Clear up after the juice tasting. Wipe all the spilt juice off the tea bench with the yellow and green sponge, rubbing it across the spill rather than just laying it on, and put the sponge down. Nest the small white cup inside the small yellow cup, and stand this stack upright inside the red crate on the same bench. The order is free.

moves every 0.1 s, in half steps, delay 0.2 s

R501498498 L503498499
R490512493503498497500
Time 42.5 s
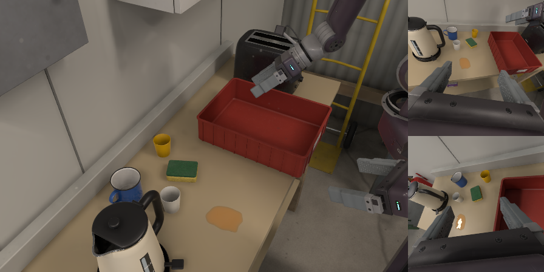C543 R534643453421561494515529594094e600544438 L569631359441551563573501568094e625536323

R473536487505498491500
R454556479509496486500 L501500498
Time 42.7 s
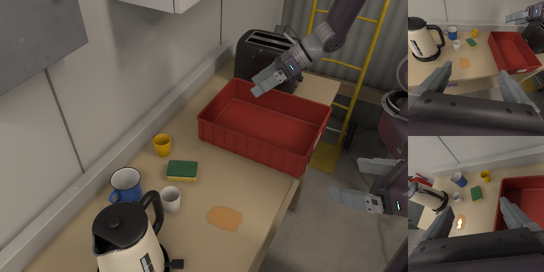C543 R534643453421561494515529594094e600544438 L569631359441551563573501568094e625536323

R441568475510496482500
R436576472510494480500
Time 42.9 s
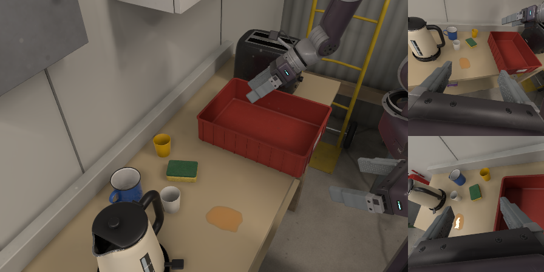C543 R530648451423564495515526595094e597546438 L569630359441551563573501568094e626536323

R436578472512494481500
R437576472512494481500
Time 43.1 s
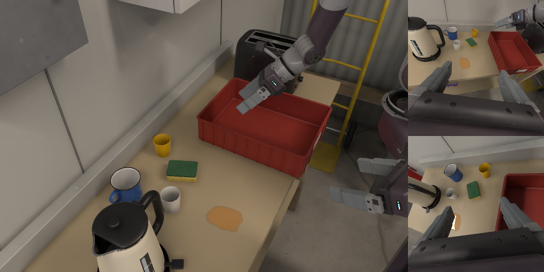C543 R523655449428569496515522596094e590550438 L569631359441551563573501568094e625536323

R437574472512496481500
R437574472512496483500
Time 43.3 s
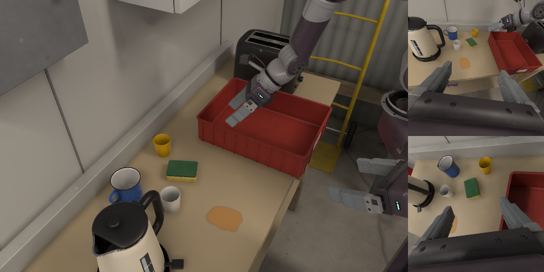C543 R516664446433575497514517598094e582556437 L569631359441551563573501568094e625536323

R437574472512494483500
R437574472512494481500
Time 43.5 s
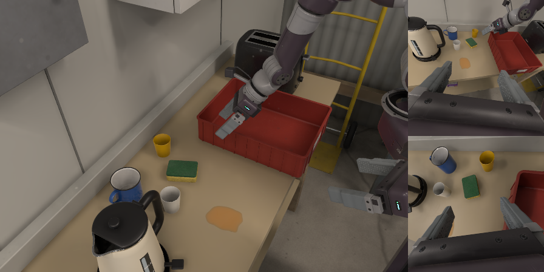C543 R510672443439579499514512598094e575562434 L569631359441551563573501568094e626536323

R437574474512496481500
R444566477511496485500
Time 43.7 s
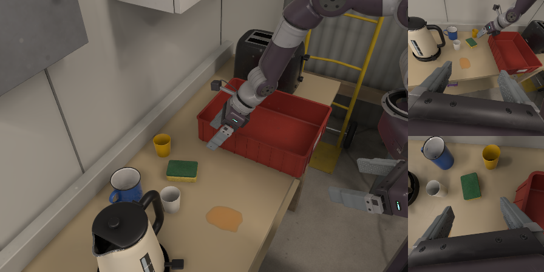C543 R503680440444583501512507599094e568569432 L569631358441551563573501568094e626536323

R452554481507496490500
R468532488
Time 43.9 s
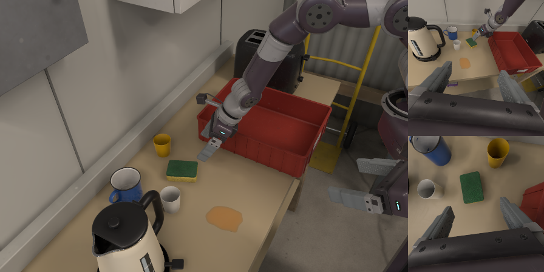C543 R496688437451587503511502599094e562576429 L568631358441551563573501568094e626536323

R487512494
R498498499
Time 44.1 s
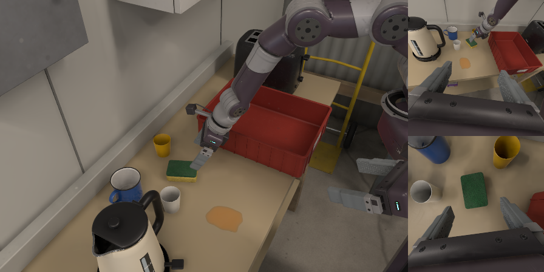C543 R491694435454589504509500600094e556583427 L568631358441551563573501568094e626536323

hold
hold
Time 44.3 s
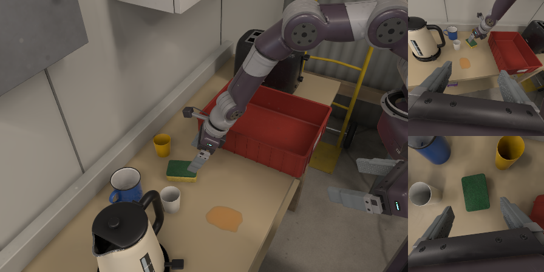C543 R490695435454588504509500600094e555585427 L568631359441551563573501568094e626536323

hold
hold
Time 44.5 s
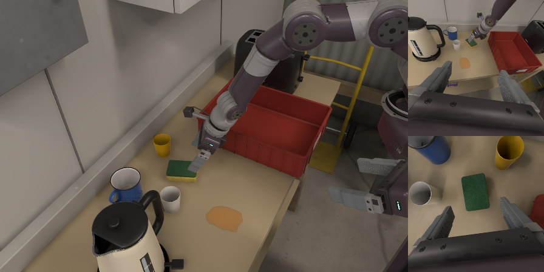C543 R491694435453588504509500600094e555585427 L569631359441551563573501568094e626536323

R501496498
hold
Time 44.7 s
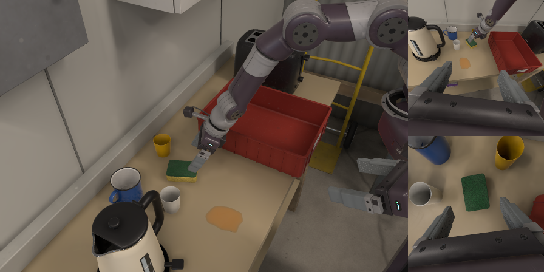C543 R490695435453588504509500600094e555585427 L569631358441551563573501568094e626536323

hold
hold
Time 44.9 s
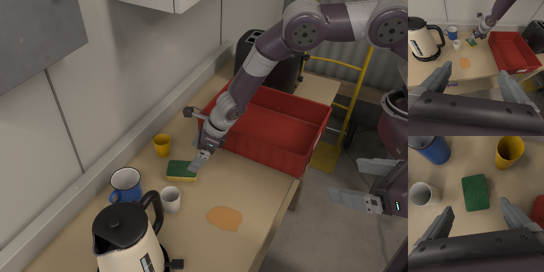C543 R490694435453588504509500600094e555585427 L568631359441551563573501568094e626536323

R492514500
R480530502
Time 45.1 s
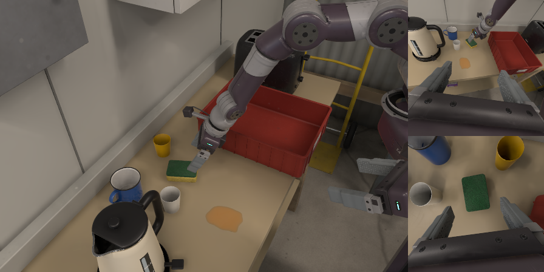C543 R490694435453588504509500600094e555585427 L569631359441551563573501568094e626536323

R472544502
R468546503500502500500
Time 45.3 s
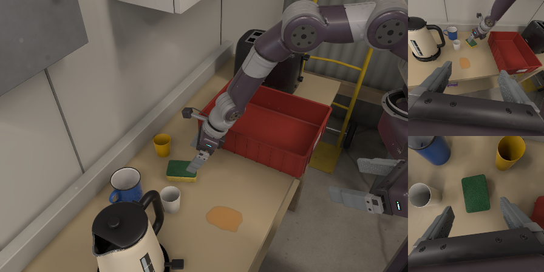C543 R489696435453588504509500600094e554586427 L569631358441551563573501568094e626536323

R470544503
R474540502
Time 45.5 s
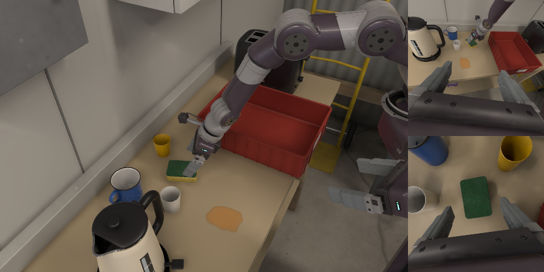C543 R486701435454588504510500600094e551591427 L568631358441551563573501568094e625536323

R480532502
R487522502
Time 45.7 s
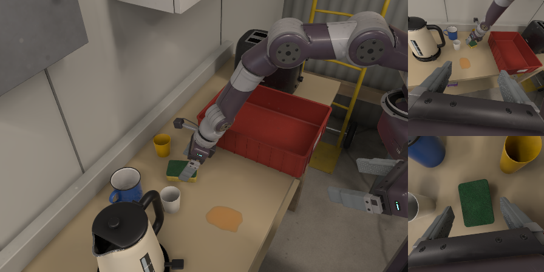C543 R483706436454589505510500599094e548596427 L568631359441551563573501568094e626536323

R493510502
hold
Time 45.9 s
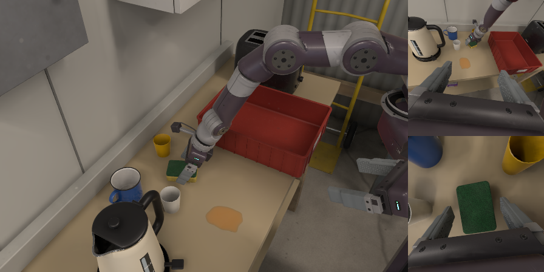C543 R481710436454588505510500599094e546600427 L569631359441551563573501568094e626536323

hold
R501496498500500500460
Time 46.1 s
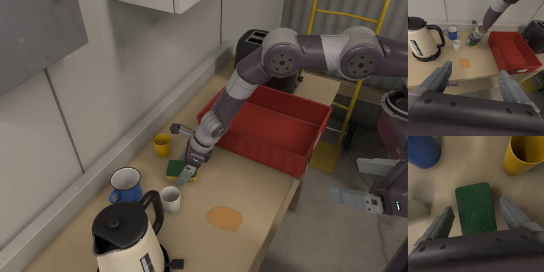C543 R480711436454588505510500599094e546602427 L569631359441551563573501568094e626536323

R503496499500500500460
R503498499500500500465
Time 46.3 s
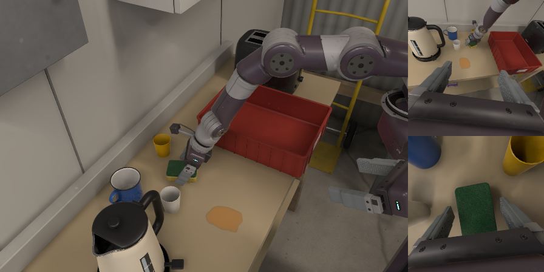C543 R480711436453588505510500599089e546602428 L569631359441551563573501568094e626536323

hold
hold
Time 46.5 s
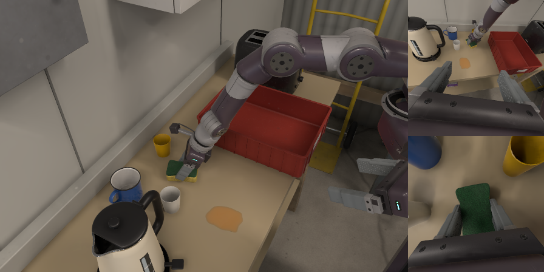C543 R480710436453588505510500599043e545602427 L569631358441551563573501568094e626536323

R504502499500500500496
hold
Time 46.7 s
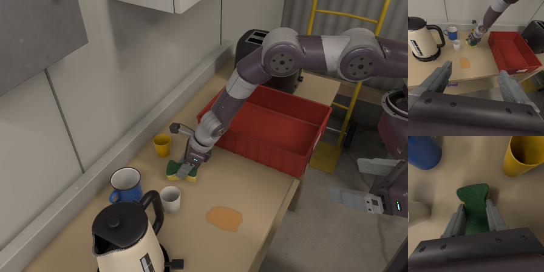C543 R480710436453588505510500599041e545602428 L569631358441551563573501568094e626536323

hold
R513488491
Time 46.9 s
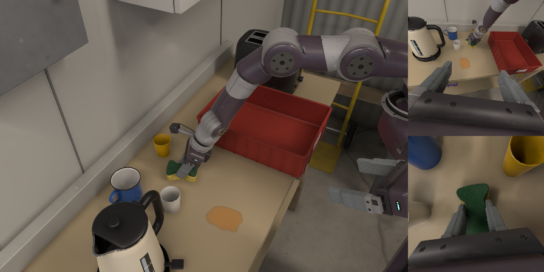C543 R480710436453588505510500599039e545602428 L569631358441551563573501568094e626536323

R525476487501502498500
R533468483500504500496
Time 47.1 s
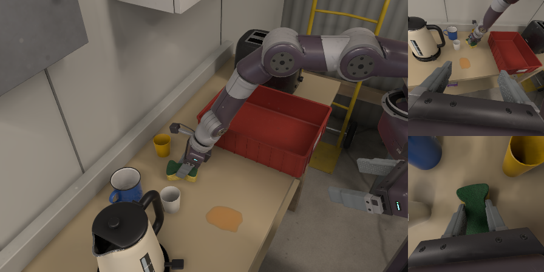C543 R480710436453588505510500599039e546602428 L569631358441551563573501568094e625536323

R538468480502506501509
R544476478500506500500
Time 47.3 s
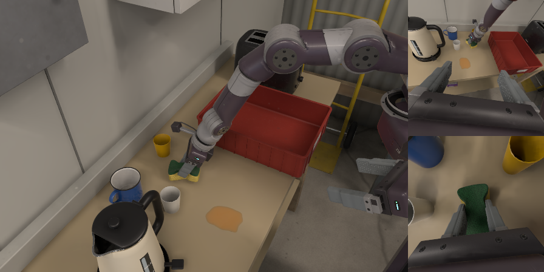C543 R482708435454589505511500599037e547599427 L568631359441551563573501568094e626536323

R534492483
R517500493
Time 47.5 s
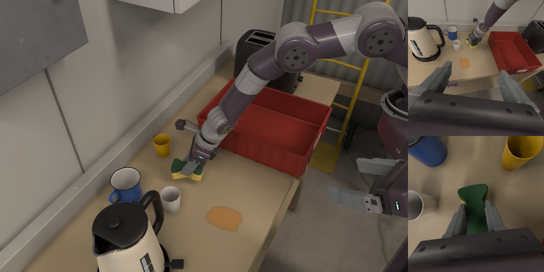C543 R485704433453588507513500599040e552597425 L569631359441551563573501568094e626536323

R505502497501500498500
hold
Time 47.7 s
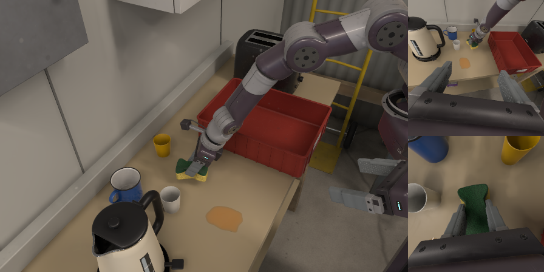C543 R488703432453588506514500599040e556596423 L569631358441551563573501568094e626536323

hold
hold
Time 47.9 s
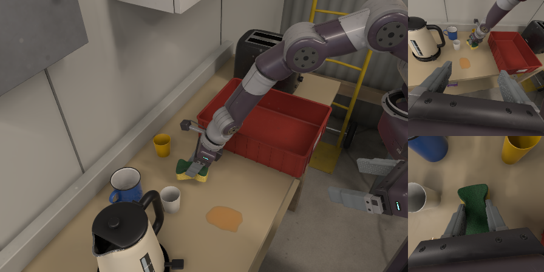C543 R488704432454588507514500599040e556596423 L568631358441551563573501568094e625536323

R530488484500504500500
R560484468501510503500
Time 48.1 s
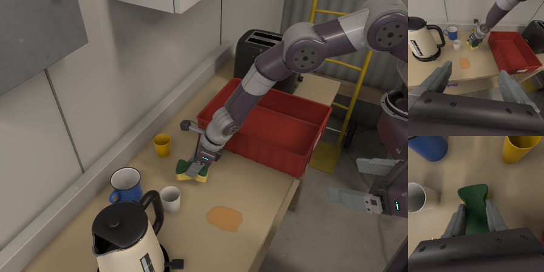C543 R488704432454588507514500599040e556596423 L568631359441551563573501568094e626536323

R585484455501514503500
R599490451500516500500e602504462
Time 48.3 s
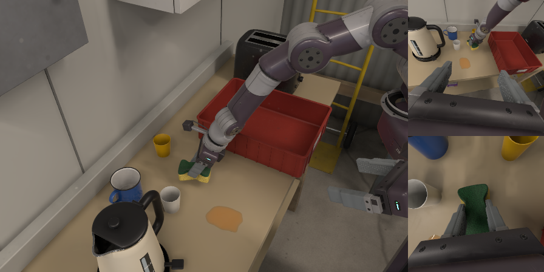C543 R491703430454588507516500599040e558596422 L568631359441551563573501568094e626536323

R587498456500514500500e566490470
R570504463500510500500e529478475
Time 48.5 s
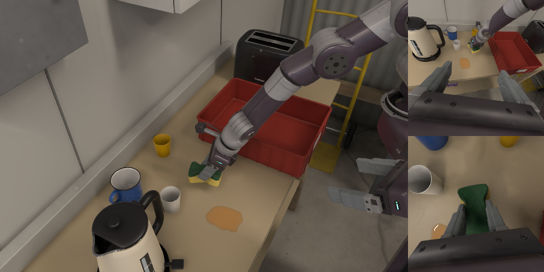C543 R501701425453588510521500598040e570597418 L569631359441551563573501568094e626536323

R561506466501510498500e509470478
R566510464500510500500e502474473
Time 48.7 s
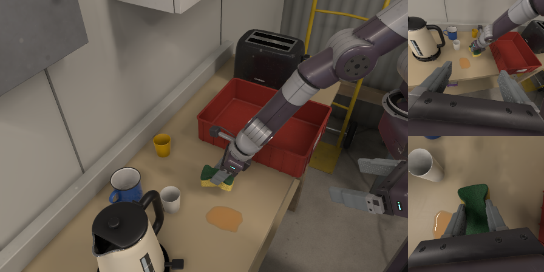C543 R507701421454588512525500597040e578597415 L569631358441551563573501568094e625536323

R578520457500512500500e502482465
R573530460498510499500e497498468 Le496498501
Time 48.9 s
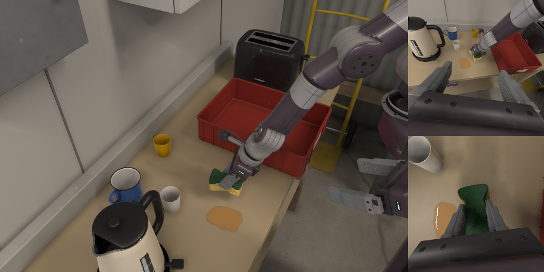C543 R515702417455588514529500596040e580594412 L569631358441551563573501568094e626536323

R553536472498506499500e495516475
R529532486e496522486
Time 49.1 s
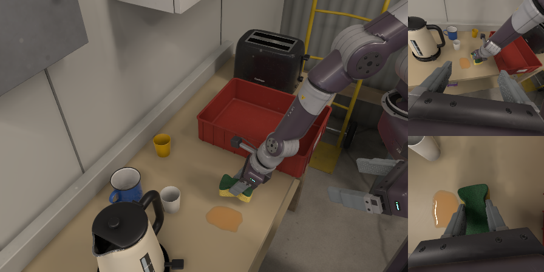C543 R524704412456588516533499594040e580592409 L568631358441551563573501568094e625536323

Re497510495
hold
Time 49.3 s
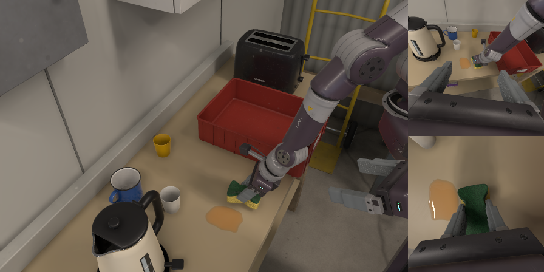C543 R528709410456588517535500594040e580593406 L569631358441551563573501568094e625536323

R502498501
hold
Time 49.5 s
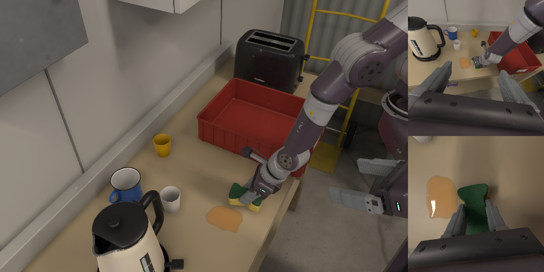C543 R528710410456588517535500594040e580594406 L569631358441551563573501568094e625536323

hold
R502500501
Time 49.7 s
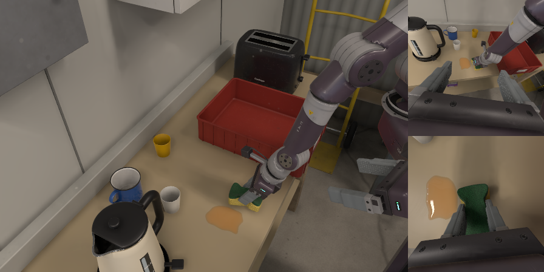C543 R529710410456588516535500594040e580594406 L569631358441551563573501568094e625536323

hold
R504500501
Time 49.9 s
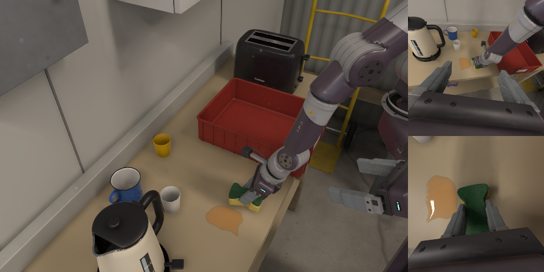C543 R529710410456588516535500594040e580594406 L569631358441551563573501568094e625536323

hold
hold
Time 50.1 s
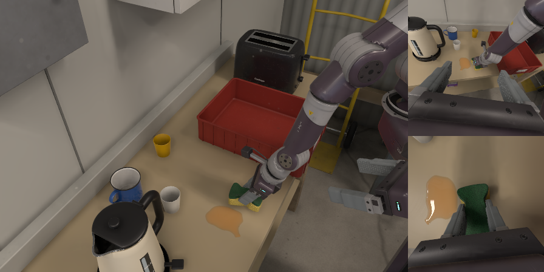C543 R529710410456588516535500594040e580594406 L569631358441551563573501568094e625536323

hold
R495502484500502500500
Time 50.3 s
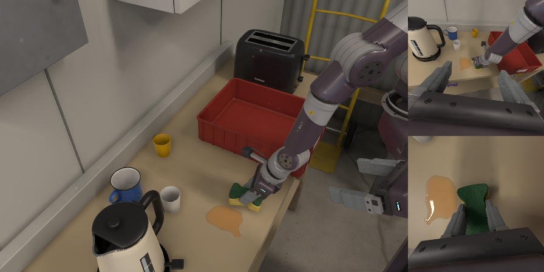C543 R529710410456588516535500594040e580594406 L569631358441551563573501568094e625536323

R483504459
R473504437
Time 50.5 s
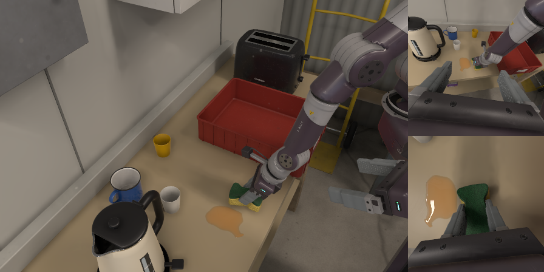C543 R529710410456588516535500594040e580594406 L569631358441551563573501568094e625536323

R471500426
R470498422
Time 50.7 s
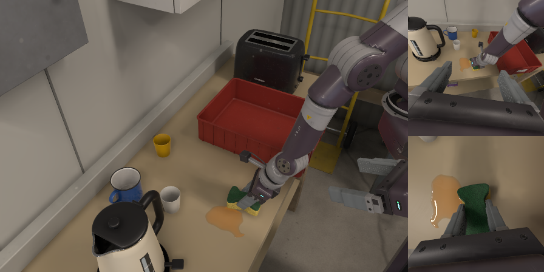C543 R527710406456588517536500593040e578595403 L569631359441551563573501568094e625536323

R469500423
R473500427
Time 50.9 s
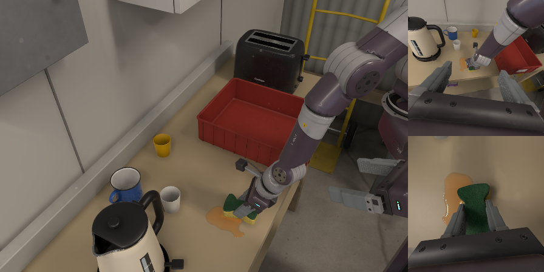C543 R523710397456588517536499593040e574595397 L569631358441551563573501568094e625536323

R474500429
R478500464
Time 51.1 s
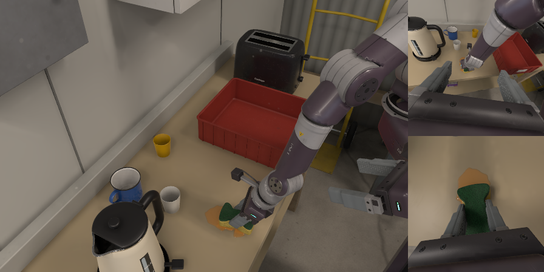C543 R520711389456588517536499593040e571596392 L569631358441551563573501568094e625536323

R481500513
R483500553
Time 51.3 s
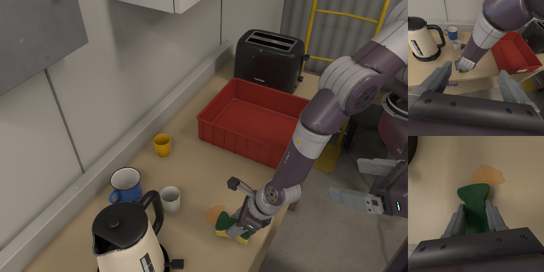C543 R517711382456588517536499593040e569596387 L569631358441551563573501568094e625536323

R484500571
R485500577
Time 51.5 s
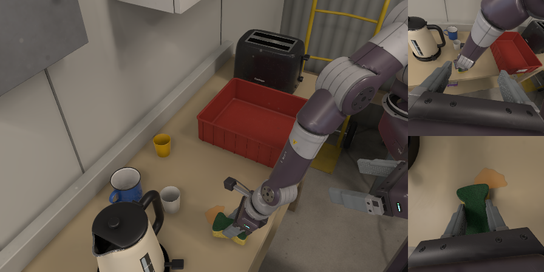C543 R516711383456588517536499593040e568597387 L569631358441551563573501568094e625536323

R483500576
R484502572
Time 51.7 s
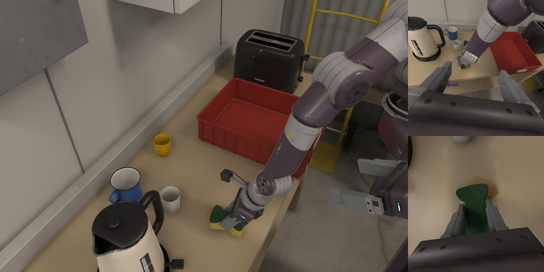C543 R514710392456588516535500594040e567597392 L569631358441551563573501568094e625536323

R485500569
R486500538
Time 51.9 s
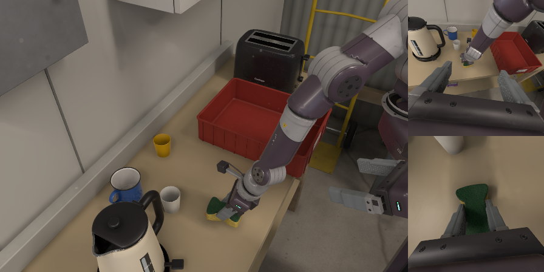C543 R512711399456588516535500594040e567597397 L569631358441551563573501568094e625536323

R482500490
R479500452
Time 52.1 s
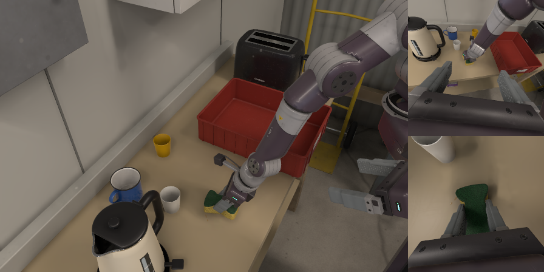C543 R510711404456588516535500594040e566597402 L569631358441551563573501568094e625536323

R476500434
R477500432
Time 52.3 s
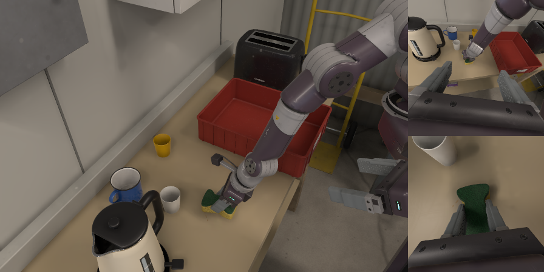C543 R508711402456588516535500593040e565598401 L569631359441551563573501568094e625536323

R476500436
R497500463
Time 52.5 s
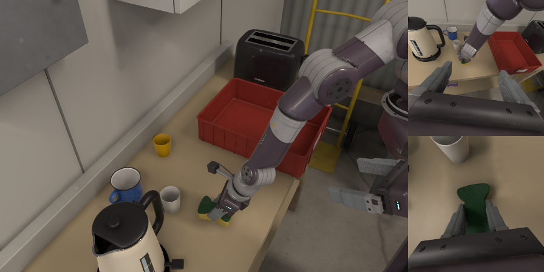C543 R505711395456588517536500593040e562598396 L569631359441551563573501568094e625536323

R529500503
R553500533
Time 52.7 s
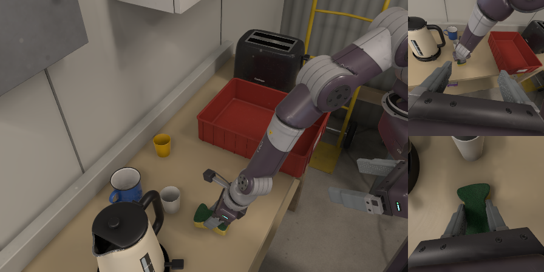C543 R503711389456588517536500593040e560599392 L569631358441551563573501568094e625536323

R565502547
R568502550
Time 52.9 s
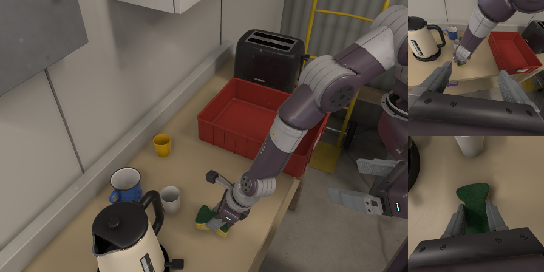C543 R506711390456588517535500594040e561598391 L568631358441551563573501568094e625536323

R568502550
R566502550
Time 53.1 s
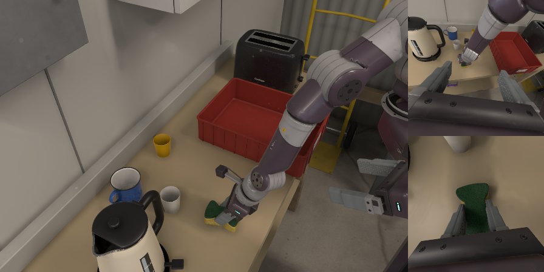C543 R512711395456588516535500594040e566597394 L569631358441551563573501568094e625536323

R563504547
R548504536
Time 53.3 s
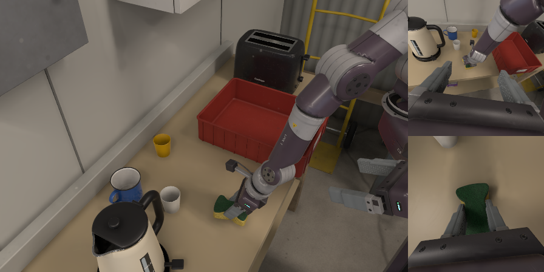C543 R519711399456588516535501594040e571597398 L569631358441551563573501568094e625536323

hold
R512502508
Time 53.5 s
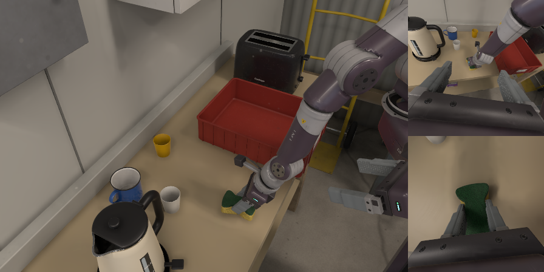C543 R523711403456588516535501594040e575596401 L569631358441551563573501568094e625536323

hold
hold
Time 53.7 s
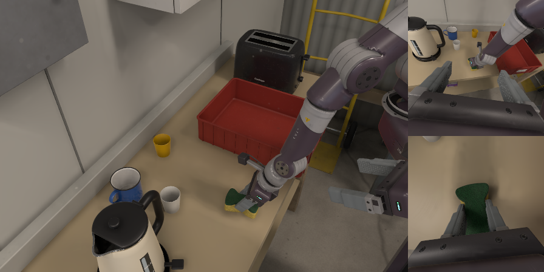C543 R526711405456588516535500594040e577596402 L569631358441551563573501568094e625536323

R494488513500498500500
R473464527500496500500e481468519 Le502500501
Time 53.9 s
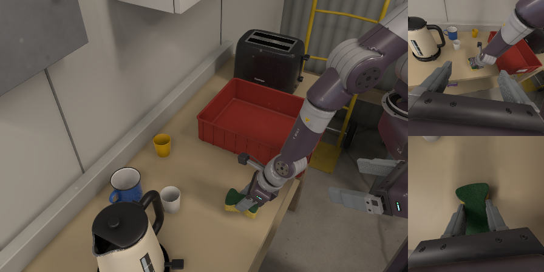C543 R526711405456588517535500594040e577596402 L569631358441551563573501568094e625536323

R447454542500492500500e473466533
R425460554501486498500
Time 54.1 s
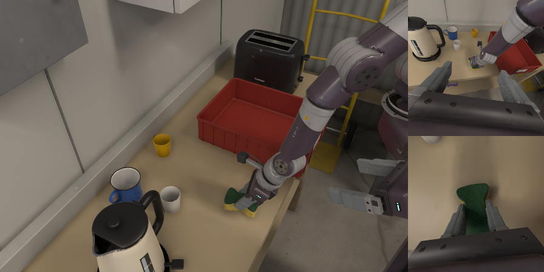C543 R524709406456588516534500594040e577595403 L569631358441551563573501568094e625536323

R411474563501484498500
R406486567500484500500
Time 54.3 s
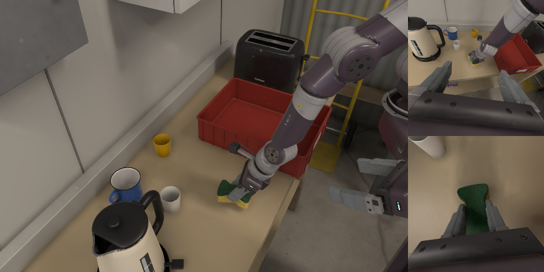C543 R518704411455588514531500595040e574591406 L569631358441551563573501568094e626536323

R406494567500484500500
R406500565502484501500
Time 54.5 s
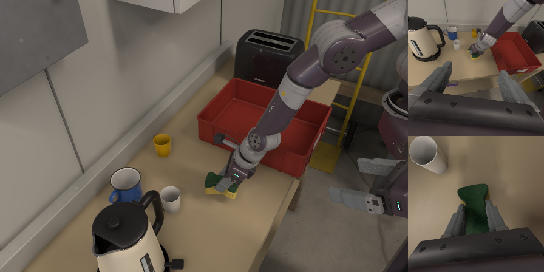C543 R508702417455589512525500597040e569590411 L569631358441551563573501568094e626536323

R411508563501484503500
R417520558499484502500
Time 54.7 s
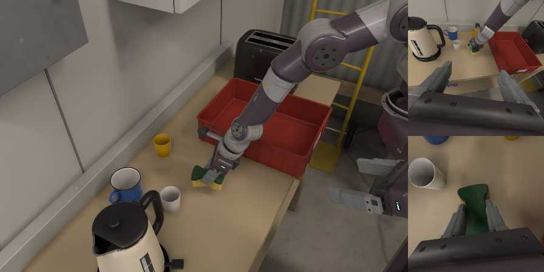C543 R498702425455589509519500598040e563592417 L568631358441551563573501568094e626536323

R433528546499488502500
R458536529500496500540
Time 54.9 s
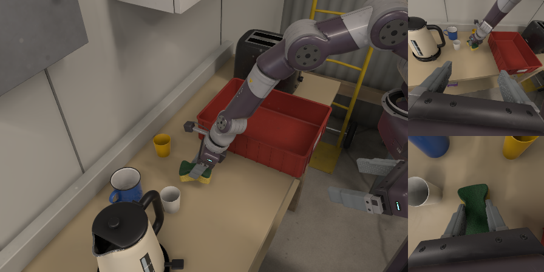C543 R491703429454589507515500599040e556594422 L568631358441551563573501568094e626536323

R479526514502500501540
R493512502501500503540
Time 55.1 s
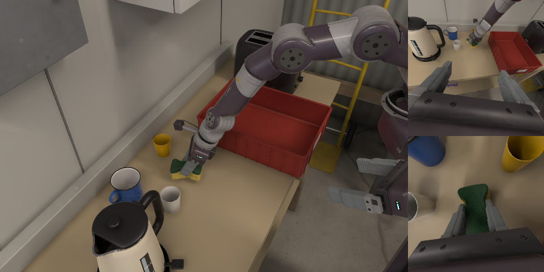C543 R482707436454589504510500600040e551599426 L568631359441551563573501568094e626536323

R499500497501500503517
hold
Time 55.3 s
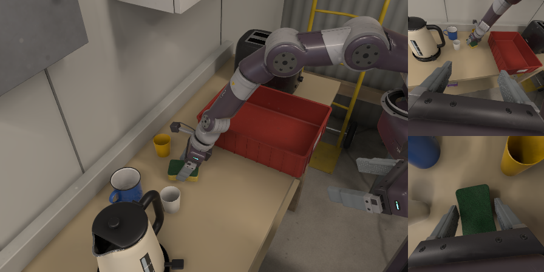C543 R481710437454589505510500600080e548602428 L568631359441551563573501568094e626536323

hold
R503498499
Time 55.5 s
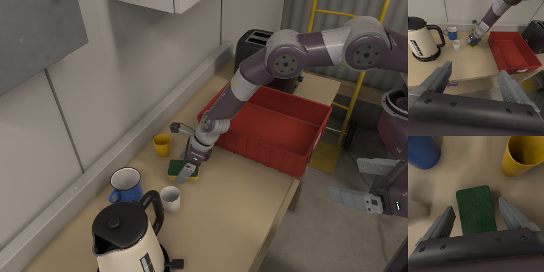C543 R480710437454588505510500600090e548603428 L569631358441551563573501568094e626536323

hold
hold
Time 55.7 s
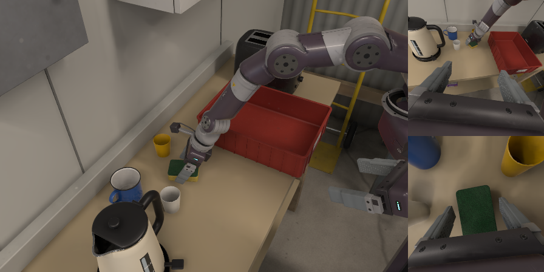C543 R480710437454588505510500600090e548603428 L569631358441551563573501568094e626536323

hold
hold
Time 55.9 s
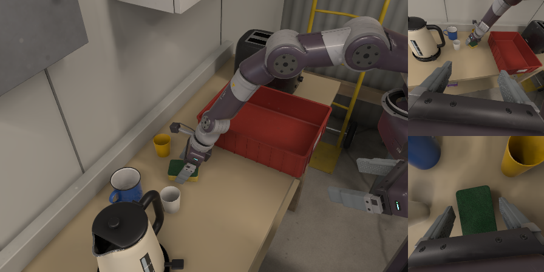C543 R480710437454588505510500600090e548603427 L568631359441551563573501568094e626536323

hold
R504496499
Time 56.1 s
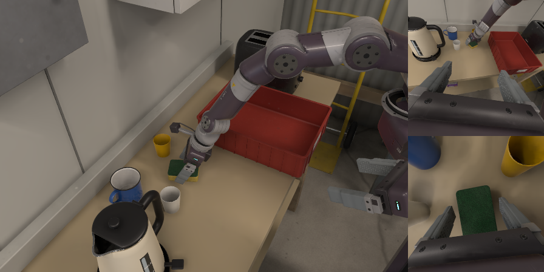C543 R480710437454588505510500600090e548603427 L569631359441551563573501568094e626536323

hold
hold
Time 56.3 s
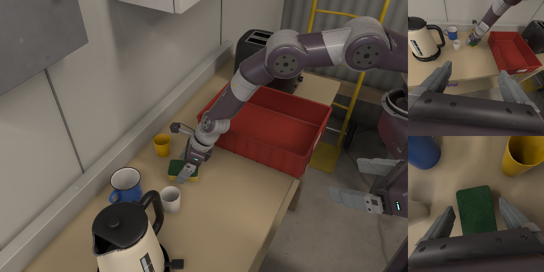C543 R480710437454588505510500600090e548603427 L569631359441551563573501568094e626536323

R503494499
R504470499
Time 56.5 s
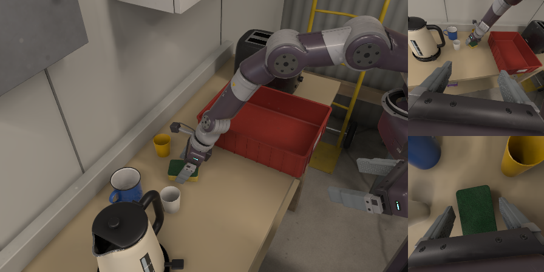C543 R481710437454588505510500599090e548603427 L569631359441551563573501568094e626536323

R506444495499498502479
R503424482499488504500
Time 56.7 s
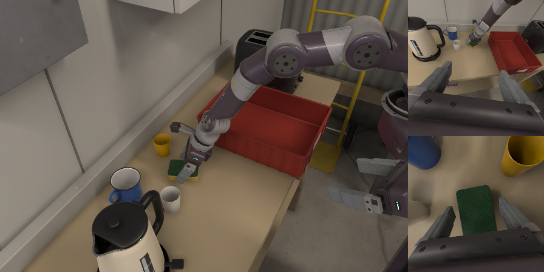C543 R481709437454589505510500599090e548602427 L569631359441551563573501568094e626536323

R506420462498478506500
R505434437500472506500
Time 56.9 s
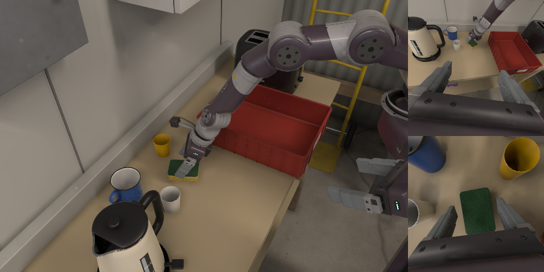C543 R481703436453588504509500600070e549598427 L568631359441551563573501568094e626536323

R505456416500468508500
R502478404498466508500
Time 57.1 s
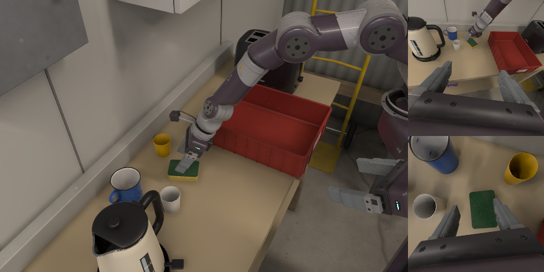C543 R481695432450587500500500600069e552592426 L569631359441551563573501568094e626536323

R502490404498468508500
R503494415498476508500
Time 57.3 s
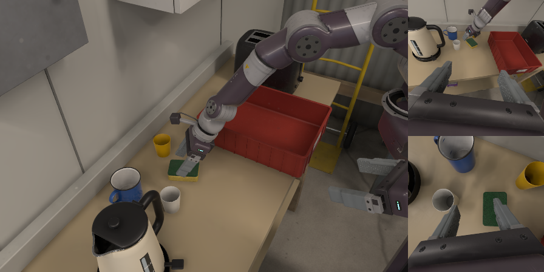C543 R481691423448585494488500599069e556590423 L569631359441551563573501568094e626536323

R504496434498482506500
R504496461
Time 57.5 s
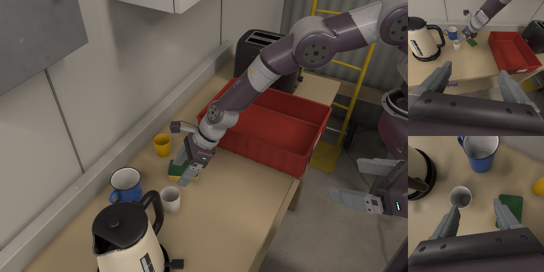C543 R481691413447584488478500597069e559591419 L568631358441551563573501568094e626536323

hold
hold
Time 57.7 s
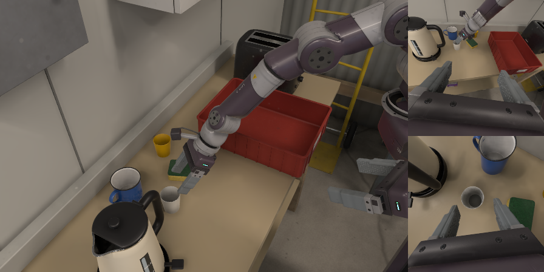C543 R481691407447583485472500596069e561593416 L569631358441551563573501568094e626536323

hold
hold
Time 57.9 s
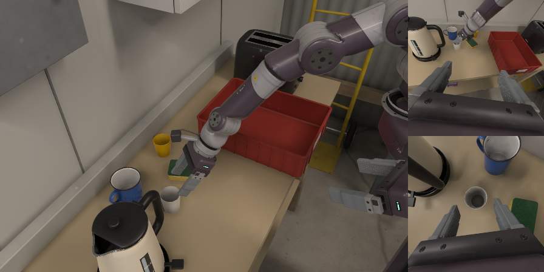C543 R481690406447583484472500596069e561593415 L569631358441551563573501568094e626536323

R491516495
R480534492
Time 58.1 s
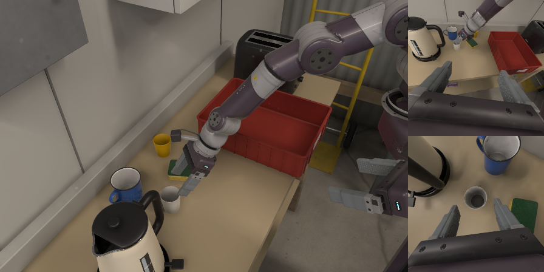C543 R481691406447583484472500596069e561593415 L569631358441551563573501568094e626536323

R472544489
R471542491
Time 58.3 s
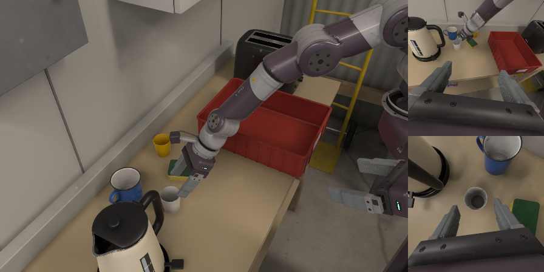C543 R480693406447583484472500596069e560594415 L569631358441551563573501568094e626536323

R477534493
R483524495
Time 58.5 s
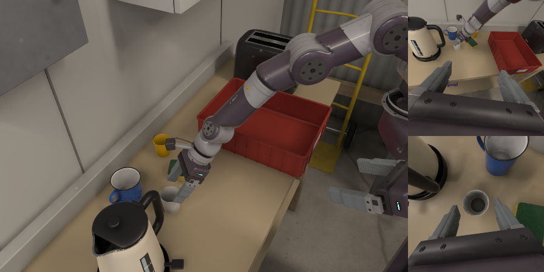C543 R477698405447583484472501596069e557599415 L569631358441551563573501568094e626536323

R491512495501500503500
hold
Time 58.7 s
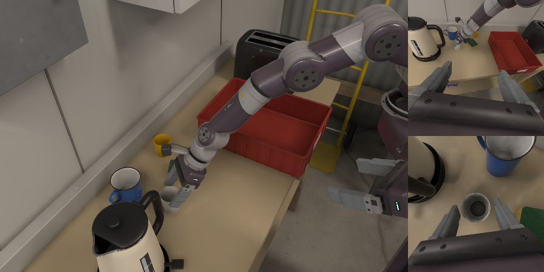C543 R474702404447583484472501596069e554603414 L568631358441551563573501568094e626536323

hold
R502496501500500500497
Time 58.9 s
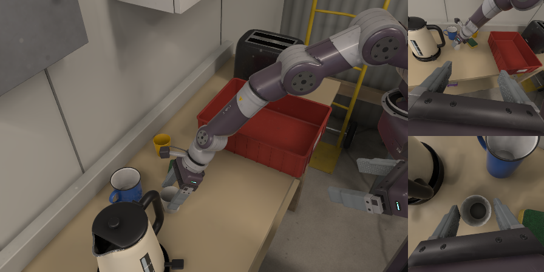C543 R473703404447583485472500596069e553605414 L569631358441551563573501568094e626536323

R502498501500500500496
R502498501500500500497
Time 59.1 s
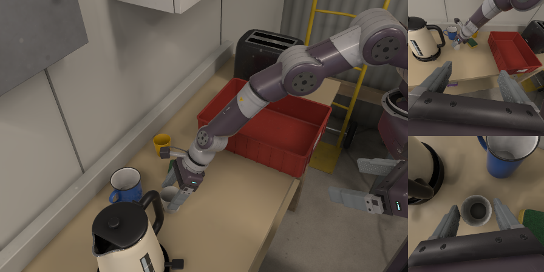C543 R473703404446583485472500596068e553605414 L569631358441551563573501568094e626536323

hold
R503498499500500500497
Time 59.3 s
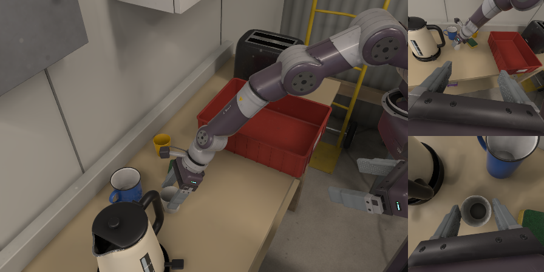C543 R473703404447583485472500596063e553605414 L569631358441551563573501568094e626536323

R504498499
R504498499500500500497
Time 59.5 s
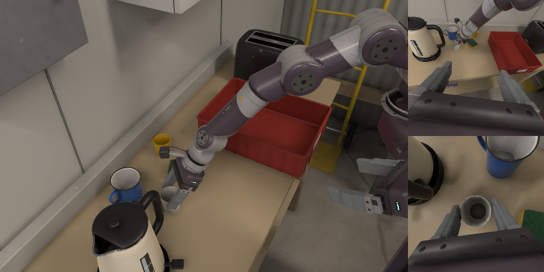C543 R473703404447583485472500596060e553605414 L569631358441551563573501568094e626536323

hold
R502498501500500500497
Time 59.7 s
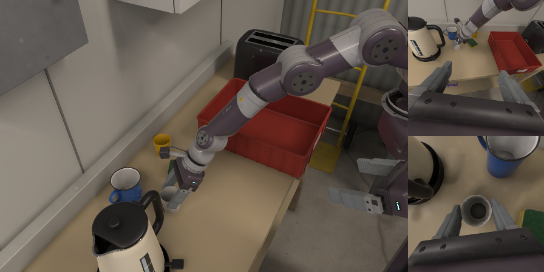C543 R473703404447583485472500596060e553605414 L569631358441551563573501568094e626536323

hold
hold
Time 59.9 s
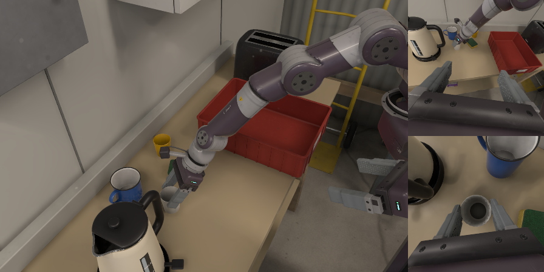C543 R473703404447583485472500596057e553605414 L569631358441551563573501568094e626536323

hold
R503470518500502500500
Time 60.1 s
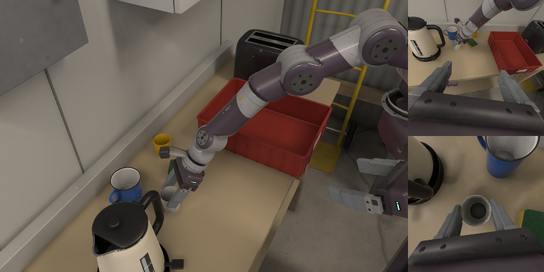C543 R473703404447583485472500596057e553605414 L569631358441551563573501568094e626536323

R500444540500506500500
R498432568499512502500
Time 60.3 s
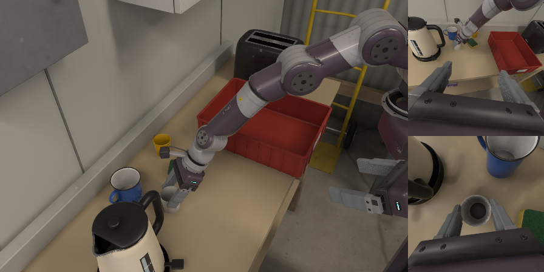C543 R473703404447583485472500596057e553605414 L569631358441551563573501568094e626536323

R497438589500518500500
R497448604500522500500
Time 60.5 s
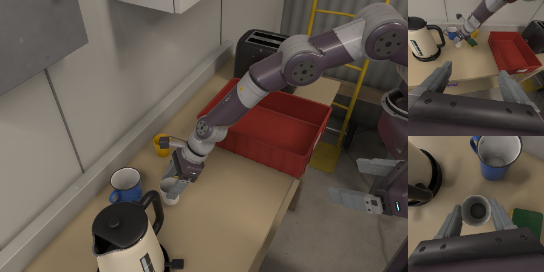C543 R473696409446583486475500597057e553600416 L568631358441551563573501568094e626536323

R495460610500524500500
R495468611500522500500
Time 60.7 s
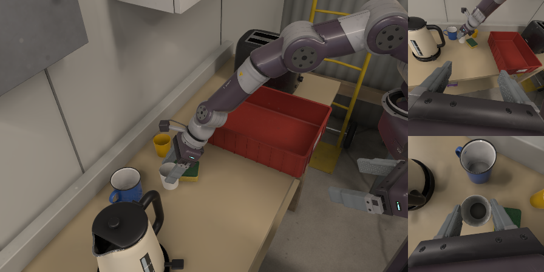C543 R472690419445583490482500598057e554594420 L569631358441551563573501568094e626536323

R495474610502522501500
R498480596502518501500
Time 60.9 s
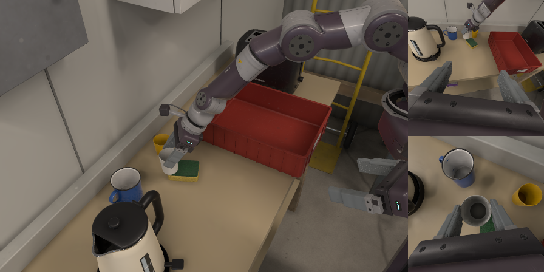C543 R472686431444583494490501600057e553591425 L569631358441551563573501568094e626536323

R497484577500512500500
R501490544500506500500
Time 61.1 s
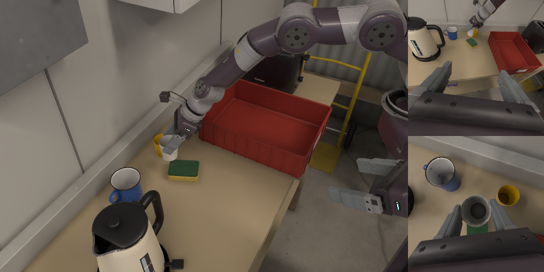C543 R471684442444583498497500600057e553589431 L568631359441551563573501568094e626536323

R503494516
hold
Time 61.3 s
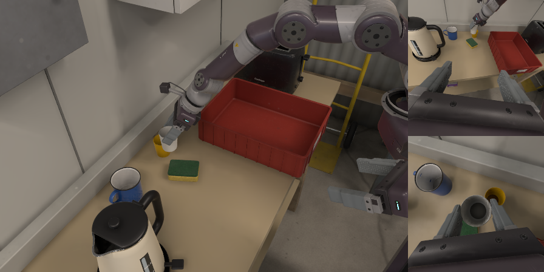C543 R470683450444583500501501600057e552588435 L569631359441551563573501568094e626536323

hold
hold
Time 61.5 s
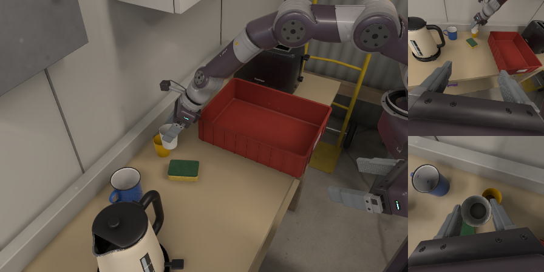C543 R470683450444583500501500600057e553588436 L569631359441551563573501568094e626536323

hold
R489498515
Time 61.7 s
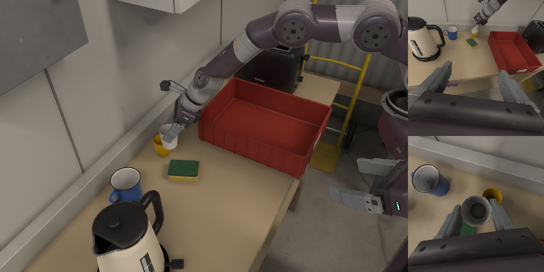C543 R470683450444583500501500600057e553588436 L569631358441551563573501568094e626536323

R475498532
R471500541
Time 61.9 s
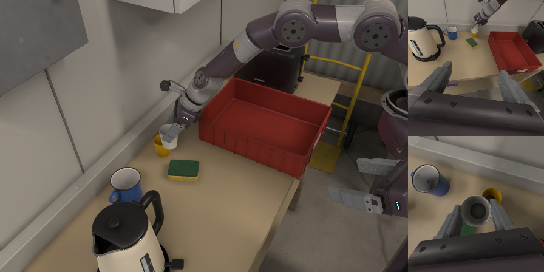C543 R470683450444583500501500600057e553588436 L569631359441551563573501568094e626536323

R471502541
R477506533
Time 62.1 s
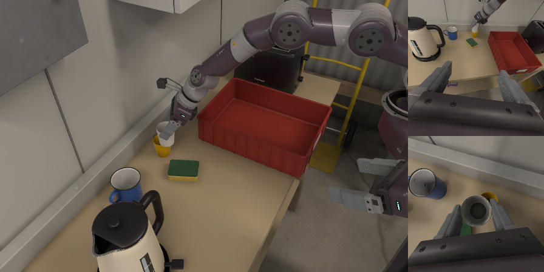C543 R467683455444583500501500600057e551590438 L569631358441551563573501568094e626536323

R487512521
R496516507
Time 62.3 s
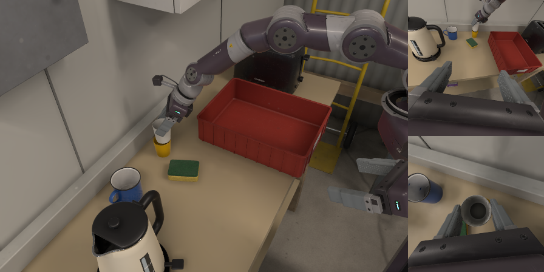C543 R464684459444583500501500600057e550594440 L568631359441551563573501568094e626536323

R500518500
R503522499
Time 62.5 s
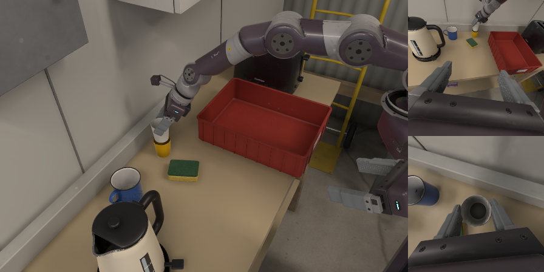C543 R463686461444583500501500600057e550598441 L568631359441551563573501568094e626536323

R503526499
R503526499
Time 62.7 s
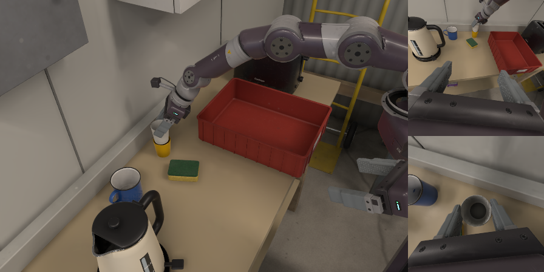C543 R462688461444583500501500600057e550600442 L569631358441551563573501568094e626536323

R503522497
R503510497
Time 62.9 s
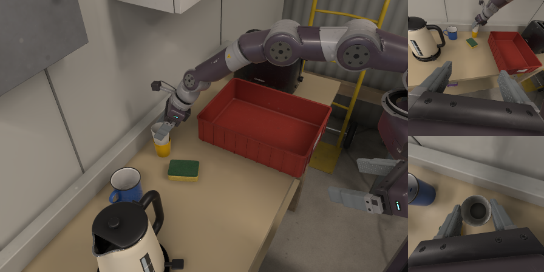C543 R462691461444583500501500600057e549603442 L569631359441551563573501568094e626536323

hold
hold
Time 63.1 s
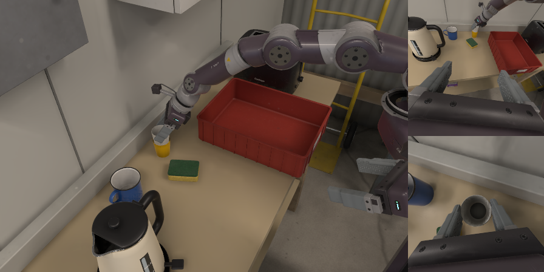C543 R462693461444583500501500600057e549606442 L568631359441551563573501568094e626536323

hold
R503498499500500500514
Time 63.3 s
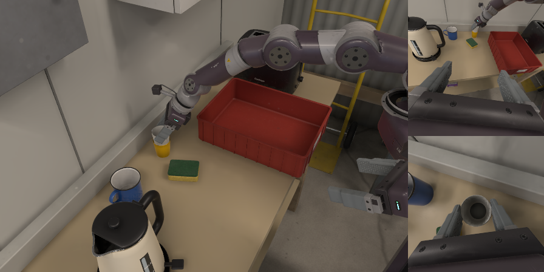C543 R463693461444583501501500600057e549606442 L569631359441551563573501568094e626536323

hold
hold
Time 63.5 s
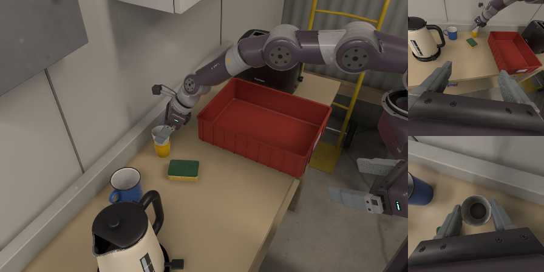C543 R463693461444583501501500600057e549606442 L569631359441551563573501568094e626536323

hold
R504498499
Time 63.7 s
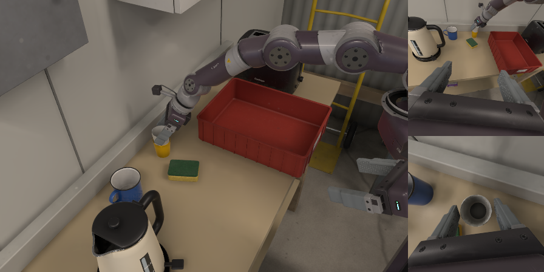C543 R463694461444583500501500600071e549606442 L569631359441551563573501568094e626536323

R506510500
R511524499
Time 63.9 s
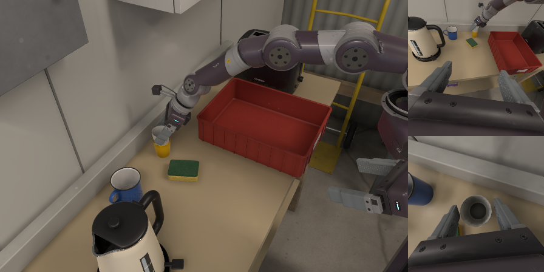C543 R462694461444583500501500600071e549606442 L568631359441551563573501568094e626536323

R513532498500502500500
R515536498
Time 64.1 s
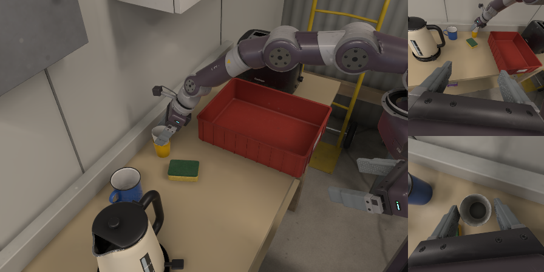C543 R463695461444583500501500600071e549607442 L569631359441551563573501568094e626536323

R513530500
R511522499
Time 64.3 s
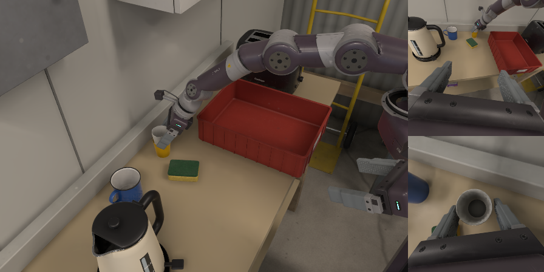C543 R464698461444583501501500600071e550610442 L569631359441551563573501568094e626536323

R507510498
hold
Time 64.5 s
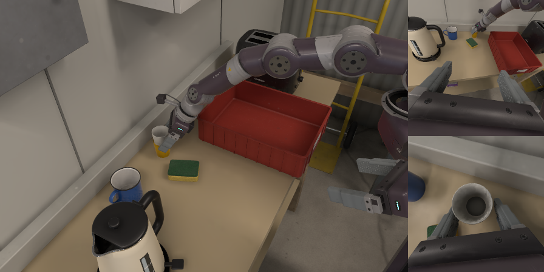C543 R465702461444583501502500600071e550612442 L568631359441551563573501568094e626536323

hold
R503498499501500498497
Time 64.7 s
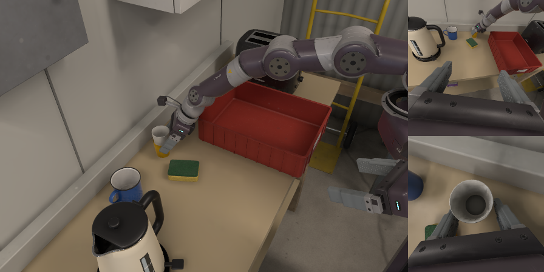C543 R465704461444583501502500600071e550613442 L569631359441551563573501568094e626536323

R503498499501500498496
hold
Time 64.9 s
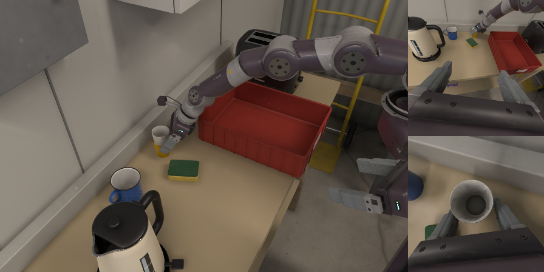C543 R465704461444583501502500600071e550614442 L569631359441551563573501568094e626536323

R503496499500500500497
hold
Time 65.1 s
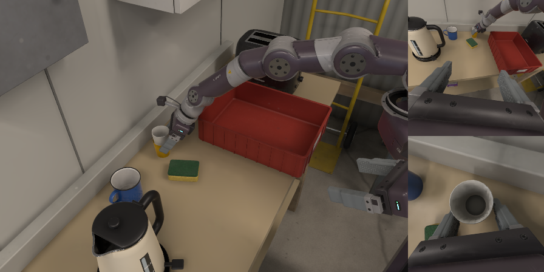C543 R465704461445584501502500600067e550614442 L569631359441551563573501568094e626536323

R504496499499500502497
hold
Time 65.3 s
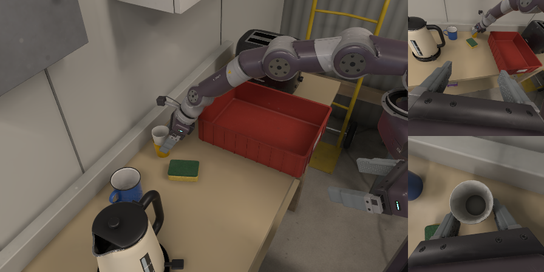C543 R465704461445584501502500600064e550614442 L568631359441551563573501568094e626536323

R503496499502500501497
hold
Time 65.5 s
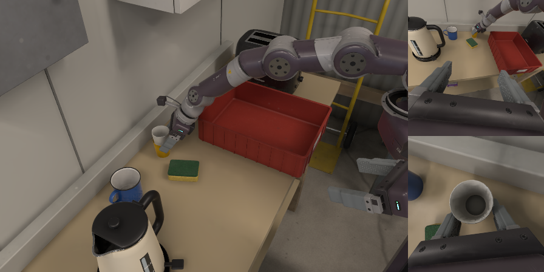C543 R466704461445583501502500600061e550614442 L569631359441551563573501568094e626536323

R503498499500500500497
hold
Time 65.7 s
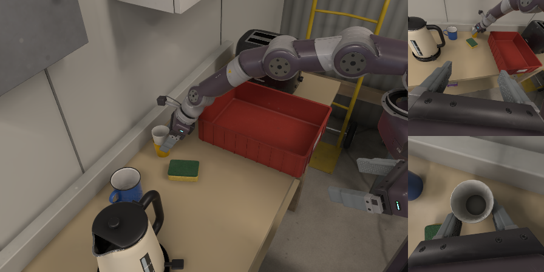C543 R465704461445583501502500600058e550613442 L569631359441551563573501568094e626536323

hold
hold
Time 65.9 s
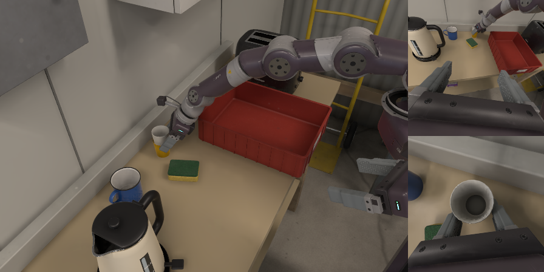C543 R465704461445583501502500600057e550614442 L569631359441551563573501568094e626536323

hold
R510476501
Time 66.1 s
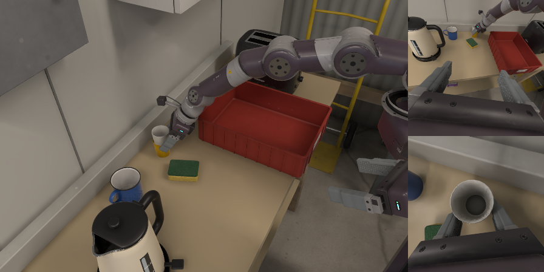C543 R465704461445583501502500600057e550614442 L569631359441551563573501568094e626536323

R519452506
R526422510
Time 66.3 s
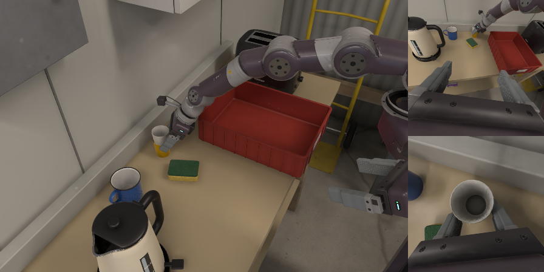C543 R466704461445583501502500600057e550614442 L569631359441551563573501568094e626536323

R536410511
R548402519500506500500e532398506
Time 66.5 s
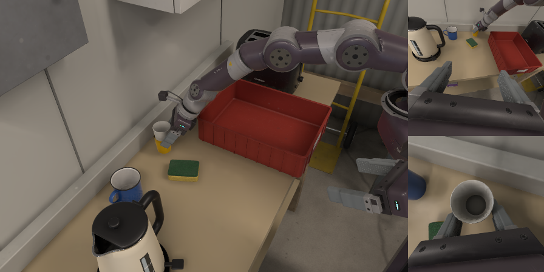C543 R467698462445583501502500600057e550608442 L568631359441551563573501568094e626536323

R561404525500512500500
R576416532501514498500
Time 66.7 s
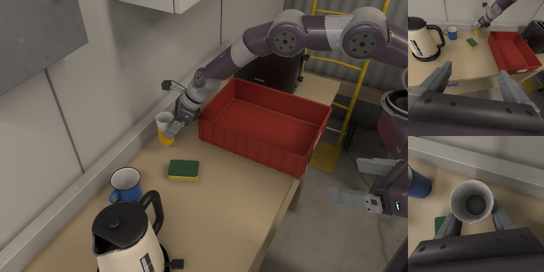C543 R471688463444583502502500600057e552598443 L568631359441551563573501568094e626536323

R589430536499514497500
R598452541499514497500
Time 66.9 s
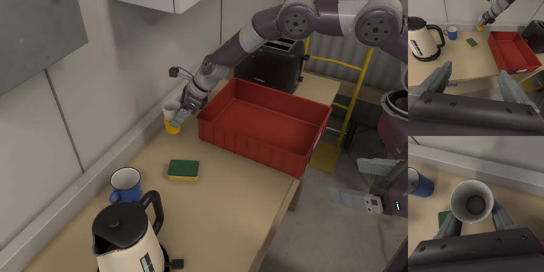C543 R475681465444583504506500600057e557587443 L569631359441551563573501568094e626537323

R605470545500514500500
R609486546500514500500
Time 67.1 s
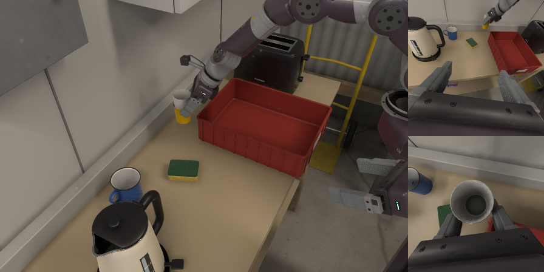C543 R486672470445583507512500599057e562578444 L569631359441551563573501568094e626537323

R610498544501516498500
R608512544499516497500
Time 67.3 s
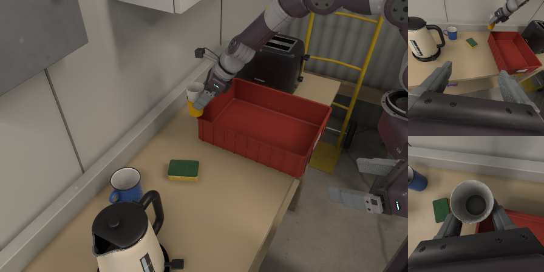C543 R497670475445583510517500598057e570574445 L568631359441551563573501568094e626537323

R606526543501514498500
R598546541501514498500
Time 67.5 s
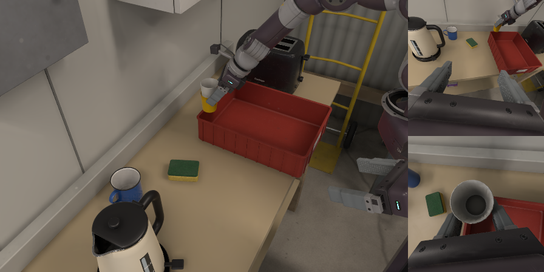C543 R508670480446583513523500597057e578572446 L569631359441551563573501568094e626537323

R589564538501514498500
R574580531500514500500
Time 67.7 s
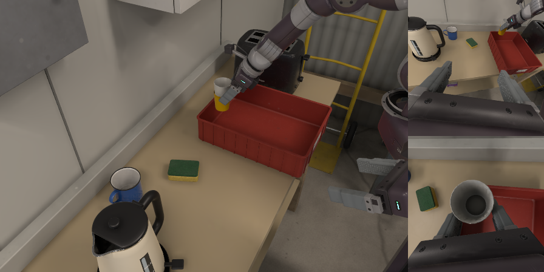C543 R518674485446583515528500596057e585574446 L569631359441551563573501568094e626537323

R559588525500512500500e523570513
R545586516e510568516 Le496498499
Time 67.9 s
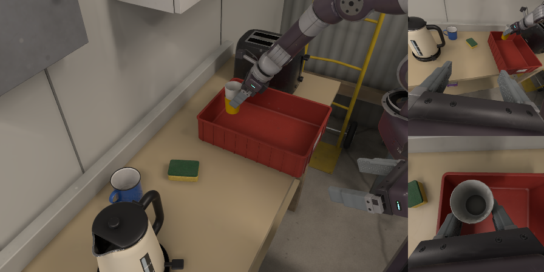C543 R527681489448583518532500595057e590579447 L569631359441551563573501568094e626537323

R534576511e505560516 Le492498500
R523558507e502546513 Le490498499
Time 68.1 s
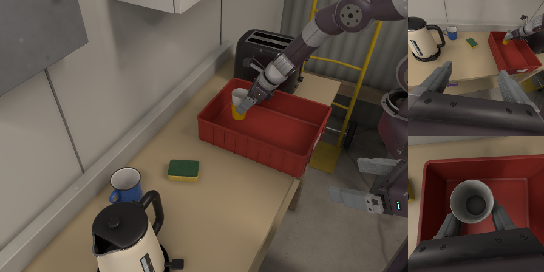C543 R532691491448583519536501593057e592587448 L569631359441551563573501568094e626537323

R516542503e500532513
R508518500e500516506
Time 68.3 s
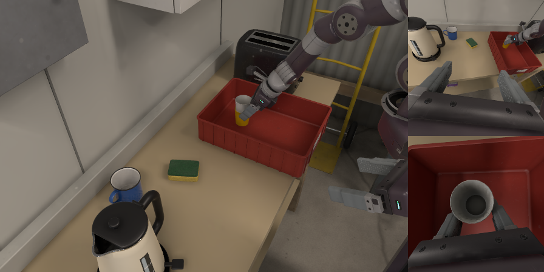C543 R535699492448583519536501593057e593593450 L569631359441551563573501568094e625536323

R504504499e501506503
Re499502502
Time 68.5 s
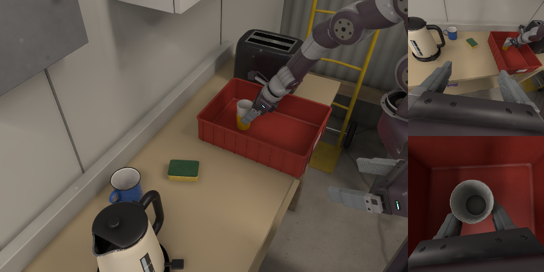C543 R536703493448583520536500593057e593597452 L569631359441551563573501568094e625536323

hold
hold
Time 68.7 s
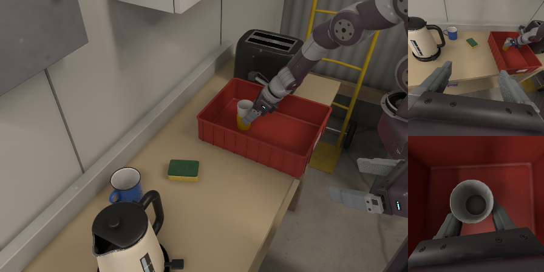C543 R537703493448583520536500593057e593597452 L569631358441551563573501568094e626536323

R503500499500500500529
hold
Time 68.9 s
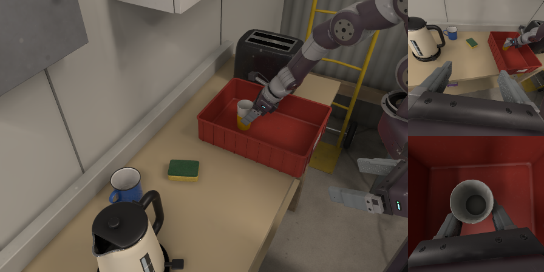C543 R537703493448583520536500593057e593597452 L569631359441551563573501568094e625536323

hold
hold
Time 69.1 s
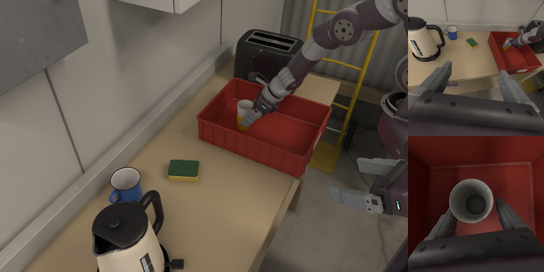C543 R537703493448583520536500593086e593597452 L569631359441551563573501568094e625536323

R503492499
R508474496
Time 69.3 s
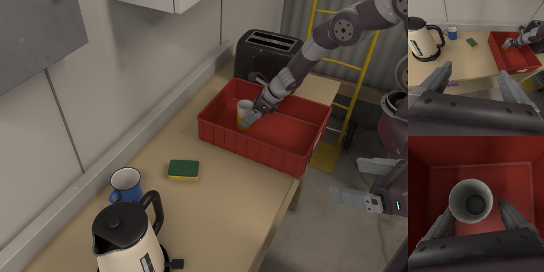C543 R537703493448583520536500593086e593597452 L569631359441551563573501568094e625536323

R514452494
R520430489e509426497 Le500500500
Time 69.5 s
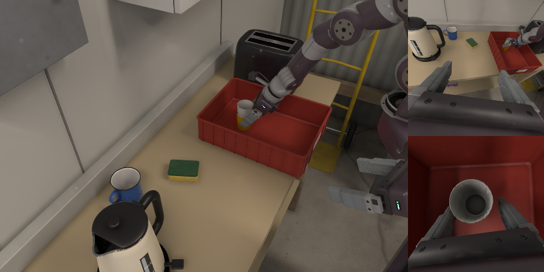C543 R537702493448583520536500593086e593597452 L569631359441551563573501568094e625536323

R525416487e509408499 Le502500501
R528408486
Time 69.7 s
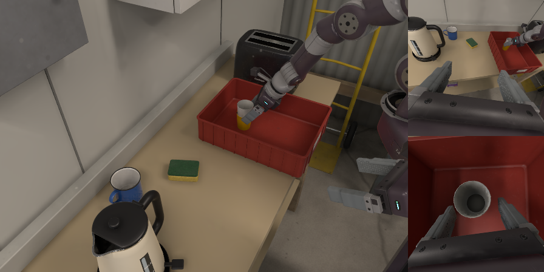C543 R539697492448583520536500593086e594593451 L569631359441551563573501568094e625536323

R528408484
R531410480
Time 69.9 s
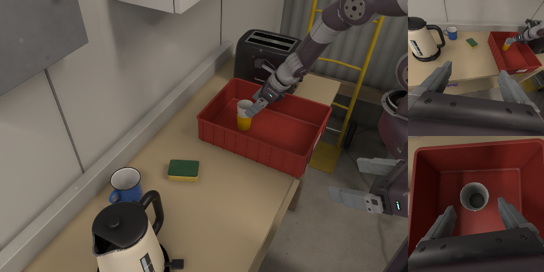C543 R540690491448583520536500593086e595584451 L569631359441551563573501568094e626536323

R532416477
R529428475
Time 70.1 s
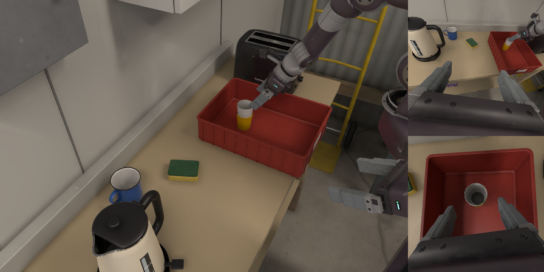C543 R544678489448583520536500593086e598574448 L569631359441551563573501568094e625537323

R524442476
R515468486
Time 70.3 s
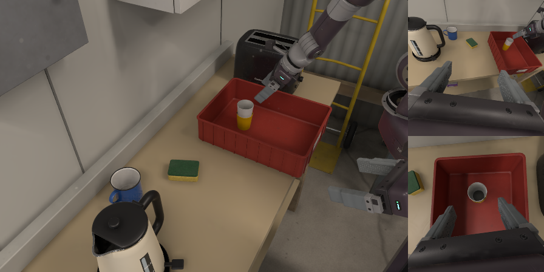C543 R547672488448583521536500593086e601566445 L569631359441551563573501568094e626537323

R506488494
hold
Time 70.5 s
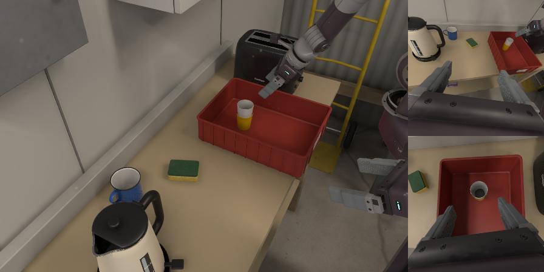C543 R550664485448583520536500593086e604560443 L569631359441551563573501568094e626536323

hold
hold
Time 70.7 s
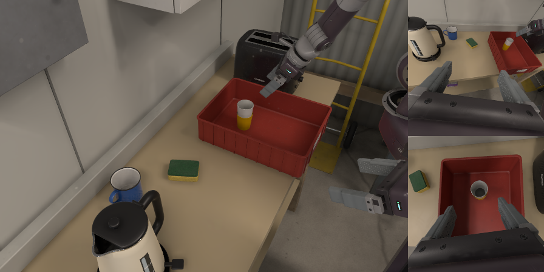C543 R550664485448583520536500593086e604559442 L569631358441551563573501568094e626536323

hold
R501496498
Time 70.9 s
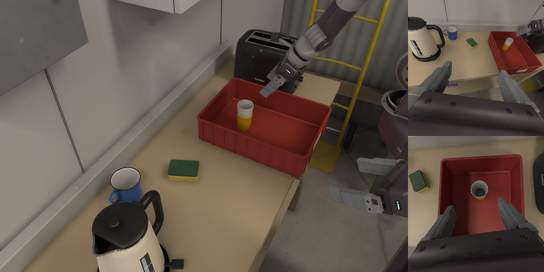C543 R550664485448583520536500593086e604559442 L569631359441551563573501568094e626536323

R498496499
R498498499
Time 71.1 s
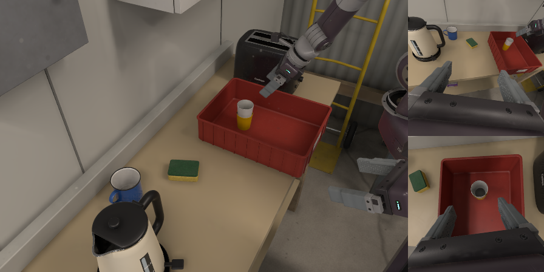C543 R550664485448583520536500593086e604559442 L569631359441551563573501568094e626536323

hold
hold
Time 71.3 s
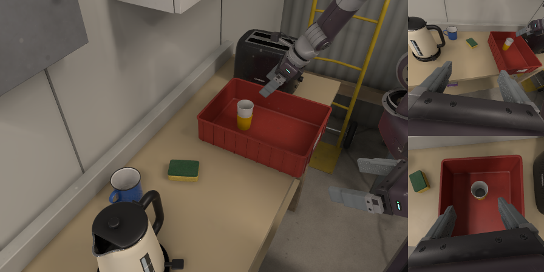C543 R550664485448583520536500593086e604559442 L569631359441551563573501568094e626536323

hold
hold
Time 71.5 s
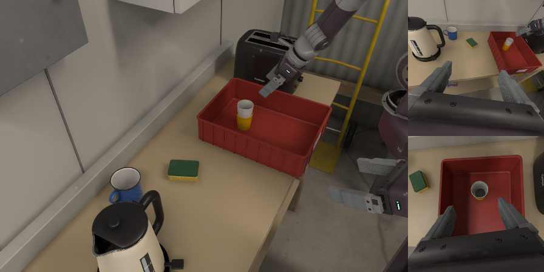C543 R549664485448583520536500593086e604559442 L569631359441551563573501568094e626536323

hold
hold
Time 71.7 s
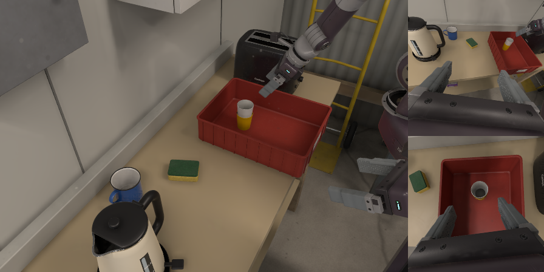C543 R549664485448583520536500593086e604559442 L569631359441551563573501568094e626536323

hold
hold
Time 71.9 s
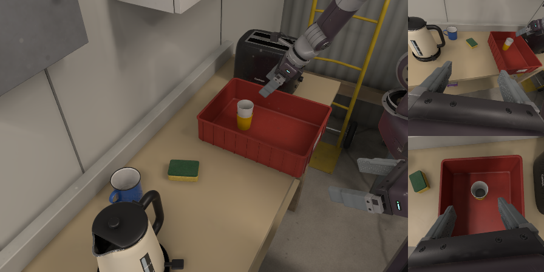C543 R549664485448583520536500593086e604559442 L569631359441551563573501568094e626536323

hold
hold
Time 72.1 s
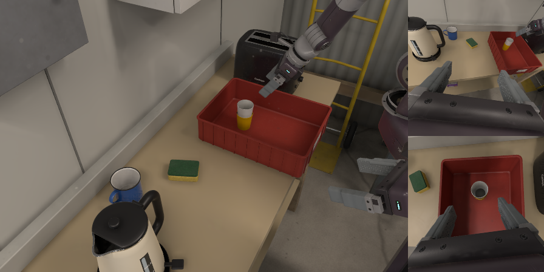C543 R549664485448583520536500593086e604559442 L569631359441551563573501568094e626536323

hold
hold
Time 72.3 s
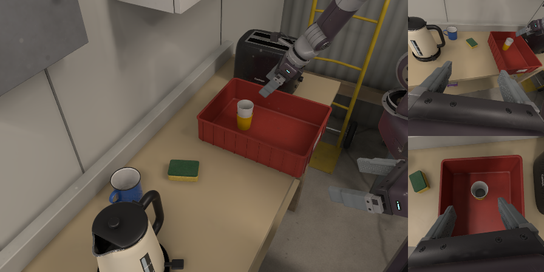C543 R549664485448583520536500593086e604559442 L569631359441551563573501568094e626536323

hold
hold
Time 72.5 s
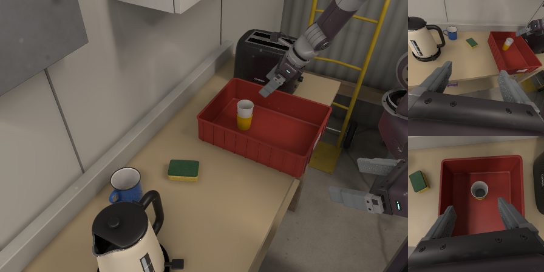C543 R549664485448583520536500593086e604559442 L569631359441551563573501568094e626536323

hold
hold
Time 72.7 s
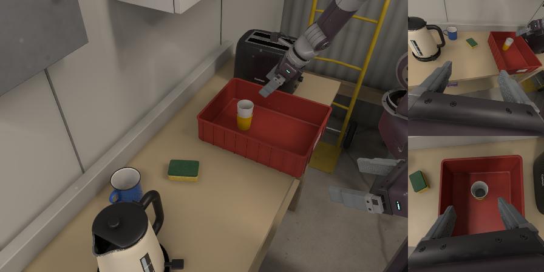C543 R549664485448583520536500593086e604559442 L569631359441551563573501568094e626536323

done
